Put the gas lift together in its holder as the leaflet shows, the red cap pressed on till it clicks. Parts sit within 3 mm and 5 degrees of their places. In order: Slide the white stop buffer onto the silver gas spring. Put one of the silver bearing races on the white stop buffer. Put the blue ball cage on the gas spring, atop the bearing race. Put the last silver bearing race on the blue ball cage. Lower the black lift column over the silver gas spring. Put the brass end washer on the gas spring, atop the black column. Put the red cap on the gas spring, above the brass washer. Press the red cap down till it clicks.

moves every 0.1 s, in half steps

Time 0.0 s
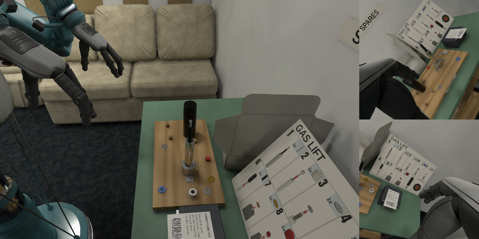C540 R450559332500600500595500468096t515488623i521606624m504606625e390530278 L441584413500600500405500532096t515512623i521394624m504394625e387582467

hold
B504500504
B514502515
B528504530
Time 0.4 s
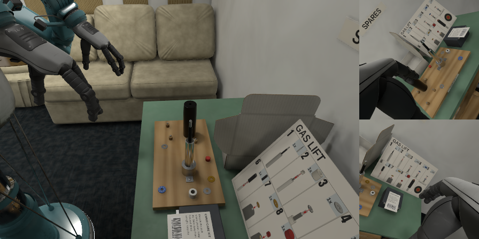C540 R454559334501600500596499471096t515488623i521606624m504606625e395530279 L443584416500600500404500528096t515512623i521394624m504394625e388582468

B541506544
B551508554
B557509560
B558509562
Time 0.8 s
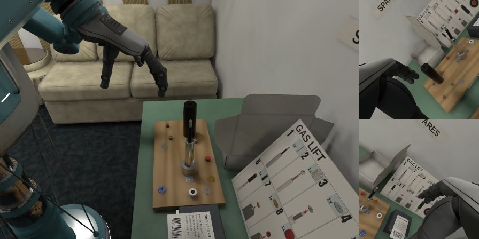C540 R483559353500600500599500488096t515488623i521606624m504606625e430530287 L458584431500600500401500512096t515512623i521394624m504394625e393582473

B556509560
B551508554
B542507546
B531505534
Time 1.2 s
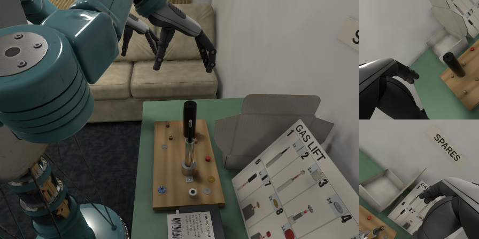C540 R506560375500600500600500504096t515488623i521606624m504606625e465530302 L469584448500600500400500496096t515512623i521394624m504394625e398582478

B518503519
hold
hold
B500500500
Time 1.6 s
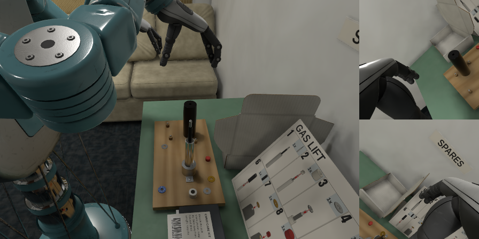C540 R507559377500600500600500506096t515488623i521606624m504606625e472530306 L469584450500600500400500494096t515512623i521394624m504394625e399582480

R500508500e502492496 L500508500e499502506
R507526502e504490492 L507524502e498510514
R503540500e506498491 L504540502e493504535
R499548498e507512492 L500554500500500503500e491512534
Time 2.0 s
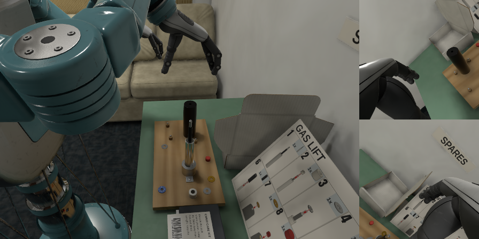C540 R508566378500600500600500506096t515488623i521606624m504606625e473529305 L470590450500600500400500494096t515512623i521394624m504394625e398583484

R500552500e506520495 L503560500e494530515
R501550502e506522495 L506560501500500503500e498544501
R500544500e508524497 L504554499500500503500e504546499
R499540498e508522497 L503550500500500503500e507544500
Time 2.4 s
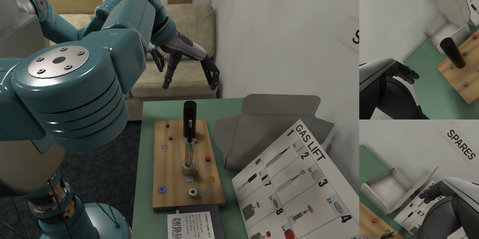C540 R508576378500600500600500506096t515488623i521606624m504606625e475534304 L470603450497600500400497493096t515512623i521394624m504394625e397591486

R499530498e506518498 L503540500500500503500e511542502
R500516500e504506499 L503522500e511528502
Re500496500 L500506500e507510502
R497498500
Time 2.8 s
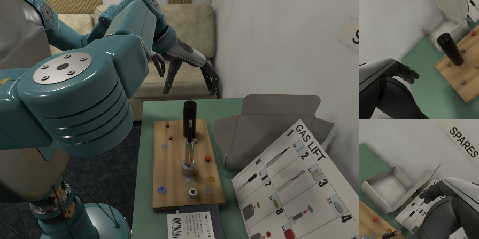C540 R508579378500600500600500506096t515488623i521606624m504606625e475536303 L471607450496600500400496494096t515512623i521394624m504394625e399597486

hold
hold
hold
Rm500498500
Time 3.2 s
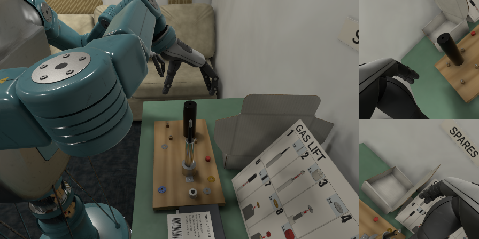C540 R508579378500600500600500506096t515488623i521606624m504606625e475536303 L471607450496600500400496493096t515512623i521394624m504394625e399597486

Ri498500500m500481499
Ri496500500m500456485
Ri495500500m501444462
Ri496500500m502456455
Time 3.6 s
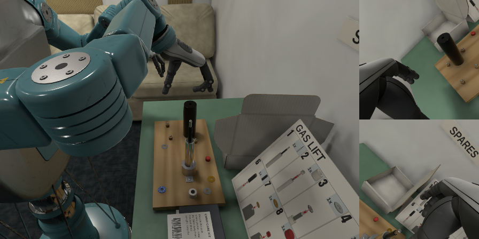C540 R508579378500600500600500506077t515488623i517605624m505555602e475536303 L471607450496600500400496493096t515512623i521394624m504394625e399597486

Rm502479467
Rm501495485
Rm501498493
Rm500500495
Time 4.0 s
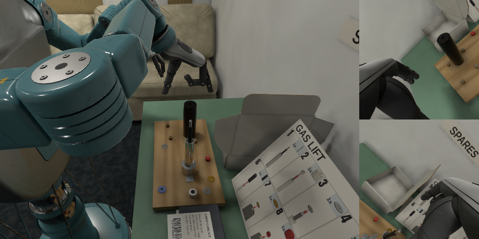C540 R508579378500600500600500506072t515488623i516605624m506543577e475536303 L471607450496600500400496493096t515512623i521394624m504394625e399597486

L503498500500502500500
L508492504501510502500
L516480511502520503500e518472521
L523462518504530505500e526450535
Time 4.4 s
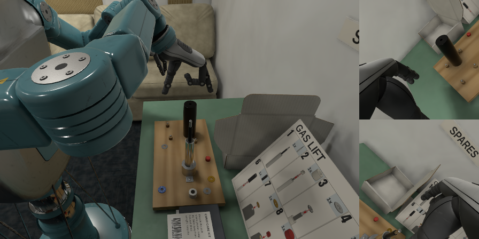C540 R508579378500600500600500506072t515488623i516605624m506544574e475536303 L473604452494600501400494504096t515512623i521394624m504394625e401594488

L526444525502536503500e529436539
L526426528501538502500e525426541
L521414529496538498500e519424539
L516412528494534495500e509426533
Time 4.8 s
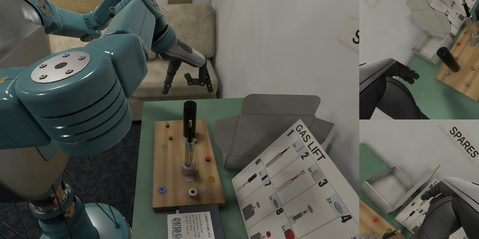C540 R508579378500600500600500506072t515488623i516605624m506544574e475536303 L478588458495600502405495531096t515512623i521394624m504394625e407579497

L508422521495526494500e503440525
L505442514495516494500e497460517
L502470506498508497500
hold
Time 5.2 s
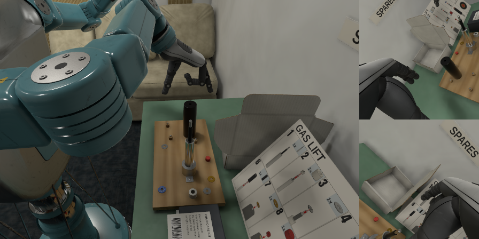C540 R508579378500600500600500506072t515488623i516605624m506544574e475536303 L479577461499600500409499542096t515512623i521394624m504394625e407570500

L500500500500500500500
hold
hold
R496504481500494500500t500505501i500490501 L505504479t500495501i500505501m500506500
R490508460500488500500t500511501i500484500 L512508456t500489501i500511501m500511500
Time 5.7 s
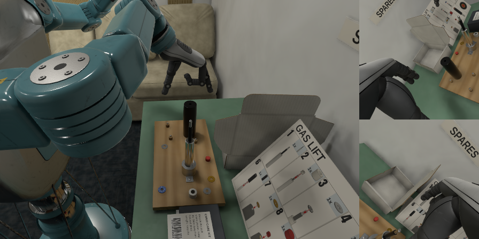C540 R508579377500600500600500508070t515489623i516603624m506544574e475536301 L479578459499600500409499541096t515511623i521395625m504395625e408570500

R487514435500482500500t500511501i500484497 L522512432500502500500i500512501m500512500
R484518417500476500500t500511500i500487490 L527514415t500488500i500512500m500512500
R479520408498472501500t500510495i500487484 L529516404499502498500t500488500i500511500m500512500
R477520405500472503500t500512487i501489486 L529516401499502498500t500487500i500511500m500512500
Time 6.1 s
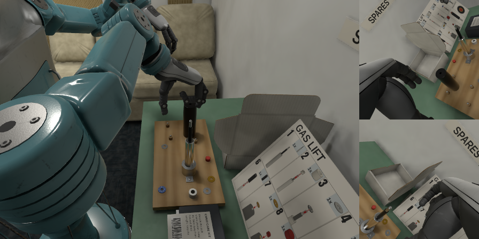C540 R504583360501600500597500525045t515503624i516582616m506544574e471539281 L485581442499600500409499542071t515497624i521411626m504410625e422574494

R477520405501472502500t500513483i501490492 L529516401499504498500t500487500i500511500m500512500
R478520407500472500500t500510486i501492497 L527516403t500488500i500512500m500512500
R478520407500472500500t501511493i500496500 L527516403500502500500t500490500i500511500m500511500
R478520407498472501500t500502499i500498499 L530516403500502500500t500498500i500502500m500501500
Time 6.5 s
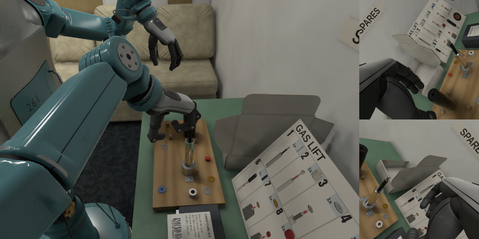C540 R499587340501600500590499544025t516517607i517571607m506544574e457544258 L491584421499600500410499544042t515482624i521425626m504425625e439579481

R479518404498472501500t501509498i502491497m500500497 L530516403499502498500t501486498i500509498m500505499
R480518405500472500500t500503499i500499500m501500500 L530516403499504498500t500499500i500502500m500503500
R479518411500474500500m500500501 L527516403i500501500m500501500
R482518419500476500500t500501500m500500502 L527516403499502498500t500490498i500508499m500505499
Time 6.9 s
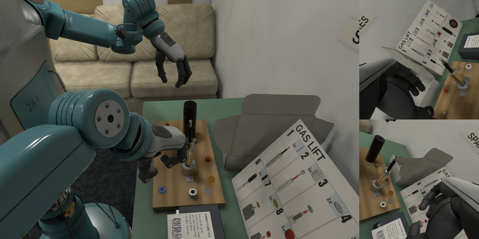C540 R494591320501600500579500562018t516523606i517568607m507543574e437547243 L497588400499600500411499546033t515477624i521429625m504428625e451581465

R486512438498482501500 L530516403499502498500t500501500i500499500m500501500
R492508459498488501500 L530516403499502498500t500501500i500499500m500501500
R496504481 L529516404499502498500
L529518404499504498500e526486428
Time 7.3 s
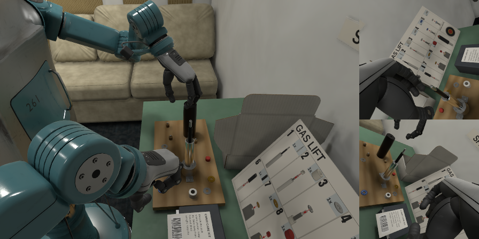C540 R492593310500600500573500569018t516524606i517570608m506544575e428547239 L504591379499600500412499547032t515477624i521429625m504429625e458580448

L529522404e526476434
L528528407499502498500e518482434
L527542415499502498500
L522560426
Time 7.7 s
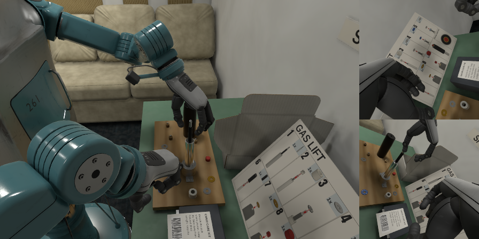C540 R492593310500600500573500569018t516524606i517570608m506544575e428547239 L510597359500600500413500549034t515478624i521429625m504429625e462577433

L518580447
L512594466
L506602485
L502606496
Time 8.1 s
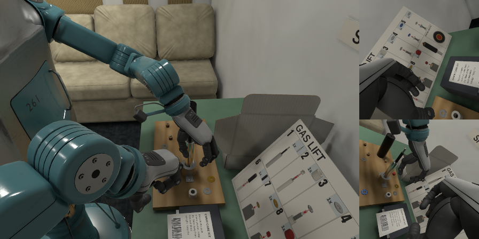C540 R492593310500600500573500569018t516524606i517570608m506544575e428547239 L512616350500600500413500549034t515478624i521429625m504429625e459584426

L501606502
L500604503
L498598501
L499590498e482522493
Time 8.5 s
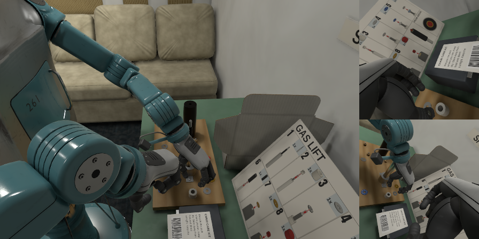C540 R492593310500600500573500569018t516524606i517570608m506544575e428547239 L512639350500600500413500549034t515478624i521429625m504429625e453593425

L500570500e495508496
L500544500e503498500
L501522502
hold
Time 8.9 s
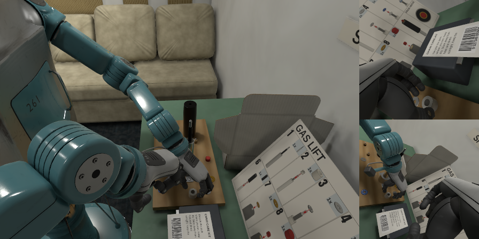C540 R492593310500600500573500569018t516524606i517570608m506544575e428547239 L512649350500600500413500549034t515478624i521429625m504429625e453593424

hold
hold
L500512500
L500526500e500498497
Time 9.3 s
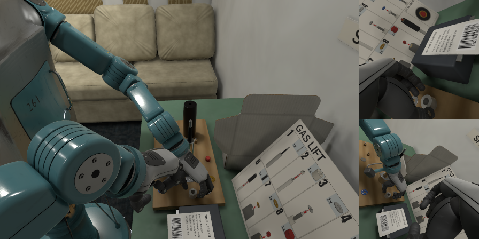C540 R492593310500600500573500569018t516524606i517570608m506544575e428547239 L512651350500600500413500549034t515478624i521429625m504429625e453594424

L499526498e503494498
L500518500e503494498
hold
hold
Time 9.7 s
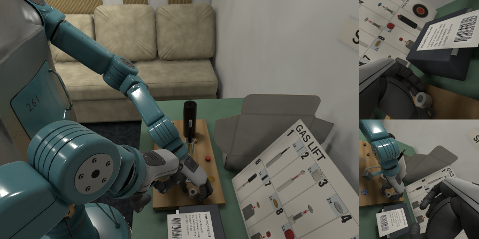C540 R492593310500600500573500569018t516524606i517570608m506544575e428547239 L512655350500600500413500549034t515478624i521429625m504429625e453593424

L500500500
Lt500496500i500504500m500504500
hold
Li500504500m500505500
Lt500497500i500504500m500505500
Lt500497500i500504500m500504500
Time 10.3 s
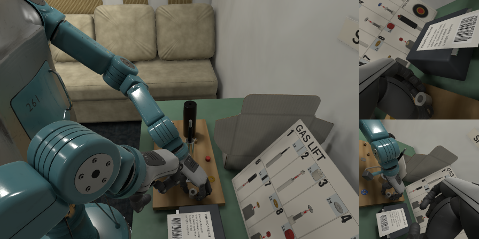C540 R492593310500600500573500569018t516524606i517570608m506544575e428547239 L512655350500600500413500549025t515474624i521433625m504434625e453593424

Li500504500m500505500
Lt500497500i500504500m500505500
Lt500501500i500504500m500505500
Li500505500m500499500
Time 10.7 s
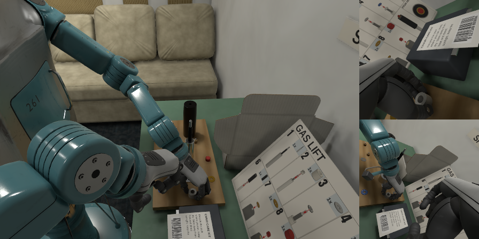C540 R492593310500600500573500569018t516524606i517570608m506544575e428547239 L512655350500600500413500549020t515473624i521438625m504439626e453593424

Lt500496499i500501499m500501499
Lt501488498i500503499m500502499
Lt501486497i500504498m500504499
L500488500t500491498m500503499
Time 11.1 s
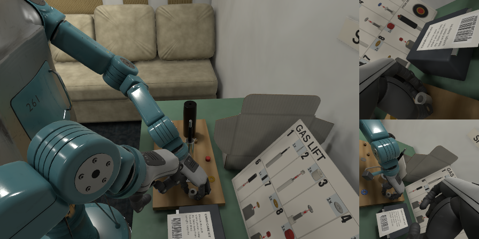C540 R492593310500600500573500569018t516524606i517570608m506544575e428547239 L512655350500600500413500549018t516471624i521438625m504438625e453593424

L500468500t500491498i499506498m500504498
L500440500
L500414500
L500400500
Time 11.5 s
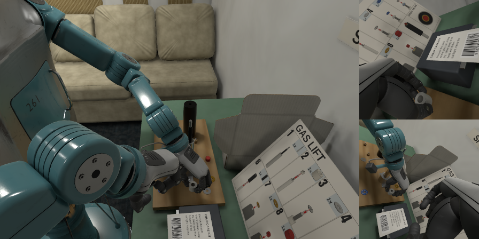C540 R492593310500600500573500569018t516524606i517570608m506544575e428547239 L512643350500600500413501549017t516471624i521438625m504439625e456590427

L500394500t500490497i500506498e528456514
L500394500t500488497i500507498m500504499
L503392500t501486496i500508497m501505498
L501394504t501488497i500507498
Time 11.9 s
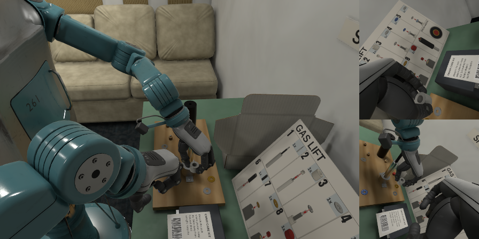C540 R492593310500600500573500569018t516524606i517570608m506544575e428547239 L512620350500600500413501549017t515471624i521438625m504439625e461580429

L497396512t500491497i500506498m501504498
L497404532
L494416556501502502500t500490497e513460548
L494432572t501488497i499507498m500505498
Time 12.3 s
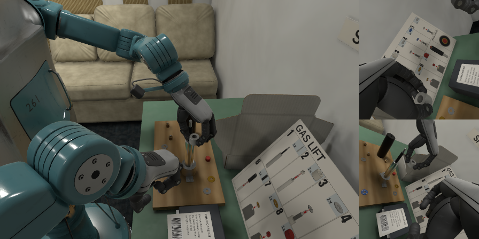C540 R492593310500600500573500569018t516524606i517570608m506544575e428547239 L511599357500600500413500550017t515471624i522439625m505439625e464572435

L494450576t501486496
L494470566i499508498
L495490551
L497508530t501489497i499507498
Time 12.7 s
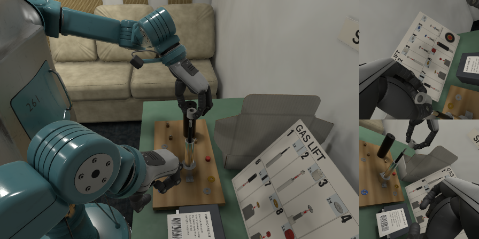C540 R492593310500600500573500569018t516524606i517570608m506544575e428547239 L510592371500600500413500550017t515471624i521438625m504439625e463570447

L499520516t501491498i499505498m500504499
L499522506
hold
hold
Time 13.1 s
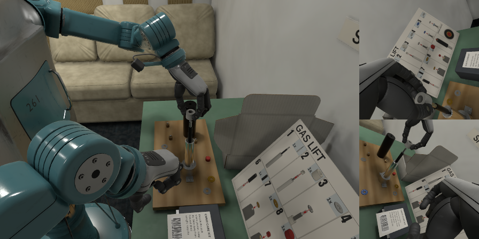C540 R492593310500600500573500569018t516524606i517570608m506544575e428547239 L510595373500600500413500550017t516471624i521438625m504439625e462572449

hold
L502502499
L503506500
L503510500
L503510500503500500500
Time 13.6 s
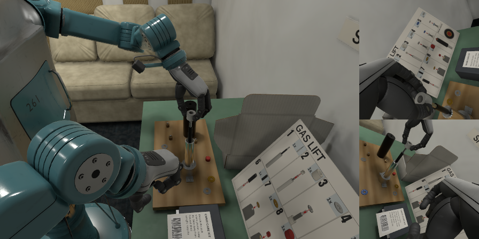C540 R492593310500600500573500569018t516524606i517570608m506544575e428547239 L510596373500600500413500550017t516471624i521438625m504439625e462572449

L502510499504500502500
L500510497505500504500
L500510497506500505500
L502510499506500505500
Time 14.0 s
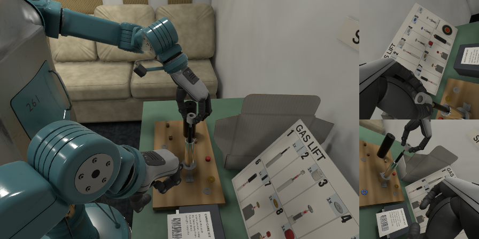C540 R492593310500600500573500569018t516524606i517570608m506544575e428547239 L510599373497600504413496550017t516471624i521438625m504439625e463572447

L502510499505500504500
L503510498504500505500
L503510498505500506500
L504510499505500506500
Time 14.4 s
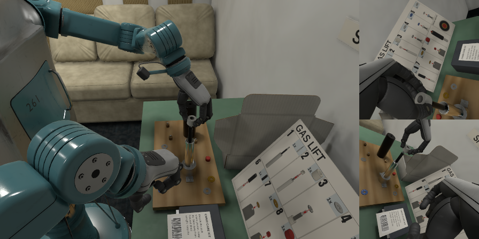C540 R492593310500600500573500569018t516524606i517570608m506544575e428547239 L511601373493599507414490550017t516471624i521438625m504439625e463571445

L503510498502500506500t499491498i500505499
L503510498501500504500
L502510499
L500512500
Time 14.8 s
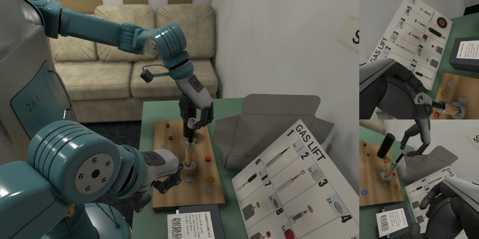C540 R492593310500600500573500569018t516524606i517570608m506544575e428547239 L511603372490599509414487550018t515471624i521438625m504439625e463571443

L500512500
L500508503499500498500
L498506504495500494500
L495508504490500490500
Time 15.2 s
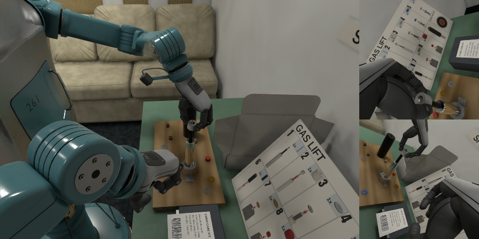C540 R492593310500600500573500569018t516524606i517570608m506544575e428547239 L511605373492599507414489550018t515471624i521438625m504439625e463573445

L495508504489500488500
L495506504490500490500
L497506502494500492500
L498502501
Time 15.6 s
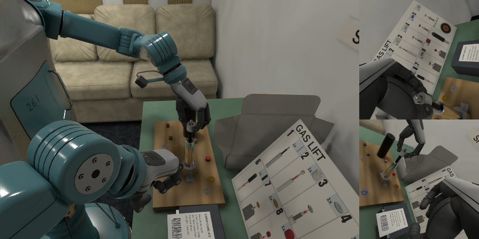C540 R492593310500600500573500569018t516524606i517570608m506544575e428547239 L511606373500600501413499550018t515471624i521438625m504439625e460577449

hold
hold
L500516500
L500532500
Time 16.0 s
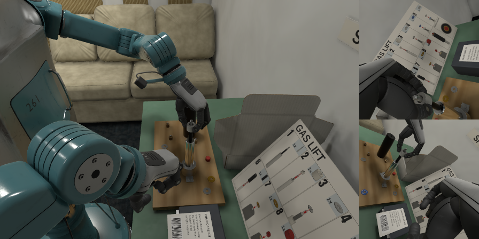C540 R492593310500600500573500569018t516524606i517570608m506544575e428547239 L510607373500600500413500550018t515471624i521438625m504439625e459578449

L498542501e492514506
L498540501
L500534500
R501498502 L500524500t501493499i500504499
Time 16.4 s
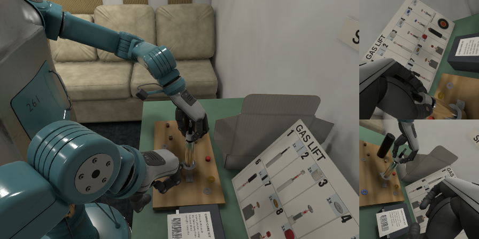C540 R492593310500600500573500569018t516524606i517570608m506544575e428547239 L510616373500600501413500550018t515471624i521438625m504439625e458581450

R500484510 L500514500t500498500i500501500m500501500
R499474526 Lt500501500i500499500m500499500
R497490550500510500500 Lt500501500i500498500m500498500
R497512570500520500500e555498527 L500498500t500502500i500498500m500498500
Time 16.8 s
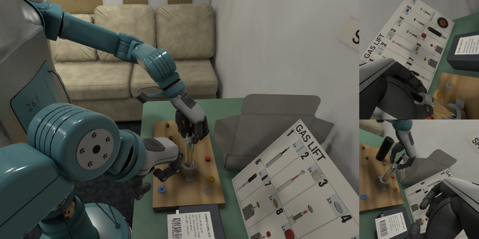C540 R492590316500600500575500567018t516524606i517570608m506544575e432547241 L510617373500600501413500550020t515473624i521437625m504438625e457582450

R497528587501524502500e573500538 L500480500t500502500i500497500m500497500
R495532598500526500500 L500456500t500505500i500494500m500493500
R495534604500526500500 L500430500t500505500i500493500m500492500
R496532605502526499500 L500408503t500503500
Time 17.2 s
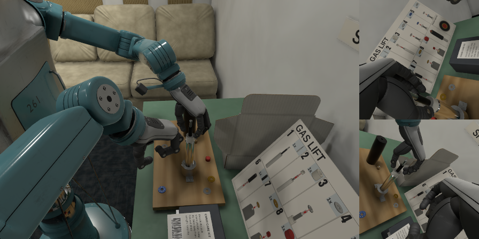C540 R491597336500600499585501552018t516524606i517570608m506544575e451548253 L510609373500600500413500550030t515477625i521432625m504431625e459578450

R495534604502526499500 L493408518i500497500
R495534604502526499500 L489420538
R493534605500526500500 L482452566500502500500e486476558
R493534605500524500500 L474484586498504501500e468492581
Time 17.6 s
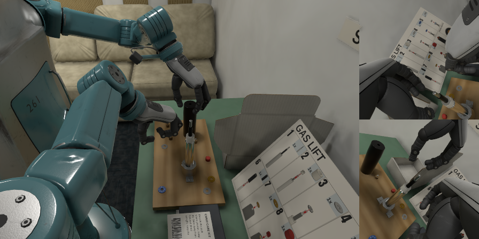C540 R490604358500600500594500535018t516524606i517570608m506544575e468554276 L508593381500600500414500551034t515478624i521429625m504428626e460571456

R493534605500524500500 L471500599498504501500
R495534604500526500500 L471502599500504500500
R494532599502528499500 L470502597500504500500
R495532594502528499500 L470502597501504502500
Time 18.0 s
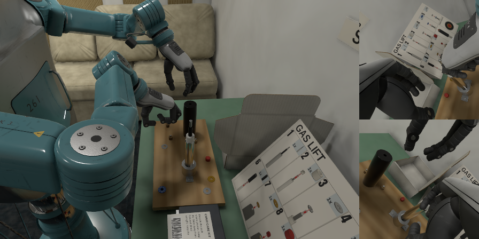C540 R489611380500600500599500515018t516524606i517570608m506544575e475560304 L502593402501600500415501553034t515478625i521429625m504428626e449571475

R494540586502528499500 L470502597501504502500
R495550578502524499500 L471502599
R496568565500514500500 L471504599500502503500
R498584554e469560555 L471502596498504501500
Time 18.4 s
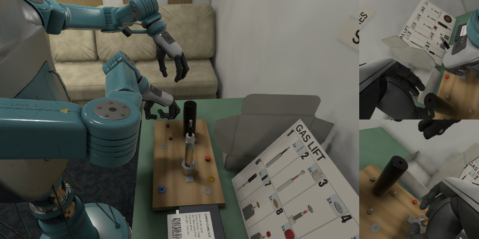C540 R488622397499600500600501498018t516524606i517570608m506544575e472567325 L495593424500600500416500555034t515478625i521429625m504428626e432569491

R498598534e465576533 L471502596500504500500
R497606517e462578516 L470502597501504502500
R499606506e462572506 L470502597501504502500
R500598500e465558503 L473502597
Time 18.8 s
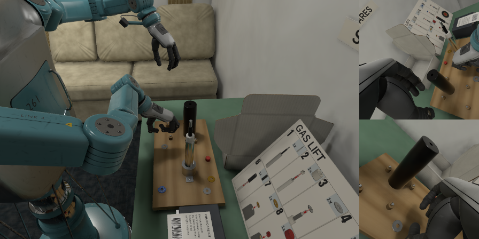C540 R488644402499600500600501498018t516524606i517570608m506544575e464582331 L489593444500600500418500558034t515478625i521429625m504428626e413560501

R499576498e471546501 L472502593500502500500
R502550499e474538499 L476502585498504501500
R502526499502500499500 L482502566
L488500544
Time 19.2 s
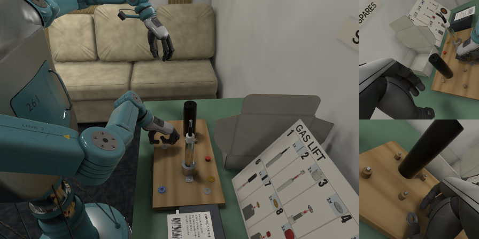C540 R488656402500600500600500499018t516524606i517570608m506544575e459590331 L483594462500600499419500559034t515478625i521429625m504428626e399550505

L493500520
L498502507
hold
hold
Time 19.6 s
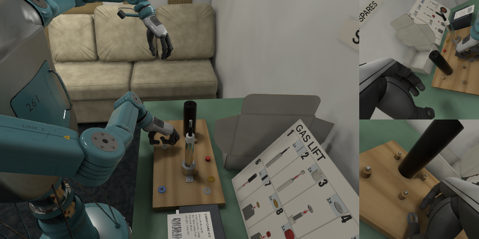C540 R488656402500600500600500498018t516524606i517570608m506544575e459590331 L482594465500600499419500559034t515478625i521429625m504428626e397548505

R501512502
R503524500
R502524499
R500518500
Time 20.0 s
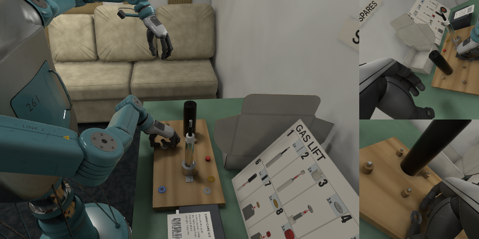C540 R488660402500600500600500498018t516524606i517570608m506544575e458591332 L482594465499600499419500559034t515478625i521429625m504428626e397548505

hold
R498506501t501500500
Rt501505500i500496501
hold
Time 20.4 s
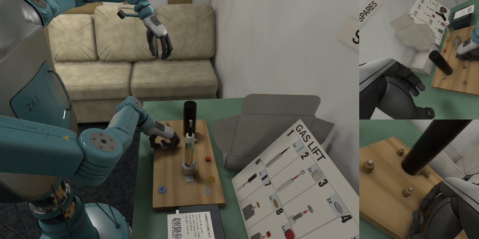C540 R488660402500600500600500498015t517526606i517568607m506544575e458591332 L482594465500600499419500559034t515478625i521429625m504428626e397548505

hold
Ri501496501
Ri501496501
Rt500502501i500496501
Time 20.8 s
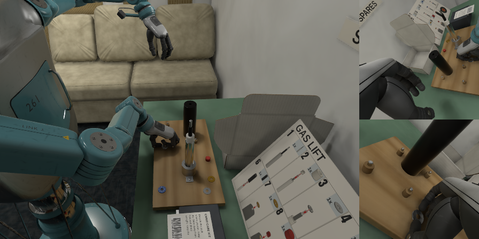C540 R488660402500600500600500498010t517529606i518564607m506544575e458591332 L482594465500600499419500559034t515478625i521429625m504428626e397548505

Rt500499500i499500500
Rt500501499i500498499m500500499
Rt501504498i501496498m500500497
Rt501505498i501494498
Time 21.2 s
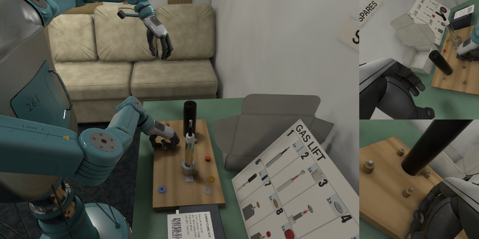C540 R488660402500600500600500499010t517529606i518564607m506544573e458591332 L482594465499600499419500559034t515478625i521429625m504428626e397548505

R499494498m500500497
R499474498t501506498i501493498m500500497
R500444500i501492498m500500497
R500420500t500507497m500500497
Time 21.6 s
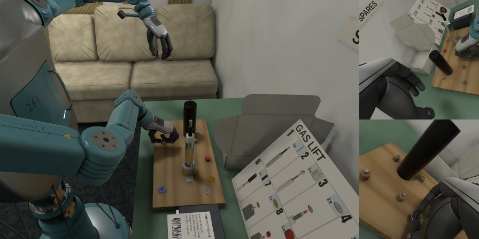C540 R488652402500600500600500499010t518529607i518564608m506544569e460589331 L482594465499600499419500559034t515478625i521429625m504428626e397548505

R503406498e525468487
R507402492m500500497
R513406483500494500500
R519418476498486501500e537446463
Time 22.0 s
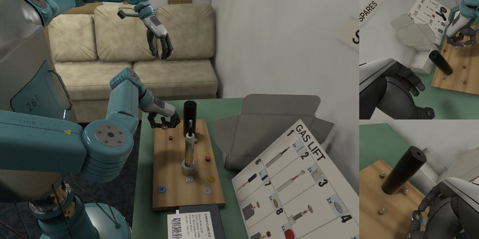C540 R490632400500600501600500502010t518529607i518564608m506544566e466581327 L482594465500600499419500559034t515478625i521429625m504428626e397548505

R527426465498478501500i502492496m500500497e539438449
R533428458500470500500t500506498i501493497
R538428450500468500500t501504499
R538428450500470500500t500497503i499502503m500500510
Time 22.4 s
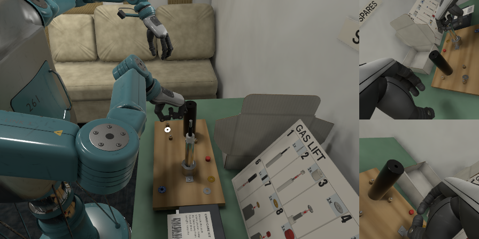C540 R497616390500600500597500523000t518537604i519555605m506544564e473569313 L483594465500600499419500559034t515478625i521429625m504428626e397548505

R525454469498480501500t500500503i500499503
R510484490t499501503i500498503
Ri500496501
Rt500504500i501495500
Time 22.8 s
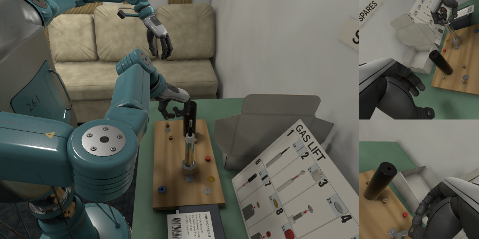C540 R500612388500600500596500529000t517538607i519554608m506544574e474565307 L482594465499600499419500559034t515478625i521429625m504428626e397548505

Rt500505500i500497500
R499502506500498500500t500497500i499506500
R494504522500496500500t500490500i498513499
R489510543500492500500t499485500i498517499
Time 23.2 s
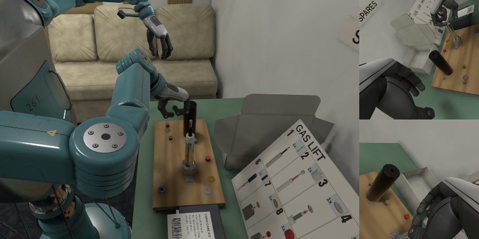C540 R499613391500600500595500531003t517534607i518560608m506544574e474565308 L483594465499600499419500559034t515478625i521429625m504428626e397548505

R485516564500488500500
R481520581500484500500t499492501
R478522588500482500500t500497499
R478526588502480499500t500499499
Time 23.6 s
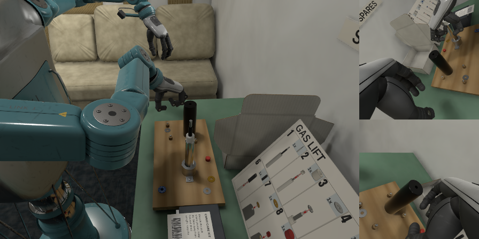C540 R495617408500600499591501542018t517524607i517570608m506544574e473566322 L482594465499600499419500559034t515478625i521429625m504428626e397548505

R480538584502478499500
R483554575502480499500
R485570561502488499500e469540553
R489582543
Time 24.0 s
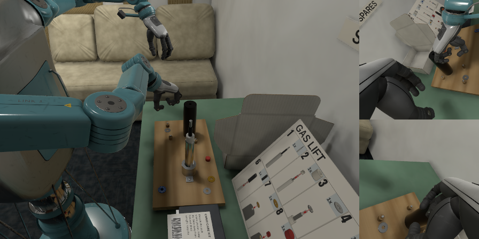C540 R491630423500600500585500552018t517524606i517570608m506544574e468571336 L482594465499600499419500559034t515478625i521429625m504428626e397549505

R493592525
R498594511e463556520
R500590503e461560514
R499580498e467546512
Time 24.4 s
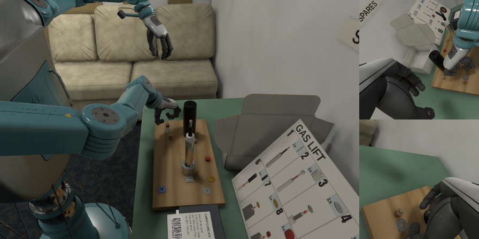C540 R491649425500600500585500552018t517524606i517570608m506544574e460582341 L482594465500600499419500559034t515478625i521429625m504428625e397548505

R499558498
R500538500500500500500
R500518500
hold
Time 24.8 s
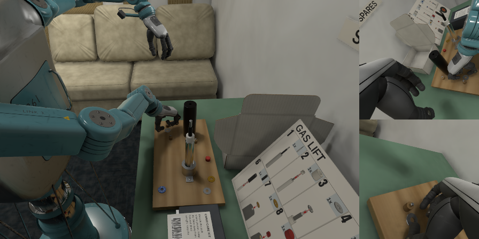C540 R490656425500600500585500552018t517524606i517570608m506544574e456586343 L482594465499600499419500559034t515478625i521429625m504428626e397548505

hold
R502512499
R502524499
R499524498
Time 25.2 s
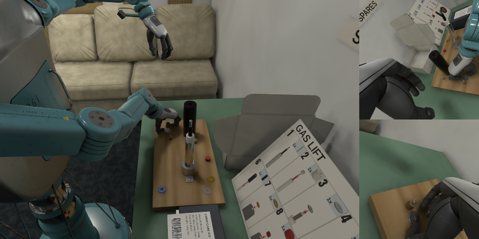C540 R491659425500600500585500552018t517524606i517570608m506544574e455587344 L483594465499600499419500559034t515478625i521429625m504428626e397548505

R499518498
R500510500
hold
Ri500500501
Rt501502500i500498501
Rt501505500i500496501
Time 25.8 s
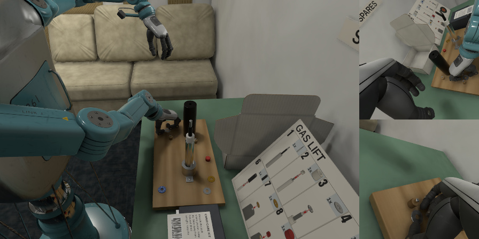C540 R491660425500600500585500552017t517525606i517569607m506544574e454587345 L482594465500600499419500559034t515478625i521429625m504428626e397548505

hold
Ri500496501
Ri500496501
Ri500496501
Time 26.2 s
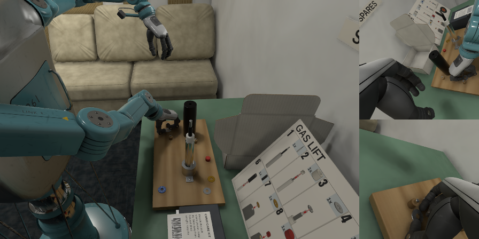C540 R491660425500600500585500552010t517529606i518565607m506544574e454587345 L482594465499600499419500559034t515478625i521429625m504428626e397548505

Rt500502501i500496501
Rt500499500i500500501
Rt500502499i500498499m500500498
Rt500505498i501495498m500500497
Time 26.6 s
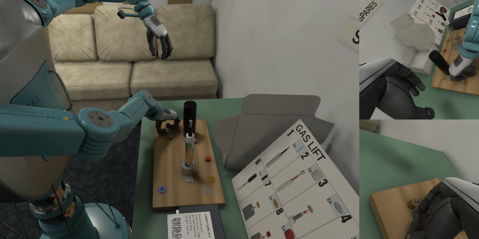C540 R491660425500600500585500552010t517529606i518564607m506544573e454587345 L482594465500600499419500559034t515478625i521429625m504428626e397548505

R499502498i501494498
R499484498t500506498i501493498m500500497
R499458498t500507498m500500497
R500426500t500506498m500500497
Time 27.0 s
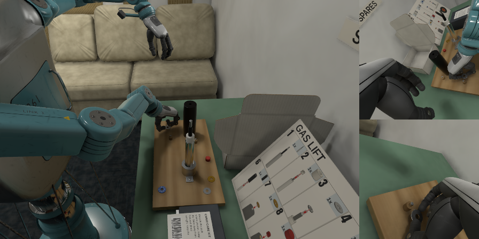C540 R491654425500600500585500552010t517529607i518564608m506544569e456586343 L483594465499600499419500559034t515478625i521429625m504428626e397548505

R499406498t501504498i501496498m500500497
R502396496t500503498m500500497e533462478
R502396493t500504498m500500497
R509398481t500505498i501495498m500500497
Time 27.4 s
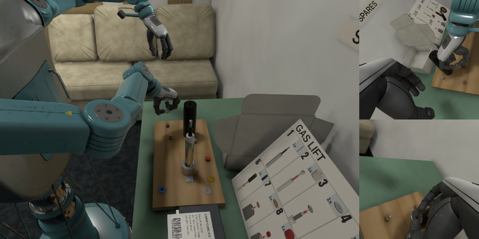C540 R491632424500600500585500552010t518529607i518564608m506544566e464578338 L482594465500600499419500559034t515478625i521429625m504428626e397548505

R513402468i501494498m500500497
R519412449500496500500t500506497i501493497m500501498e541442445
R526424434500494500500t500507497m500501498e539442429
R531438420500494503500
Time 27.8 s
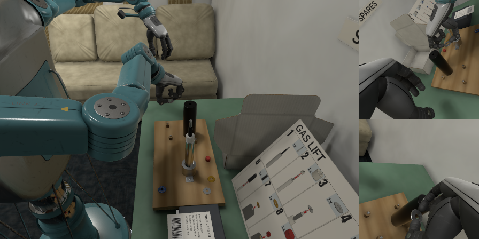C540 R496614412501600500584499555010t518529607i518564608m506545563e472566327 L483594465500600499419500559034t515478625i521429625m504428625e397548505

R533450413500492503500
R535456409498492501500
R537456408500494500500
R535458409500494500500t500506497
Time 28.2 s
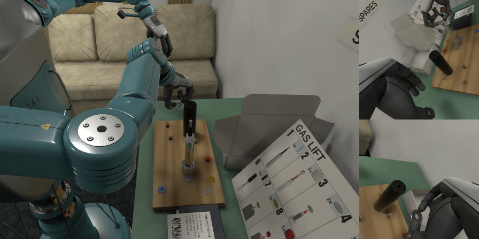C540 R503604392500600501581499559010t518529607i518564608m506545563e475560307 L483594465500600499419500559034t515478625i521429625m504428626e397548505

R533460411500494500500t500505497i501494498
R530464423498494501500t500503498i501497499
R525472437498494501500m500500501
R520488453m500500502
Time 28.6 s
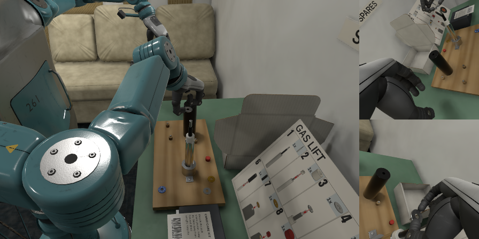C540 R509597377500600500578500562010t518530606i518564608m506545563e474555291 L482594465500600499419500559034t515478625i521429625m504428626e397548505

R512502466i500496498
R506516481
R504524492
R503518498
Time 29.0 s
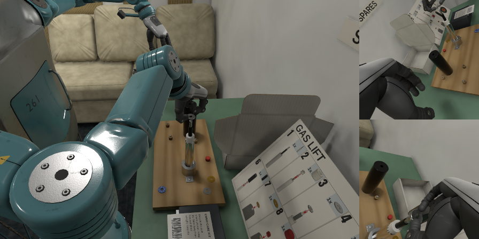C540 R510600373500600500578500562010t518530606i518564608m506545565e472556287 L482594465499600499419500559034t515478625i521429625m504428626e397548505

hold
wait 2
R498502501
R498506501
R498510501
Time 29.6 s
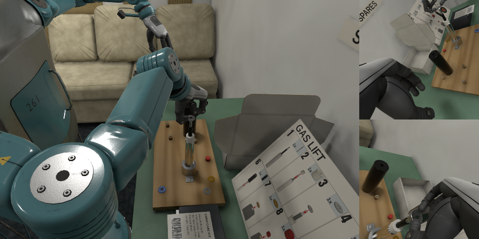C540 R510601373500600500578500562010t518530606i518564608m506545565e472557287 L483594465500600499419500559034t515478625i521429625m504428626e397548505

R500510500
R500508500
R500508500
R500508500
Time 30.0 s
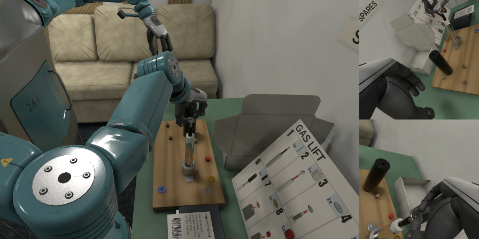C540 R510603373500600500578500562010t518530606i518564608m506545565e472558287 L483594465499600499419500559034t515478625i521429625m504428626e397548505

R500508500
R500506500
R500504500
hold
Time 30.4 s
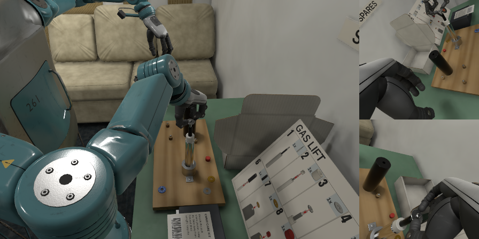C540 R510605373500600500578500562010t518530606i518564608m506545565e472559287 L483594465499600499419500559034t515478625i521429625m504428626e397548505

hold
hold
R500510500
R501520502
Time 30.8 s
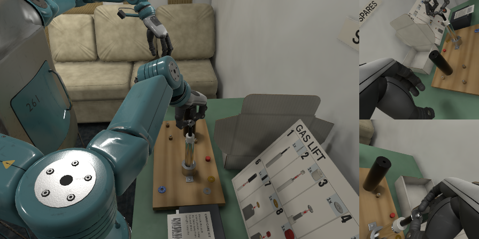C540 R510606373500600500578500562010t518530606i518564608m506545565e472559287 L482594465499600499419500559034t515478625i521429625m504428626e397548505

R501520502
R502514499t500502499i501497498
R502508499t500501500i500499500
R500506500t500499500i500501500
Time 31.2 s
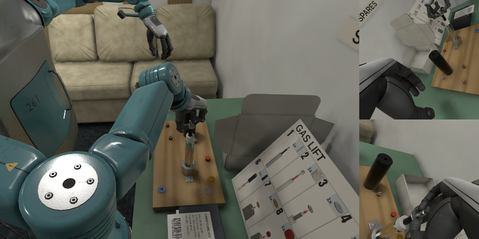C540 R511609373500600500578500562010t518529607i518564608m506545565e472561287 L482594465499600499419500559034t515478625i521429625m504428626e397548505

R500502500t500498500i500502500
R500496500t500497500i500503500
R500476500t499496500i499504500m500500501
R495460496t499496500i499504500m500499505
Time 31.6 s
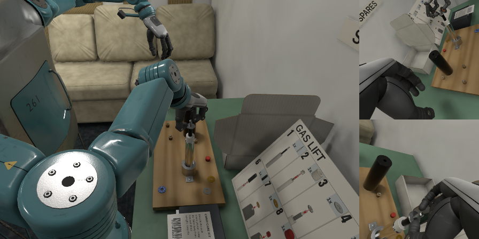C540 R510606373500600500578500562015t517526606i517568608m506545565e472560287 L483594465499600499419500559034t515478625i521429625m504428626e397548505

R473462477m500500506
R448474456501498502500m500500506
R433490443m500499505
R425506439
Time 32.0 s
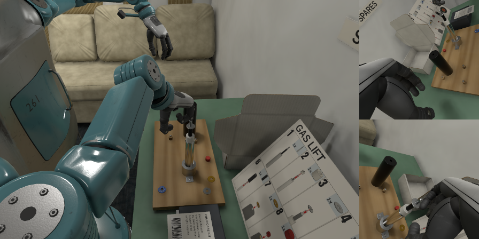C540 R499601364500600501578500563018t517524606i517570608m506544572e469557278 L482594465500600499419500559034t515478625i521429625m504428626e397548505

R427528442
R440550452m500500501
R464576472
R487596490
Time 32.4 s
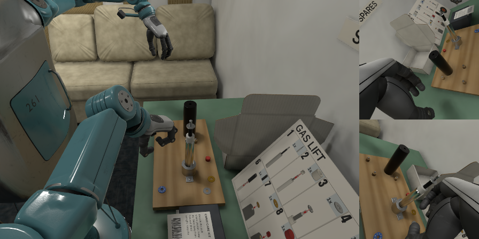C540 R489614355500600501578500563018t517524606i517570608m506543574e461563267 L482594465500600499419500559034t515478625i521429625m504428626e397548505

R499604498
R501604502
R498602501
R498602501
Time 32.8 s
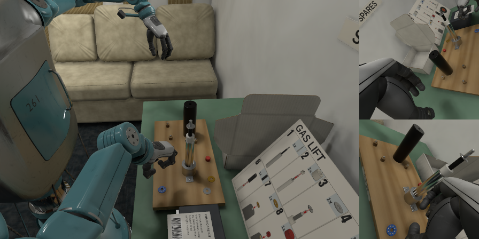C540 R488636355499600500578500563018t517524606i517570608m506543574e458574268 L482594465499600499419500559034t515478625i521429625m504428626e397548505

R500598500
R500590500
R500568500
R500546500
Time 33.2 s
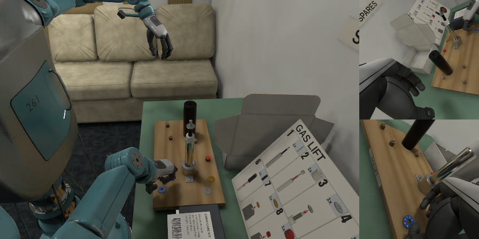C540 R488653356499600500578500563018t517524606i517570608m506543574e455583271 L483594465499600499419500559034t515478625i521429625m504428626e397548505

R500522500
hold
R500500500
hold
R500502500
R502512499
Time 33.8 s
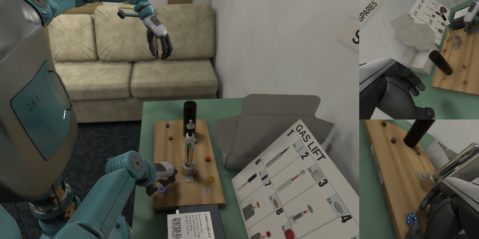C540 R488655356499600500578500563018t517524606i517570608m506543574e454585272 L483594465499600499419500559034t515478625i521429625m504428626e397548505

R502522499
R502522499
R500518500
hold
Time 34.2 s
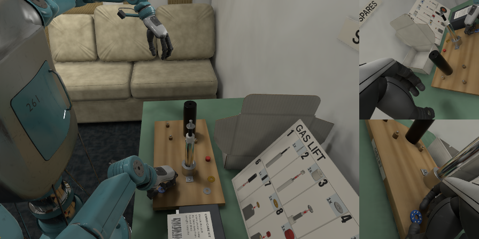C540 R489660355499600500578500563018t517524606i517570608m506543574e454587273 L482594465499600499419500559034t515478625i521429625m504428626e397548505

hold
Rt500503500i500497500
Rt501505500i501495500
hold
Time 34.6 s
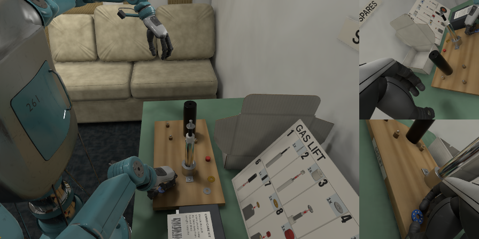C540 R489660355499600500578500563013t517527606i517566608m506543574e453587273 L482594465499600499419500559034t515478625i521429625m504428626e397548505

Ri501495500
Rt500502500i500495500
Rt499498500i500499500
Rt499501499i500498499m500500499
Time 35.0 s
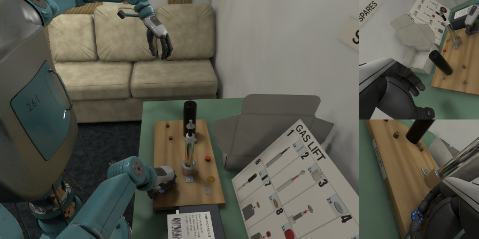C540 R489660355499600500578500563011t517527607i518564608m506543574e453587273 L482594465499600499419500559034t515478625i521429625m504428626e397548505

Rm500500497
R500498500t501504498i501496498
R500478500m500500497
R500454500m500500497
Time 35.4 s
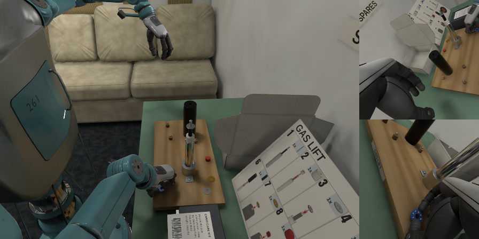C540 R489657355500600500578500563010t518529606i518564608m507543570e454586272 L483594465499600499419500559034t515478625i521429625m504428626e397548505

R500426500t500503499i501495498
R500406500t500504499i501494498m500500497
R500396500
R500394500500500500500t500506497i501493497m500500497
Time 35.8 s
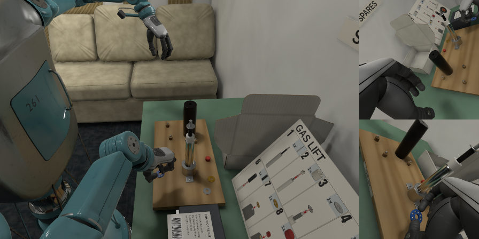C540 R489636355500600501578500563010t518529607i518563608m507544567e457577269 L482594465499600499419500559034t515478625i521429625m504428626e397548505

R500394500
R501394502t500508497i501491497m500501497
R509396508
R520400517
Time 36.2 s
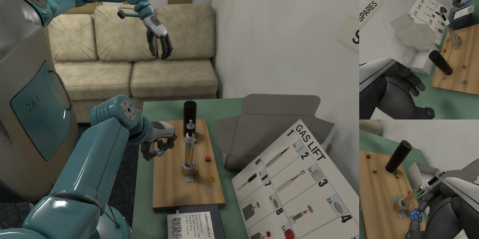C540 R490614356500600501578500563010t518529607i518563609m507544564e460566267 L482594465499600499419500559034t515478625i521429625m504428626e397548505

R535408531
R551420542
R561436552i502492495m500501499
R564450552499500498500
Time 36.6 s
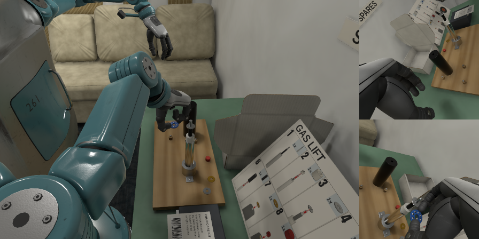C540 R501598366500600500578500563010t518529607i518563609m507545564e468557276 L482594465499600499419500559034t515478625i521429625m504428626e397548505

R553466545
R541482535
R528502524
R521518515
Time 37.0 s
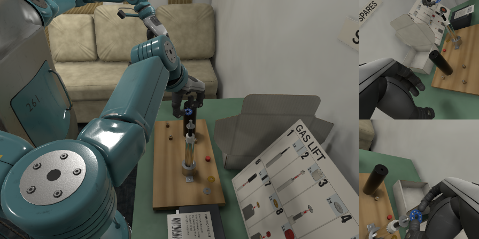C540 R509595373500600500578500563011t518529607i518563608m507545563e472554286 L482594465500600499419500559034t515478625i521429625m504428626e397548505

R512528509
R505528504
R501518502
hold
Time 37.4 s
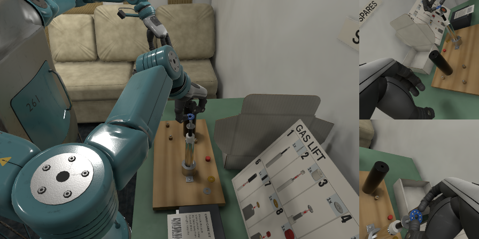C540 R510600373500600500578500563011t518529607i518563608m507545563e472557287 L483594465499600499419500559034t515478625i521429625m504428626e397548505

hold
hold
R502502499498500504500
R502504499496500508500
R503506500493500510500
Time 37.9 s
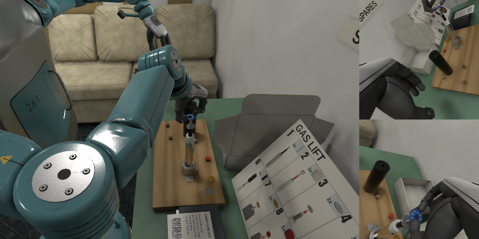C540 R510600373498600499578503563011t518529607i518563608m507545563e473557288 L482594465499600499419500559034t515478625i521429625m504428626e397548505

R503506500493500510500
R503506500495500506500
R502508499
R500510500
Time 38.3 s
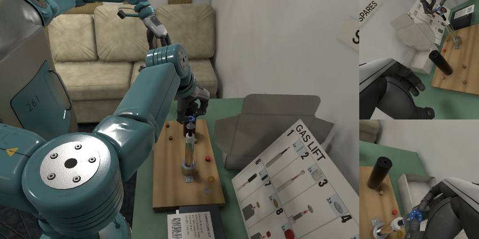C540 R511602373493600495577509563011t518529607i518563608m507545563e473556291 L482594465499600499419500559034t515478625i521429625m504428626e397548505

R500512500
R500510500
hold
hold
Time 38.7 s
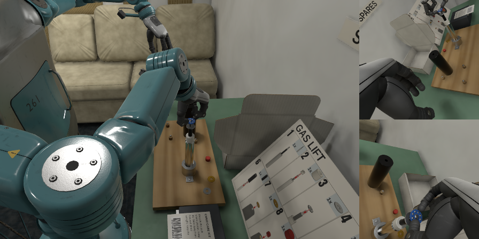C540 R511604373493600495577509563011t518529607i518563608m507545563e473557291 L482594465499600499419500559034t515478625i521429625m504428626e397548505

hold
R500508500
R498516501
R500518503
R501514502t500506497i501494498
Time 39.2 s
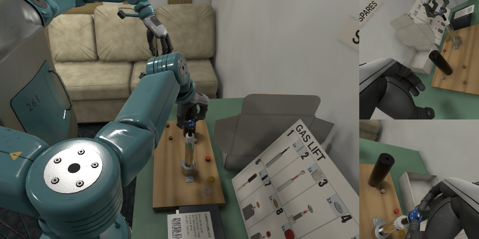C540 R511606373493600495577509563011t518529607i518563608m507545563e473558291 L483594465499600499419500559034t515478625i521429625m504428626e397548505

R500510500t500502499i500498499
Rt500499500i500501500
R500500500t500498500
R500494500t500497500i500502500
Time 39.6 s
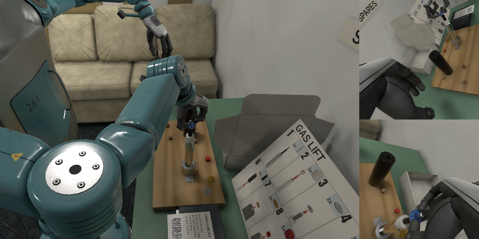C540 R511608373493600495577509563012t518528607i518564608m507545563e473559291 L482594465499600499419500559034t515478625i521429625m504428626e397548505

R500474500t500497500i500503500
R502464496500502500500t499496500i499506500m500499503
R511504484502508499500m500499505
R520558470502514499500t499499499m500500506
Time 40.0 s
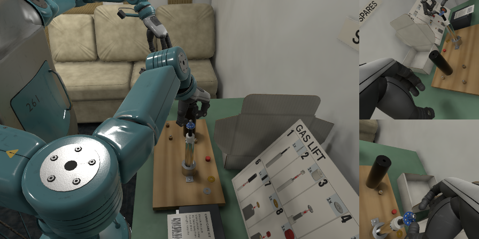C540 R511604372493600495579508561018t517524607i518569608m507545566e473557290 L482594465500600499419500559034t515478625i521429625m504428626e397548505

R524590462502516496500m500500506
R524598462502516496500m500500505
R524600462502516496500m500499504
R525598464502516493500m500499503
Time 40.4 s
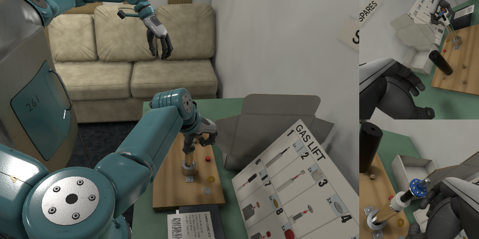C540 R517625364495600497586506551018t517524606i517570608m507544572e470568286 L482594465499600499419500559034t515478625i521429625m504428626e397548505

R524600462502516493500i500500499
R523598463502516496500
R522592466502516496500
R519582471501514494500
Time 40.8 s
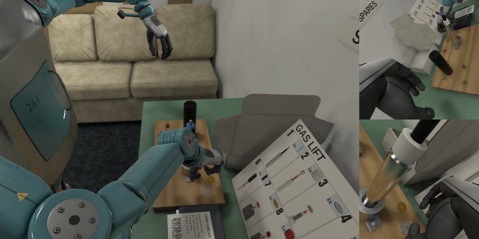C540 R522645357498600499591502541018t517524606i517570607m507544574e466578285 L482594465500600499419500559034t515478625i521429625m504428626e397548505

R511564482502510496500
R504544492
R502524499
hold
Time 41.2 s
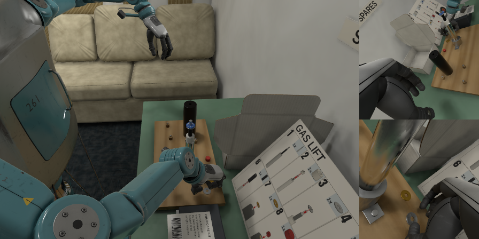C540 R524656354499600501593500536018t517524606i517570607m506544574e463583287 L482594465499600499419500559034t515478625i521429625m504428626e397548505

hold
hold
R502512499
R503522498
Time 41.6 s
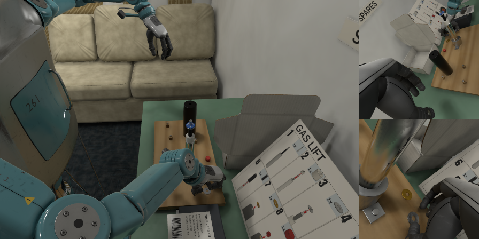C540 R524658354499600500593500536018t517524606i517570607m506544574e463583287 L482594465500600499419500559034t515478625i521429625m504428626e397548505

R502524499
R501516502
hold
R500504500
Rt501503500i500498501
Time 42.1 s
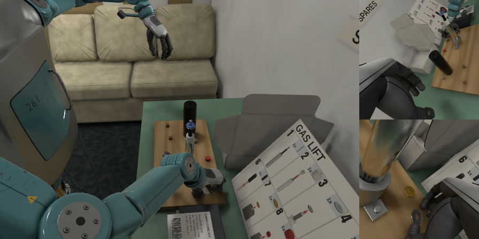C540 R524660354500600501593500537017t517524606i517569607m506544574e463585289 L482594465500600499419500559034t515478625i521429625m504428626e397548505

Rt501505500i500496501
hold
R497504500498500501500i500496501
Rt500502500i500496500
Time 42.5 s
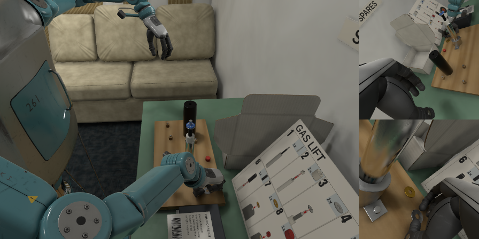C540 R524660354500600500593500537011t518529606i517565607m507544574e463585289 L482594465499600499419500559034t515478625i521429625m504428626e397548505

Ri501496500
Rt500502500i501496500
Rt500500499i500498499
Rt500503498i500496498m500500497
Rt500505497i501494497
R499500498m500500497
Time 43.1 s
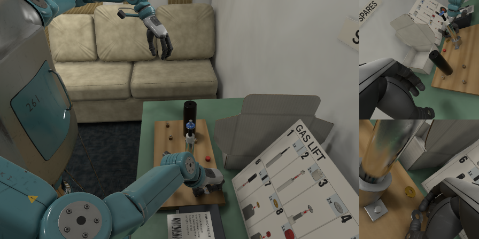C540 R524660354500600500593500537010t518529606i518564607m507544572e463585289 L482594465500600499419500559034t515478625i521429625m504428626e397548505

R499484498t500507498i501493498m500500497
R500462500m500500497
R501434502t500505498i501494498m500500497
R500414500t500503498i501496498m500500497
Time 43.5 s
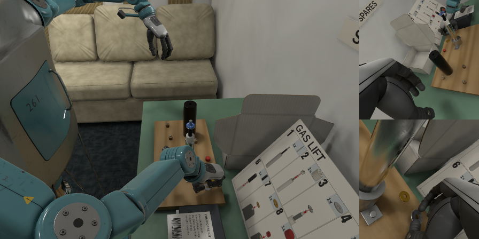C540 R524652354499600500593500537010t518529607i518564608m507544568e464581286 L482594465499600499419500559034t515478625i521429625m504428626e397548505

R502404499i500497499m500500497
R500402500i500496498m500500497
R500402503t500504498i501495498
R498402501t500503498i501496498m500501498
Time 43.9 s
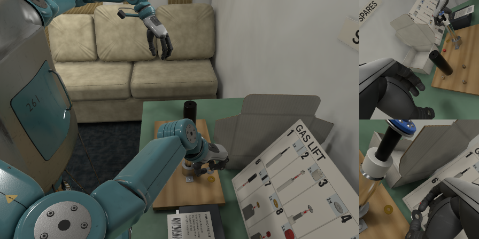C540 R524632354500600500593500537009t518529606i518564608m507544565e467571281 L483594465499600499419500559034t515478625i521429625m504428626e397548505

R500400503t500502499
R496402505500498500500m500501500
R487410520500492500500
R475420536500488500500
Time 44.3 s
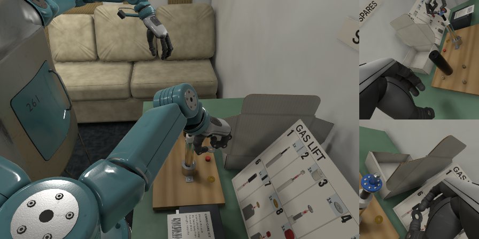C540 R523611356500600500592500539010t518529607i518564608m507545564e469561280 L482594465499600499419500559034t515478625i521429625m504428626e397548505

R462436556500482500500
R453456567498480501500
R455472563498482501500
R464482552500484500500
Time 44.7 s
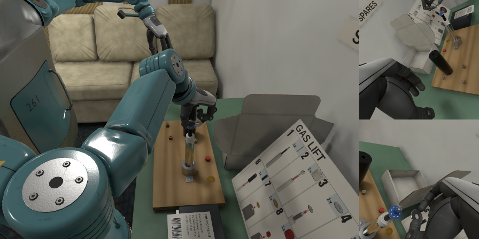C540 R514600369500600499586501551010t518529607i518564608m507545564e472556286 L482594465499600499419500559034t515478625i521429625m504428626e397548505

R475496533500490500500
R486506518500494500500
R496508508
R500504503
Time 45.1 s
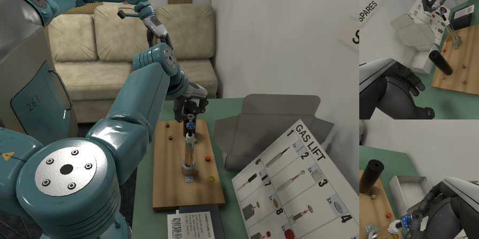C540 R510600374500600499583500555010t518529607i518564608m507545564e473556289 L483594465499600499419500559034t515478625i521429625m504428626e397548505

hold
hold
R500502500
R500506497
R500510497
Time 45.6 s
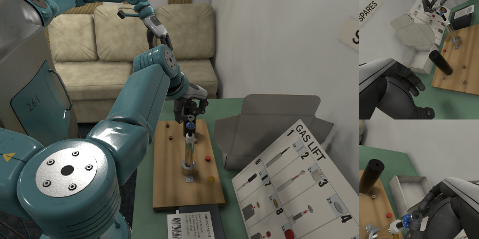C540 R510601373500600499583500555010t518529607i518564608m507545564e473557289 L482594465499600499419500559034t515478625i521429625m504428626e397548505

R500510497
R500510500
R500510500
R500508500
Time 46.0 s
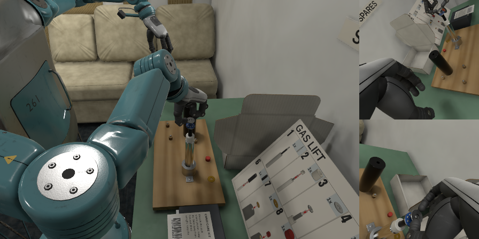C540 R510603373500600499583500555010t518529607i518564608m507545564e473558288 L482594465499600499419500559034t515478625i521429625m504428626e397548505

R500508500
R500508500
hold
hold
hold
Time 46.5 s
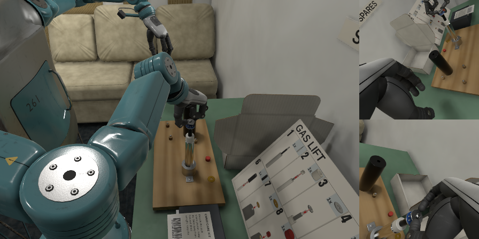C540 R510605373500600499583500555010t518529607i518564608m507545564e473559288 L482594465499600499419500559034t515478625i521429625m504428626e397548505

R500508500 L511506484t500505500i500495500m500495500
R501516502t500502499i500497499 L522514466t500511500i500489500m500490500
R503514500t500501500i500499500 L535522447t500512500i500489500m500489500
R500506500t500499500i500501500 L543528433i500492500
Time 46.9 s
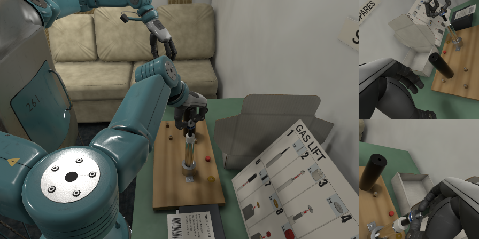C540 R510607373500600499583500555010t518529607i518564608m507545564e472560289 L487597458499600499419500559051t515486625i521420625m504420626e404555504

Rt500498500i500502500 L548530424
R500496500t500497500i500503500 L551532420502498499500
R500478500t499495500i499505500m500499502 L551532420
R498462494m500499505 L549532422
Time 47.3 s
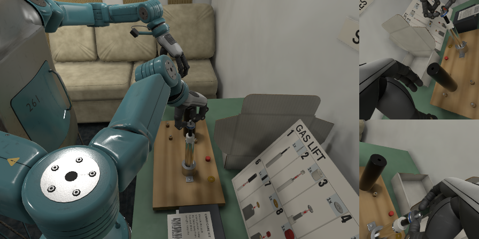C540 R510605373500600499583500555014t518526607i518567608m507545565e473559289 L497604442499600500419499559058t515490625i521417625m504417626e421568497

R489462466500498500500m500499507 L550532423
R482470431500496500500m500500506 L550532423
R476482411500492500500m500500505 L547532426
R473488406501492502500 L540532433
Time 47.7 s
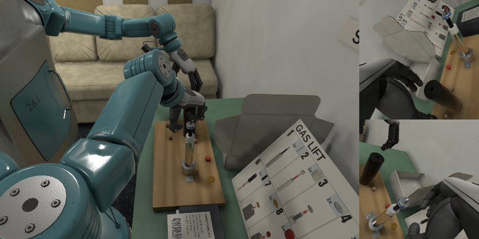C540 R507599361501600499582500558018t517524607i517569608m507544572e468555276 L508611425499600500419499559058t515490625i521417625m504417626e435577485

R471490404501492502500 L526532458
R471490404500492500500 L513530480
R471492404500492500500 L504520495
R473490406498492501500
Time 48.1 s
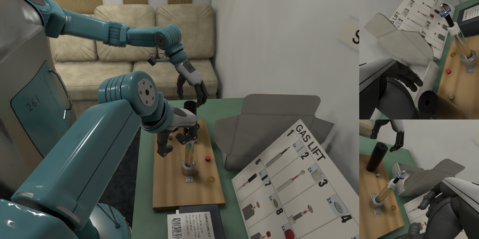C540 R501596340501600500578499563018t517524607i517569608m507544574e455554257 L512616419499600500419499559058t515490625i521417625m504417626e439580480

R474490405498492501500
R473490406501492502500m500500501
R475492409501494502500
R477492418498494501500
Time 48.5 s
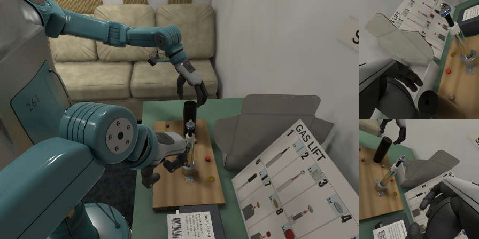C540 R495594320501600501574499567018t517524607i517569608m507544574e437551243 L512616419500600500419500559058t515490625i521417625m504417626e439580480

R482494439498494501500
R489496458
R495498479
hold
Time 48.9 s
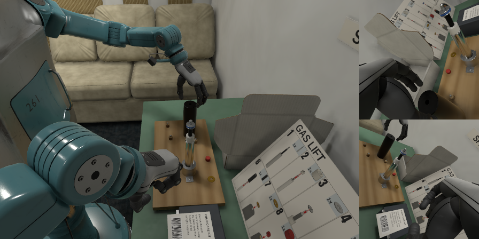C540 R492593310500600500573500569018t517524607i517569608m507544575e428549239 L512616419500600500419500559058t515490625i521417625m504417626e439580480

hold
hold
L500514500
L500530500
L500536500
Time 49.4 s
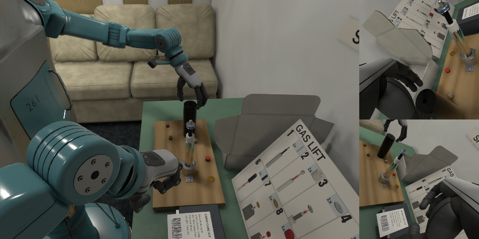C540 R492593310500600500573500569018t517524607i517569608m507544575e428549239 L512620419499600500419500559058t515490625i521417625m504417626e438581480

L500530500e496506501
L500524500
L500518500
L500510500
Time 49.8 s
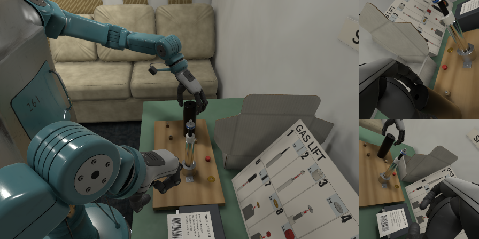C540 R492593310500600500573500569018t517524607i517569608m507544575e428550239 L512625419500600500419500559058t515490625i521417625m504417626e437583480

L500504500
hold
Lt500496500i500503500m500503500
Lt500494500i500505500m500505500
Lm500505500
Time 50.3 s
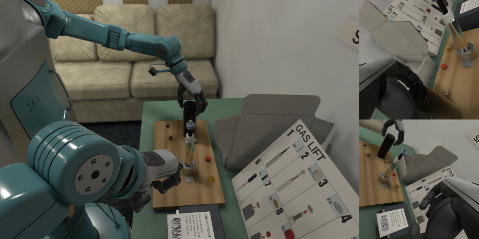C540 R492593310500600500573500569018t517524607i517569608m507544575e428550239 L512625419500600500419500559054t515488625i521419625m504419626e437583480

Lt500495500i500505500m500505500
Lt500496500i500505500m500505500
Lt500496500i500505500m500506500
Lt500501500i500505500m500506500
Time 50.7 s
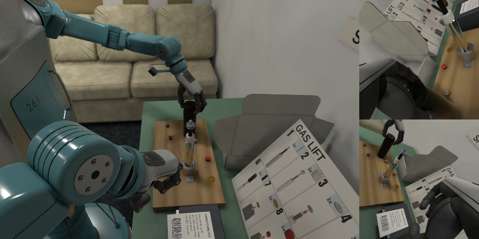C540 R492593310500600500573500569018t517524607i517569608m507544575e428550239 L512625419500600500419500559045t515484625i521424626m504425626e437583480

Lt501494499i500504499m500502499
Lt502481496i500511498m500505498
Lt503467492i499517496m500508497
L500496500t503467491i499519495m501510497
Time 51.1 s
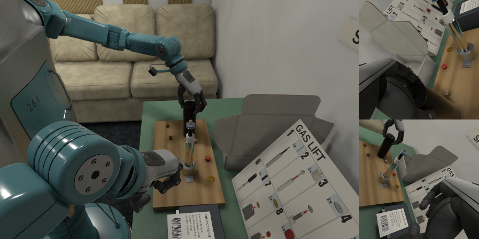C540 R492593310500600500573500569018t517524607i517569608m507544575e428550239 L512626419499600500419500559041t516482624i521426625m504425625e437583480

L500478500t502467490i499522494m501513496
L500452500
L500424500
L500402500
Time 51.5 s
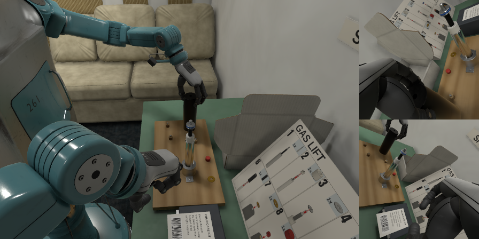C540 R492593310500600500573500569018t517524607i517569608m507544575e428550239 L512614419500600500419500559041t515481624i522426625m504425625e439580480

L500394497
L500392493
L499396481
L498398467
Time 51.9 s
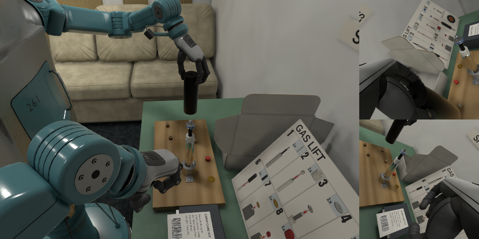C540 R492593310500600500573500569018t517524607i517569608m507544575e428550239 L512592417500600500419500559041t515481624i522426625m504425625e445571480

L496408451502498499500
L496416438
L497428425
L497436415e549458442
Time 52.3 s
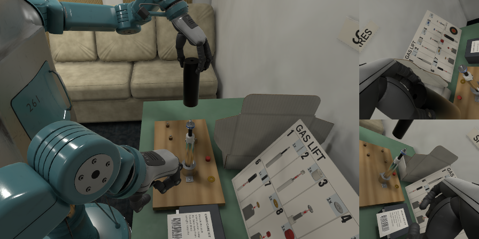C540 R492593310500600500573500569018t517524607i517569608m507544575e428550239 L511575403500600500418500558041t515481624i522426625m504425625e455563471

L496442411e545458437
L495444409e540458433
L496450414499500498500
L497454422
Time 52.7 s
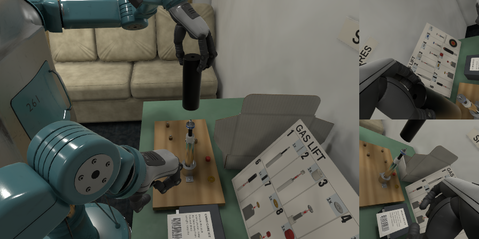C540 R492593310500600500573500569018t517524607i517569608m507544575e428549239 L510564384500600500418500558041t515481624i522426625m504425625e464554456

L498466440
R500500500 L497480455
R500500500 L496500468
L498514477
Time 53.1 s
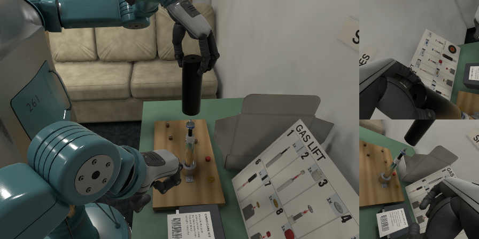C540 R492593310500600500573500569018t517524607i517569608m507544575e428550239 L510562374500600500418500558041t515481624i522426625m504425625e467550447

L500524487
L501526494
L500516500
hold
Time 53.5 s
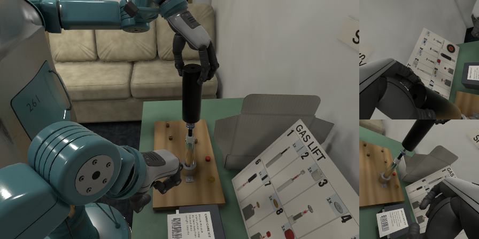C540 R492593310500600500573500569018t517524607i517569608m507544575e428550239 L510566373501600500418500558041t515481624i522426625m504425625e467553447

hold
hold
L500500500
L500504500t504468490
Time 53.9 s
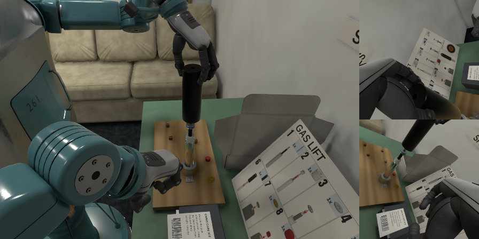C540 R492593310500600500573500569018t517524607i517569608m507544575e428550239 L510566373501600500418500558041t515481624i522426625m504425625e467554447

L498508501
L497508500
L499508498
L500508500
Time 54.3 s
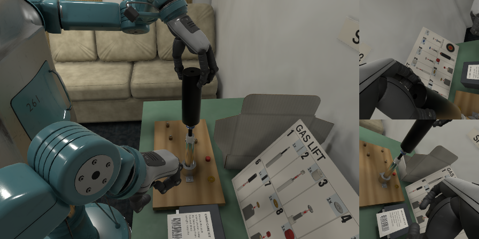C540 R492593310500600500573500569018t517524607i517569608m507544575e428550239 L510569373500600500418500558041t516481624i522426625m504425625e466555447

L500508500
L500506500
L500508500
L500508500
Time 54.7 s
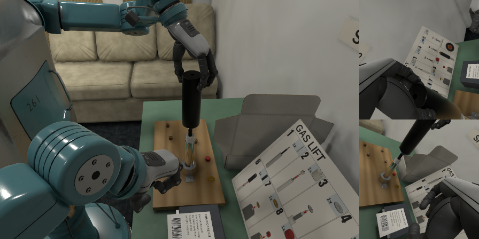C540 R492593310500600500573500569018t517524607i517569608m507544575e428550239 L510571373501600500418500558041t516481624i522426625m504425625e466556448

L500508500
L498508501
L498508501
L500508500
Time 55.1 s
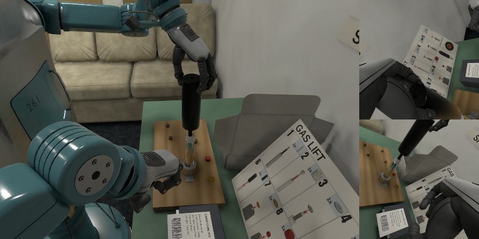C540 R492593310500600500573500569018t517524607i517569608m507544575e428550239 L510573373501600500418500558041t516481624i522426625m504425625e466558448

L499506498
L499506498
L500504500
hold
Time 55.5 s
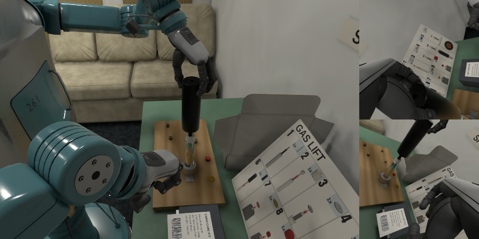C540 R492593310500600500573500569018t517524607i517569608m507544575e428550239 L510575373500600500418500558041t516481624i522426625m504425625e466559448

hold
hold
L500516500
L500536500
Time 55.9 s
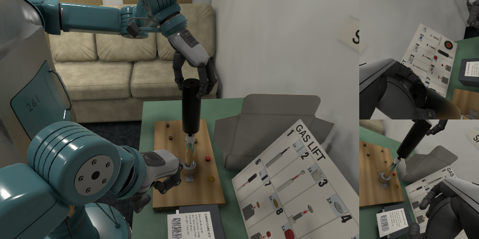C540 R492593310500600500573500569018t517524607i517569608m507544575e428549239 L510577373501600500418500558041t516481624i522426625m504425625e465560448

L500552500
L500560500
L500564500
L499564498
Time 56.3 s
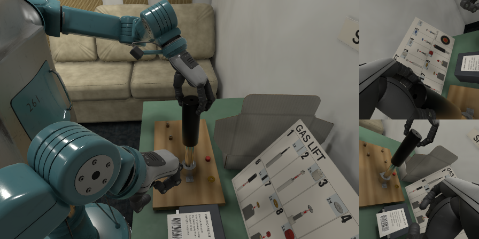C540 R492593310500600500573500569018t517524607i517569608m507544575e428550239 L510591373500600500418500558041t516481624i522426625m504425625e463567450

L497564500
L500560500
L500548500
L500532500e494512505
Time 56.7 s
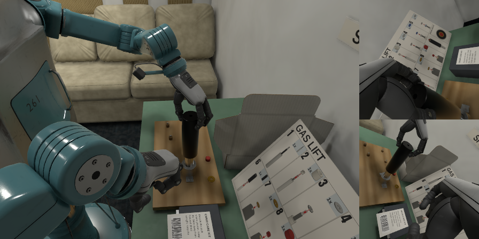C540 R492593310500600500573500569018t517524607i517569608m507544575e428550239 L510603373501600500418500558041t516481624i522426625m504425625e460574451

L500514500e498502504
L500504500e500500503
Lt502468490
hold
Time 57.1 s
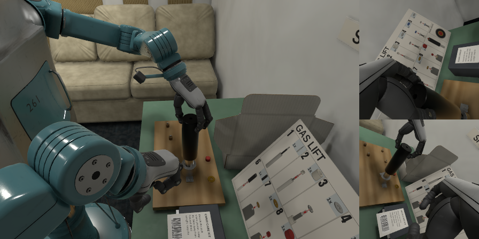C540 R492593310500600500573500569018t517524607i517569608m507544575e428550239 L510604373501600500418500558041t516481624i522426625m504425625e460575452

hold
hold
L500498500
L500502500
L500506500
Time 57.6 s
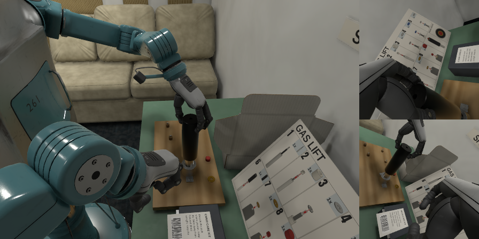C540 R492593310500600500573500569018t517524607i517569608m507544575e428550239 L510605373501600500418500558041t515481624i522426625m504425625e460575452

L500508500
L500508500
L500508500
L500508500
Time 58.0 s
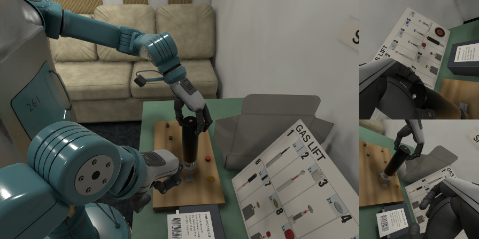C540 R492593310500600500573500569018t517524607i517569608m507544575e428550239 L510607373501600500418500558041t515481624i522426625m504425625e460576452

L500506500
L499504498
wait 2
L500498500
hold
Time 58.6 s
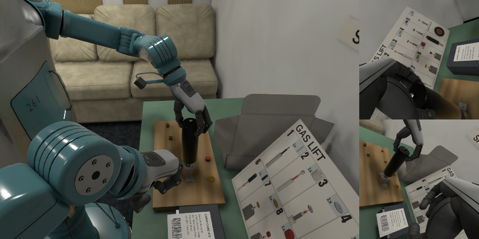C540 R492593310500600500573500569018t517524607i517569608m507544575e428550239 L510608373501600500418500558041t515481624i522426625m504425625e459577452

R506508508 L500500500t501483497i499511498m500507499
R514524522 L500502500t501500500i500501500m500501500
R524542539 L500500500t500501500i500499500m500499500
R535558554500502500500 Lt500501500i500498500m500498500
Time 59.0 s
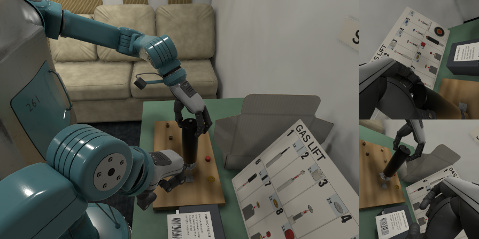C540 R495598315500600500573500569018t517524607i517569608m507544575e433552241 L510608373501600500418501558044t515484624i522425625m504425626e459577452

R543568565500504500500 L500486500t500501500i500498500m500497500
R546572568 L500466500t500502500i500497500m500497500
R546572568502502499500 L498442507t500508500i500493500m500493500
R546572568500504497500 L495422514t500506500m500495500
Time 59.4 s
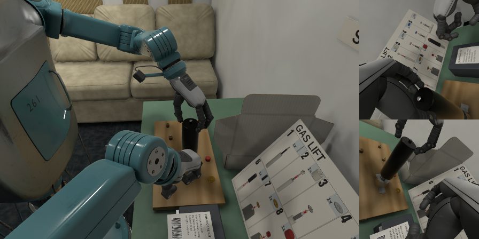C540 R505613329499600500574501567018t517524607i517569608m507544575e448560252 L510601373501600500418501558050t515486624i522421625m504420626e460574452

R546572568 L486426535t500504500i499496500
R544572569500504500500e550538568 L474450566
R544572569 L467478589t500499500
R545572571500502497500 L463496595
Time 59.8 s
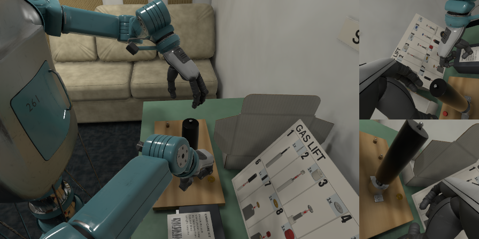C540 R514629344499600500576501565018t517524607i517569608m507544575e459569267 L505590386501600500418501558058t515490624i521417625m504417626e458569462

R546572568500504497500 L463504595501502502500
R546572565 L464506596
R546572565 L463506597e431492586
R543570565500504497500 L463508597e423486582
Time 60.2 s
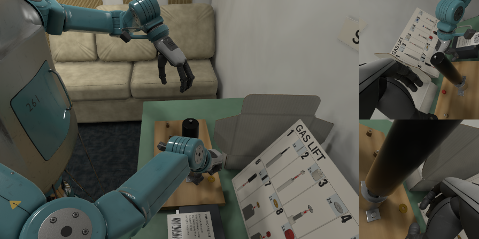C540 R524644358499600500577501564018t517524607i517569608m507544575e465578285 L497591407501600500419501559057t515489624i521417625m504417626e444570481

R532562551 L464508596
R520550527 L464506596500502503500
R509534508 L463506592
L465506588
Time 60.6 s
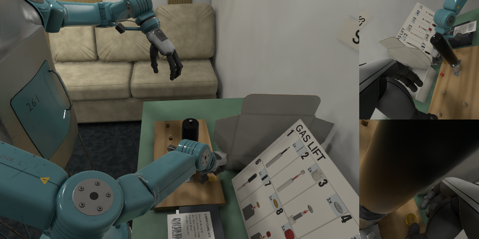C540 R528656365500600500578500563018t517524607i517569608m507544575e466583298 L489593427500600500419500559057t515489624i521417625m504417626e425565496

R500502500500500500500 L470504574
L479502555
L489502533
hold
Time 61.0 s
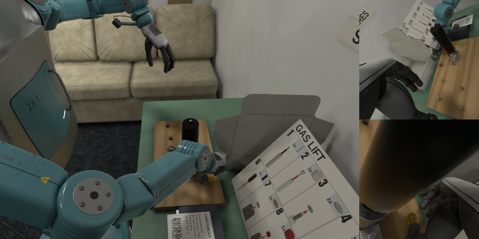C540 R528656366500600500578500563018t517524607i517569608m507544575e466583298 L484593440500600500420500559057t515489624i521417625m504417626e412559502

L500500503500500500500
L500500500
hold
R503506500
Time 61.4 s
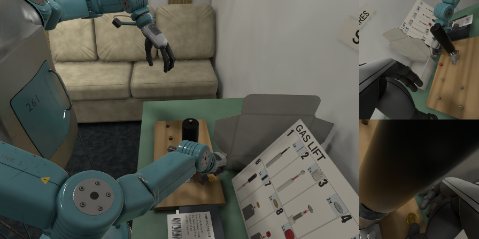C540 R528656365500600500578500563018t517524607i517569608m507544575e466583298 L484593440500600500420500559057t515489624i521417625m504417626e412559502

R504518499
R502524499
R500522500
R498514501
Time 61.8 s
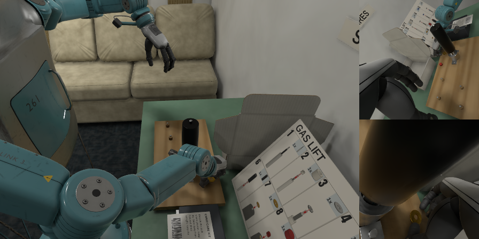C540 R529660365500600500578500563018t517524607i517569608m507544575e466585300 L484593440500600500420500559057t515489624i521417625m504417626e412559502

hold
hold
Rt500503500i500498501
Rt501505500i501496501
hold
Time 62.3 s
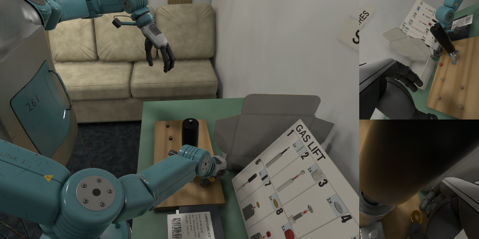C540 R529660366500600500578500563014t517526607i518567608m507544575e466585300 L484593440500600500420500559057t515489624i521417625m504417626e412559502

Rt501504500i501495500
Ri500495500
Ri500495500
Rt500498500i500499500
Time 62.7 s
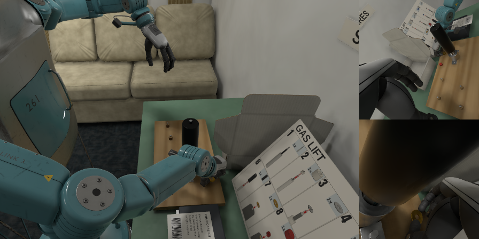C540 R529660366500600500578500563010t518528607i518563608m507544575e466585300 L484593440500600500420500559057t515489624i521417625m504417626e412559502

Rt500501499i501497499m500500498
Rt500505497i501495497m500500497
Rt500506497
R499500498t500507497i501493497m500500497
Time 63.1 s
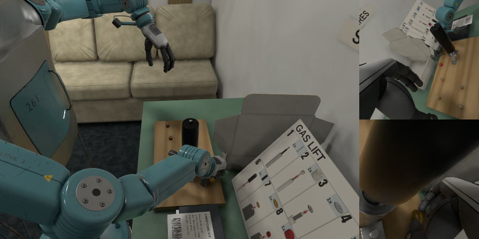C540 R529660366500600500578500563010t518529606i518564607m507544572e466585300 L484593440500600500420500559057t515489624i521417625m504417626e412559502

R499482498m500500497
R500456500i501492497m500500497
R500426500m500500497
R502406499
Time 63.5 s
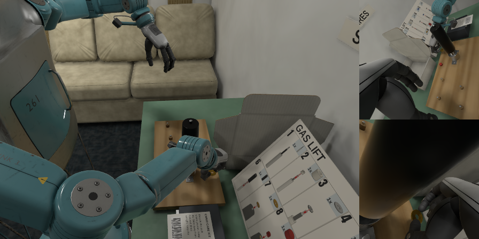C540 R529649365500600500578500563010t518529607i518564608m507544568e467581296 L484593440500600500420500559057t515489624i521417625m504417626e412559502

R500394500m500500497
R500392500
R500394500m500500497
R500394500
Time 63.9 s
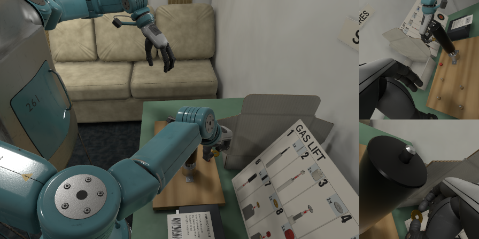C540 R529626365500600500578500563010t518529607i518564608m507544565e470570290 L484593440500600500420500559057t515489624i521417625m504417626e412559502

R500392500
R500392500m500501498
R497394502
R489400506
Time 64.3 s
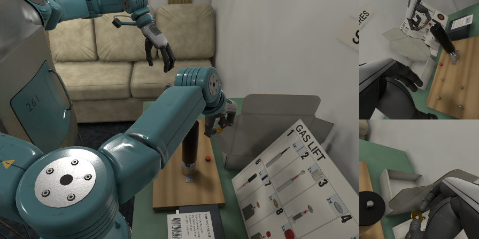C540 R528603366500600500578500563010t518529607i518564608m507545563e472559288 L484593440500600500420500559057t515489624i521417625m504417626e412559502

R460430517
R431466528
R425498533
R435516530
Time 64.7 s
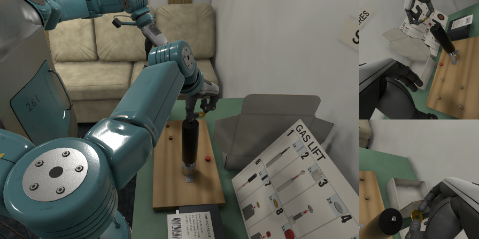C540 R515597371501600500578500563010t518529607i518564608m507545563e473554287 L484593440500600500420500559057t515489624i521417625m504417626e412559502

R455524521501500502500
R477522509
R491514504
hold
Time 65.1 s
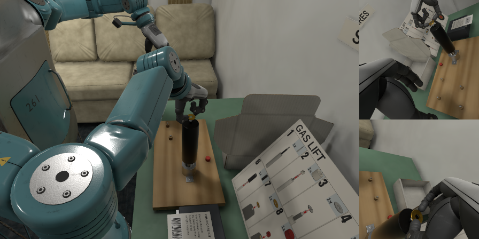C540 R510600373500600500578500563010t518529607i518564608m507545563e472557287 L484593440500600500420500559057t515489624i521417625m504417626e412559502

hold
hold
hold
R502504499
R502508499
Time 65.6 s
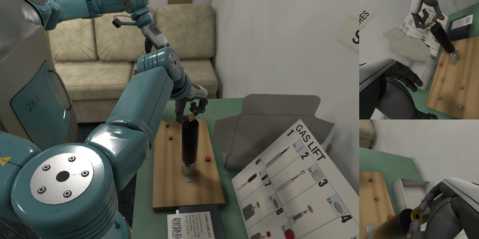C540 R510601373500600500578500563010t518529607i518564608m507545563e472557287 L484593440500600500420500559057t515489624i521417625m504417626e412559502

R502510499
R502510499
R502510499
R500510497
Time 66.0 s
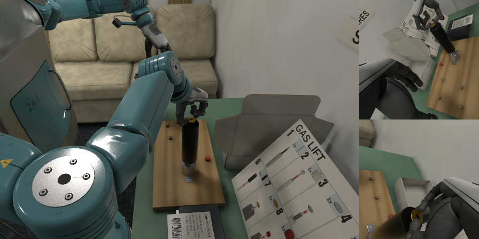C540 R511603373500600500578500563010t518529607i518564608m507545563e472558287 L484593440500600500420500559057t515489624i521417625m504417626e412559502

R499510498
R500510500
hold
hold
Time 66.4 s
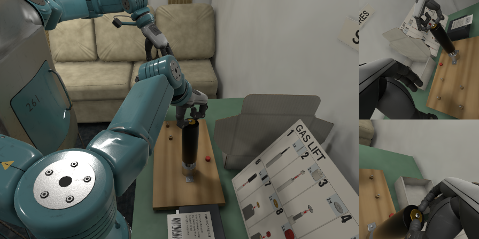C540 R511604373500600500578500563010t518529607i518564608m507545563e472559287 L484593440500600500420500559057t515489624i521417625m504417626e412559502

hold
Lt500501500i500499500m500501499
Lt500505501i499493501m500511496
Lt500513501i497485501m501530479
Lt500519499i495482499m502536461
Lt500518498i495485497m502527458
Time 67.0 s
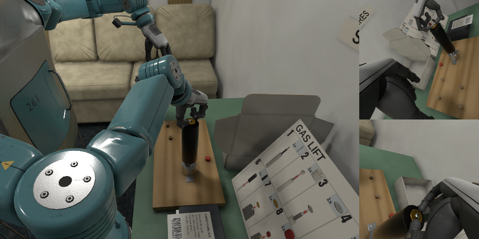C540 R511604373500600500578500563010t518529607i518564608m507545563e472559287 L484593440500600500420500559063t515504625i517400626m505451598e412559502

hold
hold
Lm500501494
Lm500500495
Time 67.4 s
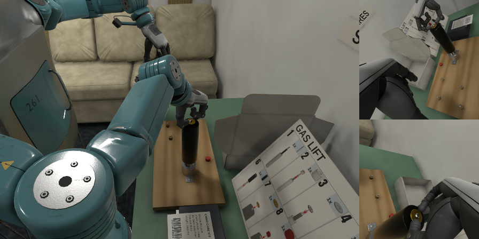C540 R511604373500600500578500563010t518529607i518564608m507545563e472559287 L484593440500600500420500559071t515512623i515396624m506457577e412559502

R500502500 L503504498502502499500t500492501i500504501
R498506501 L513518488502508496500t500487501i500510501
R498508501t499504498i501494497 L526532478504514495500t500485500i500513501
R498506501t500501499i500498499 L535546469506518491500t500487495
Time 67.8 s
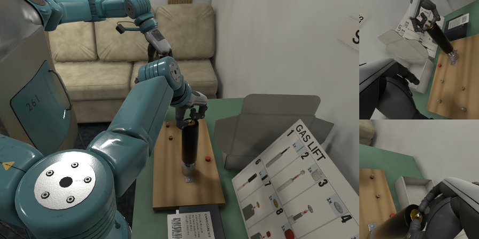C540 R511605373500600500578500563010t517529607i518564608m507545563e472560287 L488598437503600502424501565051t515498624i515408626m506456574e415562500

Rt500499500i500501500 L541554465506520488500t500488488i500509492
Rt500498500i500502500 L544556462508522487500t500488484i500510485
R500496500t500497500i500503500 L544556462508524487500t501491487i501511483
R500478497t500497500i500503500 L544556462507524490500t501489492i501509488
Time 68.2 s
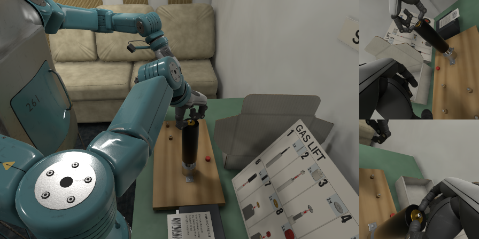C540 R510605373500600500578500563013t517527606i518566608m507545563e472559287 L498610429513599506436503577030t516484608i516421610m506456574e424571494

R496464488t499496500i499505500m500499502 L544556462507522490500t501489497i501510495
R488468457m500499506 L544556462508522487500t500494499i501510499
R478480427500498500500m500498507 L544556462508524487500i501505500
R475486409500496500500m500499507 L544556462508524487500i501503500
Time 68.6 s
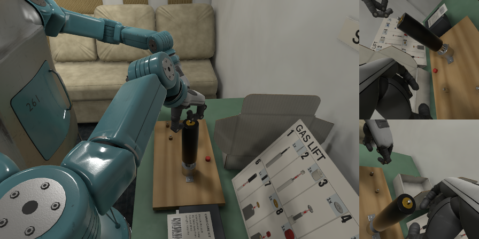C540 R507599362500600501577499564018t517524606i517570608m507543569e469556279 L508623421522597509451503587018t517477607i517431608m506456574e432579486

R473490406498496501500m500500506 L543556463508522487500i500501500
R473492406498496501500 L544556465506522488500t500499500
R471490407500496500500 L544556465506522488500t500500499i500502499e533518458
R473490406500496500500 L544554465508524487500t501495498i501506498m500500498
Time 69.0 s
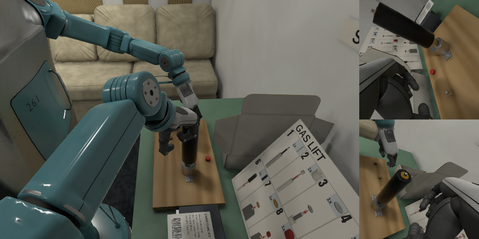C540 R501597342501600500575499566018t517524606i517570608m507543574e458555260 L518635413532594509467502594017t516476606i517432607m506456574e439584477

R473490406498496501500 L538550467508522487500t500499499i500501499m500500501
R474490407 L527538475507520490500t501496499i501504499m500500499
R474490407498496501500 L517526483504516492500t500500501i499497501m500500501
R475492412 L515520484501508494500
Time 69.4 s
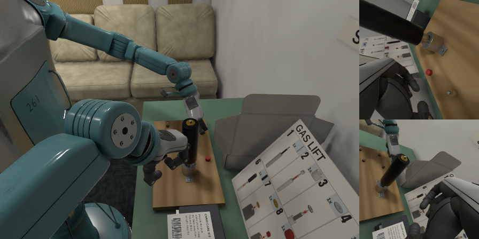C540 R496594322501600500574500568018t517524606i517570608m507543574e441552246 L524642408540591508480500598013t517473606i518434607m506456573e444587469

R476492421501496502500 L516524481m500500501
R483494440 L515526476
R490496463 L511526474
R495498484498500501500 L508526474
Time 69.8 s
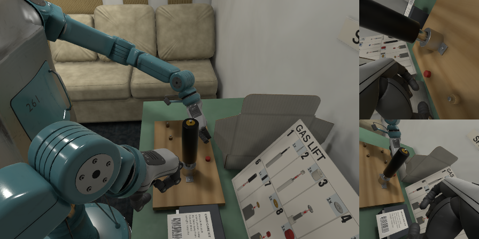C540 R492593311500600500573500569018t517524606i517570608m507543574e428550239 L526648403540591508480500598014t517474606i517432607m506456574e446589463

R499500496 L507526472
L506524471
L506522471
R500500500 L504518472
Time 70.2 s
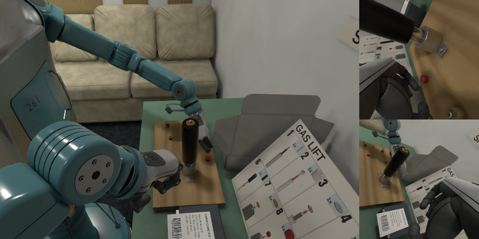C540 R492593310500600500573500569018t517524606i517570608m507543574e428550239 L528653397540591508480500598014t517474606i517432607m506456574e448592456

L501512472
L500508473
L499506476
L499504476
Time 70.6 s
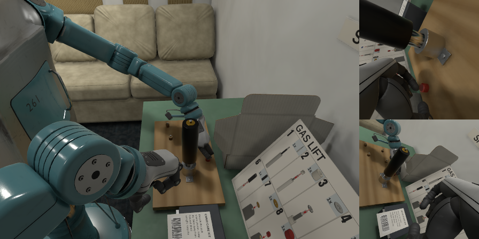C540 R492593310500600500573500569018t517524606i517570608m507543574e428550239 L528655391540591508480500598014t517474606i517432607m506456574e449593452

L499504478
L500502487
hold
hold
L502500499
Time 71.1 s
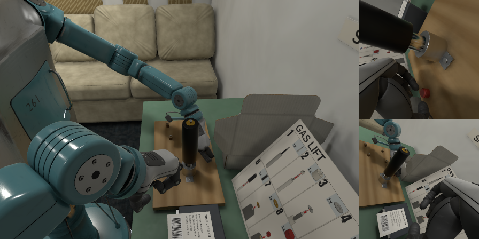C540 R492593310500600500573500569018t517524606i517570608m507543574e428550239 L528655389540591508480500598014t517474606i517432607m506456574e450593449

L502506493
L506510488503500500500
L506514488
L507514492
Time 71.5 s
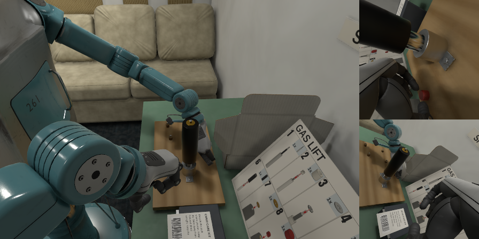C540 R492593310500600500573500569018t517524606i517570608m507543574e428550239 L529657387540591509480499598014t517474606i517432607m506456574e451593446

L505514496
L503512498
L500508500
L500504500
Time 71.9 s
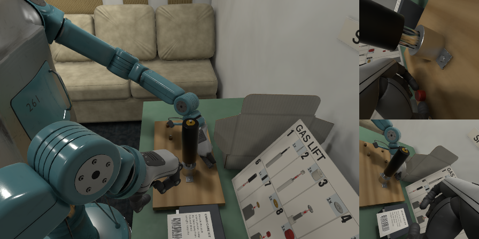C540 R492593310500600500573500569018t517524606i517570608m507543574e428550239 L529659386540591509480499598014t517474606i517432607m506456574e451594444

Lt500497500i500502500
Lt501495500i501505500
hold
Li501504500
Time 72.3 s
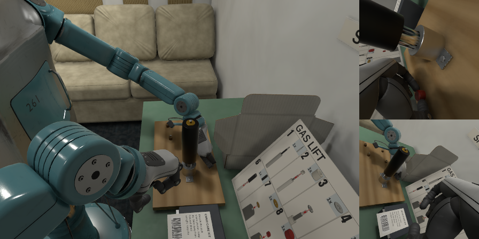C540 R492593310500600500573500569018t517524606i517570608m507543574e428550239 L530659386540591509480499598008t518470606i518436607m506456574e451594444

Li500504501
Lt500499500i500504501
Li500502501
Lt500500499i500500499
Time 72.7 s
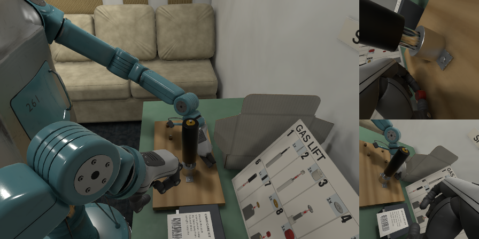C540 R492593310500600500573500569018t517524606i517570608m507543574e428550239 L529659386540591509480499598007t518469607i518439608m506456574e451594444

Lt500498498i500502498m500500497
Lt501496498i501504498
L498500501m500500497
L497490502m500500497
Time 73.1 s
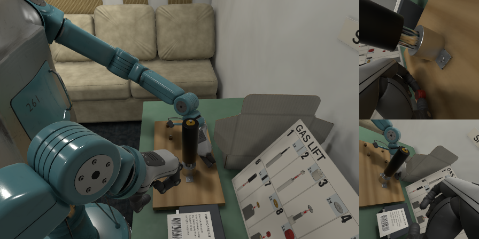C540 R492593310500600500573500569018t517524606i517570608m507543574e428550239 L529659387540591509480499598005t518468605i518439607m506456571e451594444

L495482506t500498500i500503500m500500497
L493476518t500499500i500502500m500500497
L491474529t499499500m500500497
L491470539
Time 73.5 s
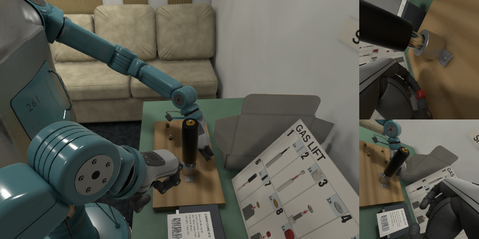C540 R492593310500600500573500569018t517524606i517570608m507543574e428550239 L528654391540591509480499598005t518468606i518439608m506456567e450593450

L492464543
L493452545
L493438540e495472554
L493422528e500466547
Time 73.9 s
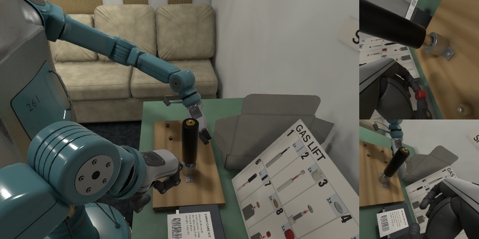C540 R492593310500600500573500569018t517524606i517570608m507543574e428550239 L526642400540591509480499598005t518468606i518439608m506456567e448589461

L494412512t500499499i500503498e505464534
L497402502t500498499
L496398498t500499499m500499499
L494398499
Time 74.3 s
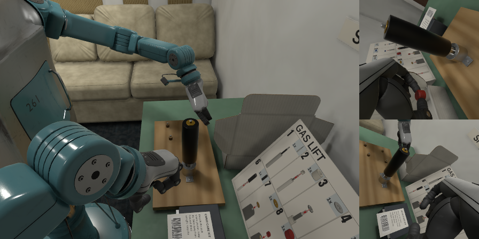C540 R492593310500600500573500569018t517524606i517570608m507543574e428550239 L525621401540591509480499598005t518468606i518439607m506456566e449581467

L493396498
L491398492m500500501
L489404481
L478428454
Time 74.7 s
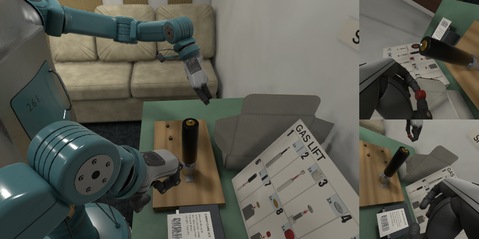C540 R492593310500600500573500569018t517524606i517570608m507543574e428550239 L522600398540591509480499598005t518468606i518439607m506456567e453573468

L466456428
L461482414
L461498414e522500459
L468506429
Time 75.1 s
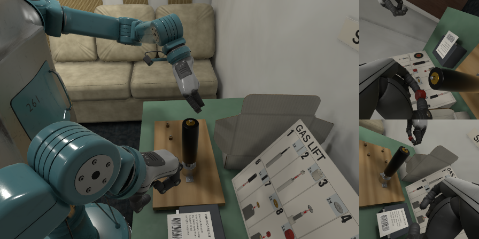C540 R492593310500600500573500569018t517524606i517570608m507543574e428550239 L514597380540591509480499598005t518468606i518439607m506456567e458571460

L476508448
L486514468
L493520483
L498514494
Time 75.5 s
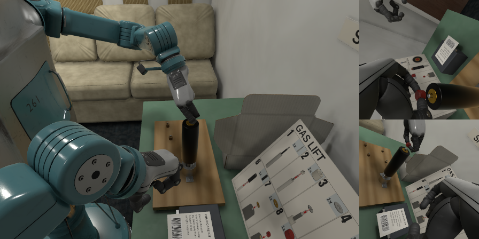C540 R492593310500600500573500569018t517524606i517570608m507543574e428550239 L512600374540591509480499598005t518468606i518439607m506456567e460573456

L499506498
hold
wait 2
L503504500
L503508500
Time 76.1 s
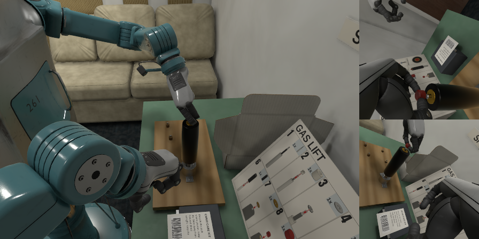C540 R492593310500600500573500569018t517524606i517570608m507543574e428550239 L512600374540591509480499598005t518468606i518439607m506456567e459573456

L503510500
L503508500
L500506500
L500506500
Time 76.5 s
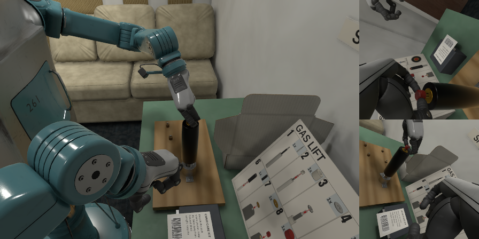C540 R492593310500600500573500569018t517524606i517570608m507543574e428550239 L512602374540591509480499598005t518468606i518439607m506456567e459574456

L500506500
L500508500
L500508500
L500506500
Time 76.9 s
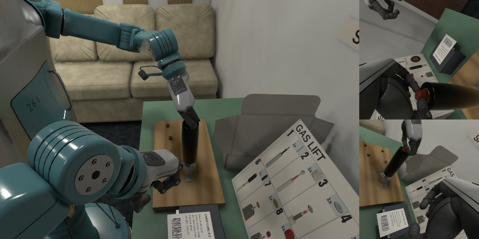C540 R492593310500600500573500569018t517524606i517570608m507543574e428550239 L512604374540591509480499598005t518468606i518439607m506456567e459575456

L500504500
hold
hold
Li500501500
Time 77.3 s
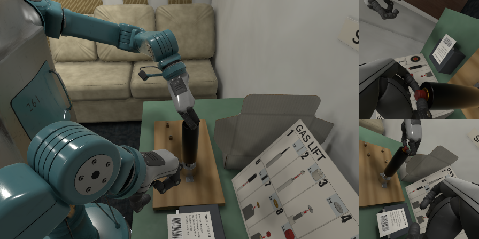C540 R492593310500600500573500569018t517524606i517570608m507543574e428550239 L512604374540591509480499598006t518468606i518439607m506456567e459575456

Lt500499500i500501500
Lt500501500i500499500
Lt500502500i500498500
Lt500503501i500498500
Lt500504501i500497500
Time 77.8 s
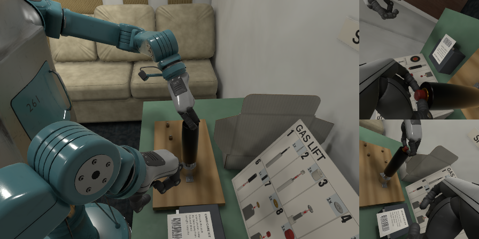C540 R492593310500600500573500569018t517524606i517570608m507543574e428550239 L512604374540591509480499598009t518470606i518437608m506456567e459575456

Lt499505500i499496500m500501502
Li499496500m500501505
Lm500500505
Lm500500505
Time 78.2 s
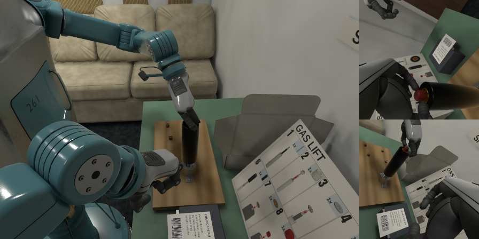C540 R492593310500600500573500569018t517524606i517570608m507543574e428550239 L512604374540591509480499598015t517474606i517433608m506456571e459575456

L500492500498502501500
L498480501497502502500
L500474503492500506500t500499500m500500501
L500480503485502516500
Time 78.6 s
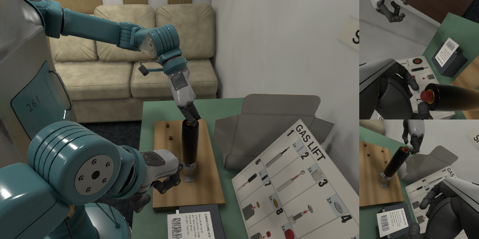C540 R492593310500600500573500569018t517524606i517570608m507543574e428550239 L512600374536593504481503598015t517474606i517432608m506456574e459574456

L502486503479504523500
L501486504473504525500
L501486504472504526500
L502488506475504526500
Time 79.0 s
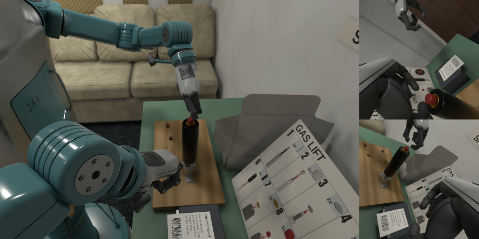C540 R492593310500600500573500569018t517524606i517570608m507543574e428550239 L511597374518597485482518597014t517474606i517432608m506456574e458575458

L501488504475504526500
L500488503475504526500
L500490503478504521500
L500494503484502515500
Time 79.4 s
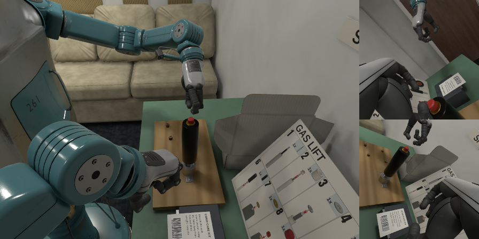C540 R492593310500600500573500569018t517524606i517570608m507543574e428550239 L511595374501595468481531593014t517474606i517432608m506456574e457578457

L500496503490502510500
L500498500
hold
hold
hold
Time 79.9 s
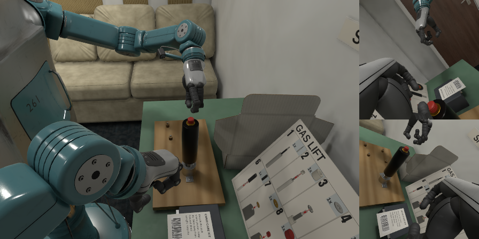C540 R492593310500600500573500569018t517524606i517570608m507543574e428550239 L511595374498594466480533592014t517474606i517432608m506456574e457578456

Lt503499501i500497502m500500501
Lt523488503i499484508m499499515
Lt542469497i500457508m498476543
Lt546451484i505437495m497425547
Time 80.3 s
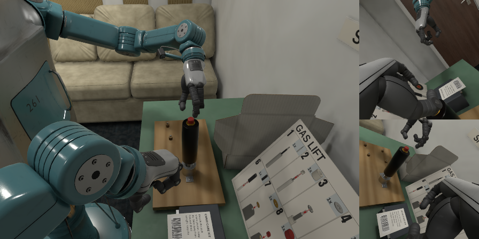C540 R492593310500600500573500569018t517524606i517570608m507543574e428550239 L511595374498594466480533592015t547458609i516405618m505449603e457578456

Lt528442470i507442482m499394514
Lt501447468i509465481m500411487
Lt490466478i507487489
Lt488484489i503502502m500493494
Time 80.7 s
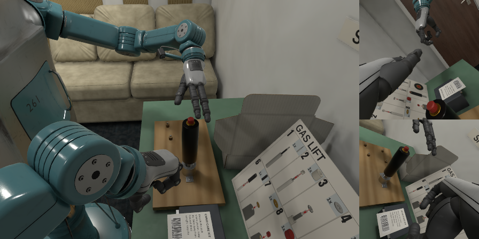C540 R492593310500600500573500569018t517524606i517570608m507543574e428550239 L511595374498594466480533592031t561399575i526358599m504349605e457578456

Lt495504504i496522518m500521514
Lt494520512i491553529m499567519
Lt485536514i492579522m501597488
Lt472545504i497574509m502583460
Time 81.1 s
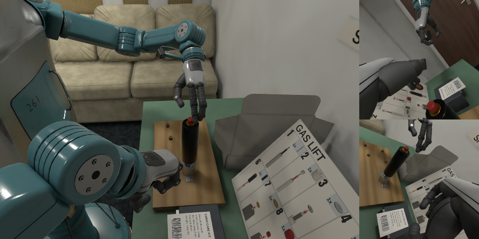C540 R492593310500600500573500569018t517524606i517570608m507543574e428550239 L511595374498594466480533592000t549421587i517420629m504432616e457578456

Lt471540495i500546498m503545455
Lt478527494
Li500506498
Lt494503497m500501494
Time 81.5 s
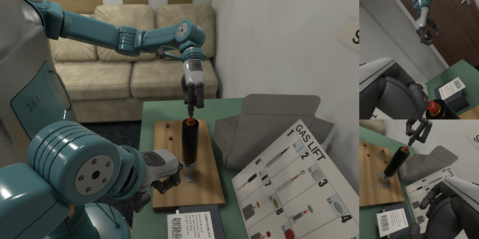C540 R492593310500600500573500569018t517524606i517570608m507543574e428550239 L511595374498594466480533592000t524456583i518452625m506457579e457578456

L500502500t498501498m500500495
L501508502t499500498i499499500
L501512502
L500514500
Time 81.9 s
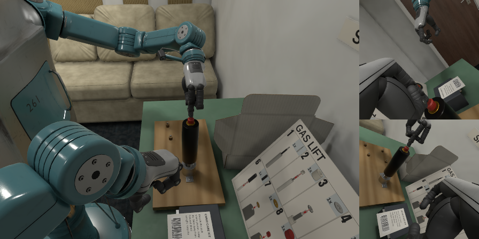C540 R492593310500600500573500569018t517524606i517570608m507543574e428550239 L511596374498594466480533592000t522457582i517454624m506457575e457579456

L500516500t499499498i500498501
L498516501i500498501
L500514503
L500520503
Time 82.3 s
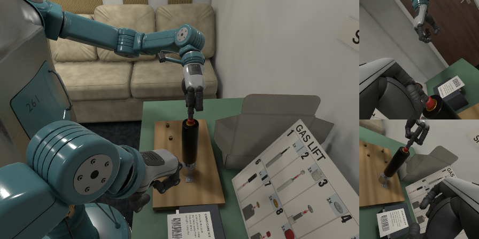C540 R492593310500600500573500569018t517524606i517570608m507543574e428550239 L511598375498594465480534592000t522456580i517452625m506457575e456580456

L501526502
L500530500
L498532501
hold
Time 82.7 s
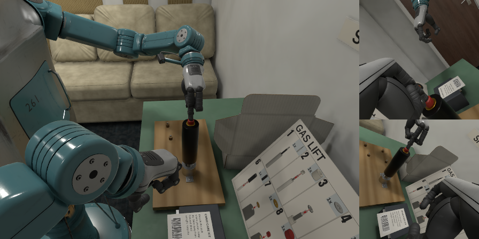C540 R492593310500600500573500569018t517524606i517570608m507543574e428550239 L511598375499593464480535591000t522456580i517450625m506457575e455581456

L501532502i500502499
hold
Li500503499
L500526500i500503499
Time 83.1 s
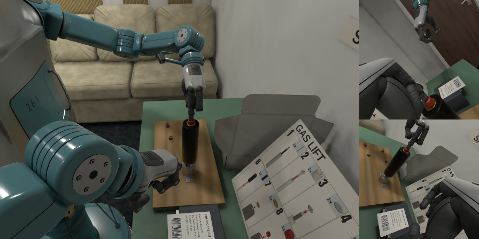C540 R492593310500600500573500569018t517524606i517570608m507543574e428550239 L511598375499593464480536591000t522456580i517450625m506457575e455581456

L500510500
L501492502i500504499
L500474503i500504499
L493462518i500502499
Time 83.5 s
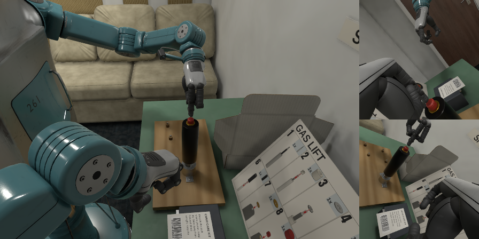C540 R492593310500600500573500569018t517524606i517570608m507543574e428550239 L511594375498594466480533592000t522456580i517454624m506457575e456579456

L478464548i500499500
L470472574
L466476585i500499501
L466478585i500499501
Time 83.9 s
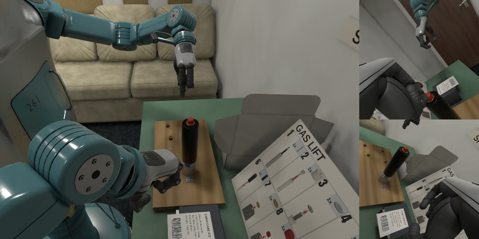C540 R492593311500600500573500569018t517524606i517570608m507543574e428550239 L504588391498594466480533592000t522456580i517452624m506457575e451578468

L468478578
L473482567e467486549
L481486549
L489492528
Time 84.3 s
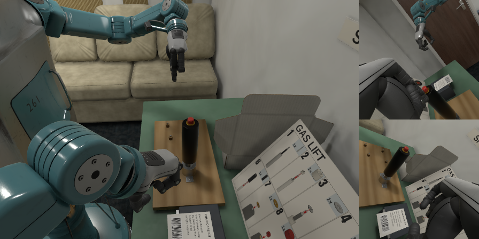C540 R492593310500600500573500569018t517524606i517570608m507543574e428550239 L499585404498594465480534592000t522456580i518453624m506457575e444576478

L496498511
hold
hold
hold
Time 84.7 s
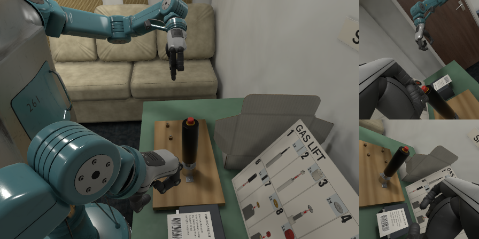C540 R492593310500600500573500569018t517524606i517570608m507543574e428550239 L499585405498594466480533592000t522456580i518453624m506457575e443576479

L500500500
hold
hold
hold
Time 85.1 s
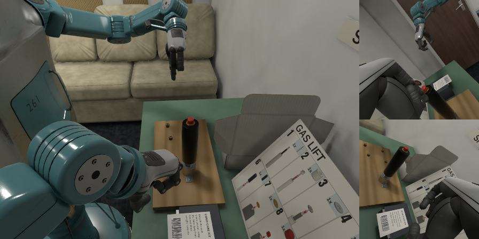C540 R492593310500600500573500569018t517524606i517570608m507543574e428550239 L499584405498594466480533592000t522456580i518453624m506457575e443575479

hold
hold
hold
hold
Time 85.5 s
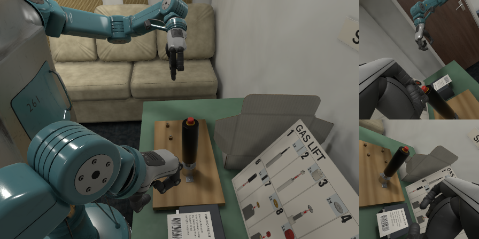C540 R492593310500600500573500569018t517524606i517570608m507543574e428550239 L499584405498594466480533592000t522456580i518453624m506457575e443575479

done
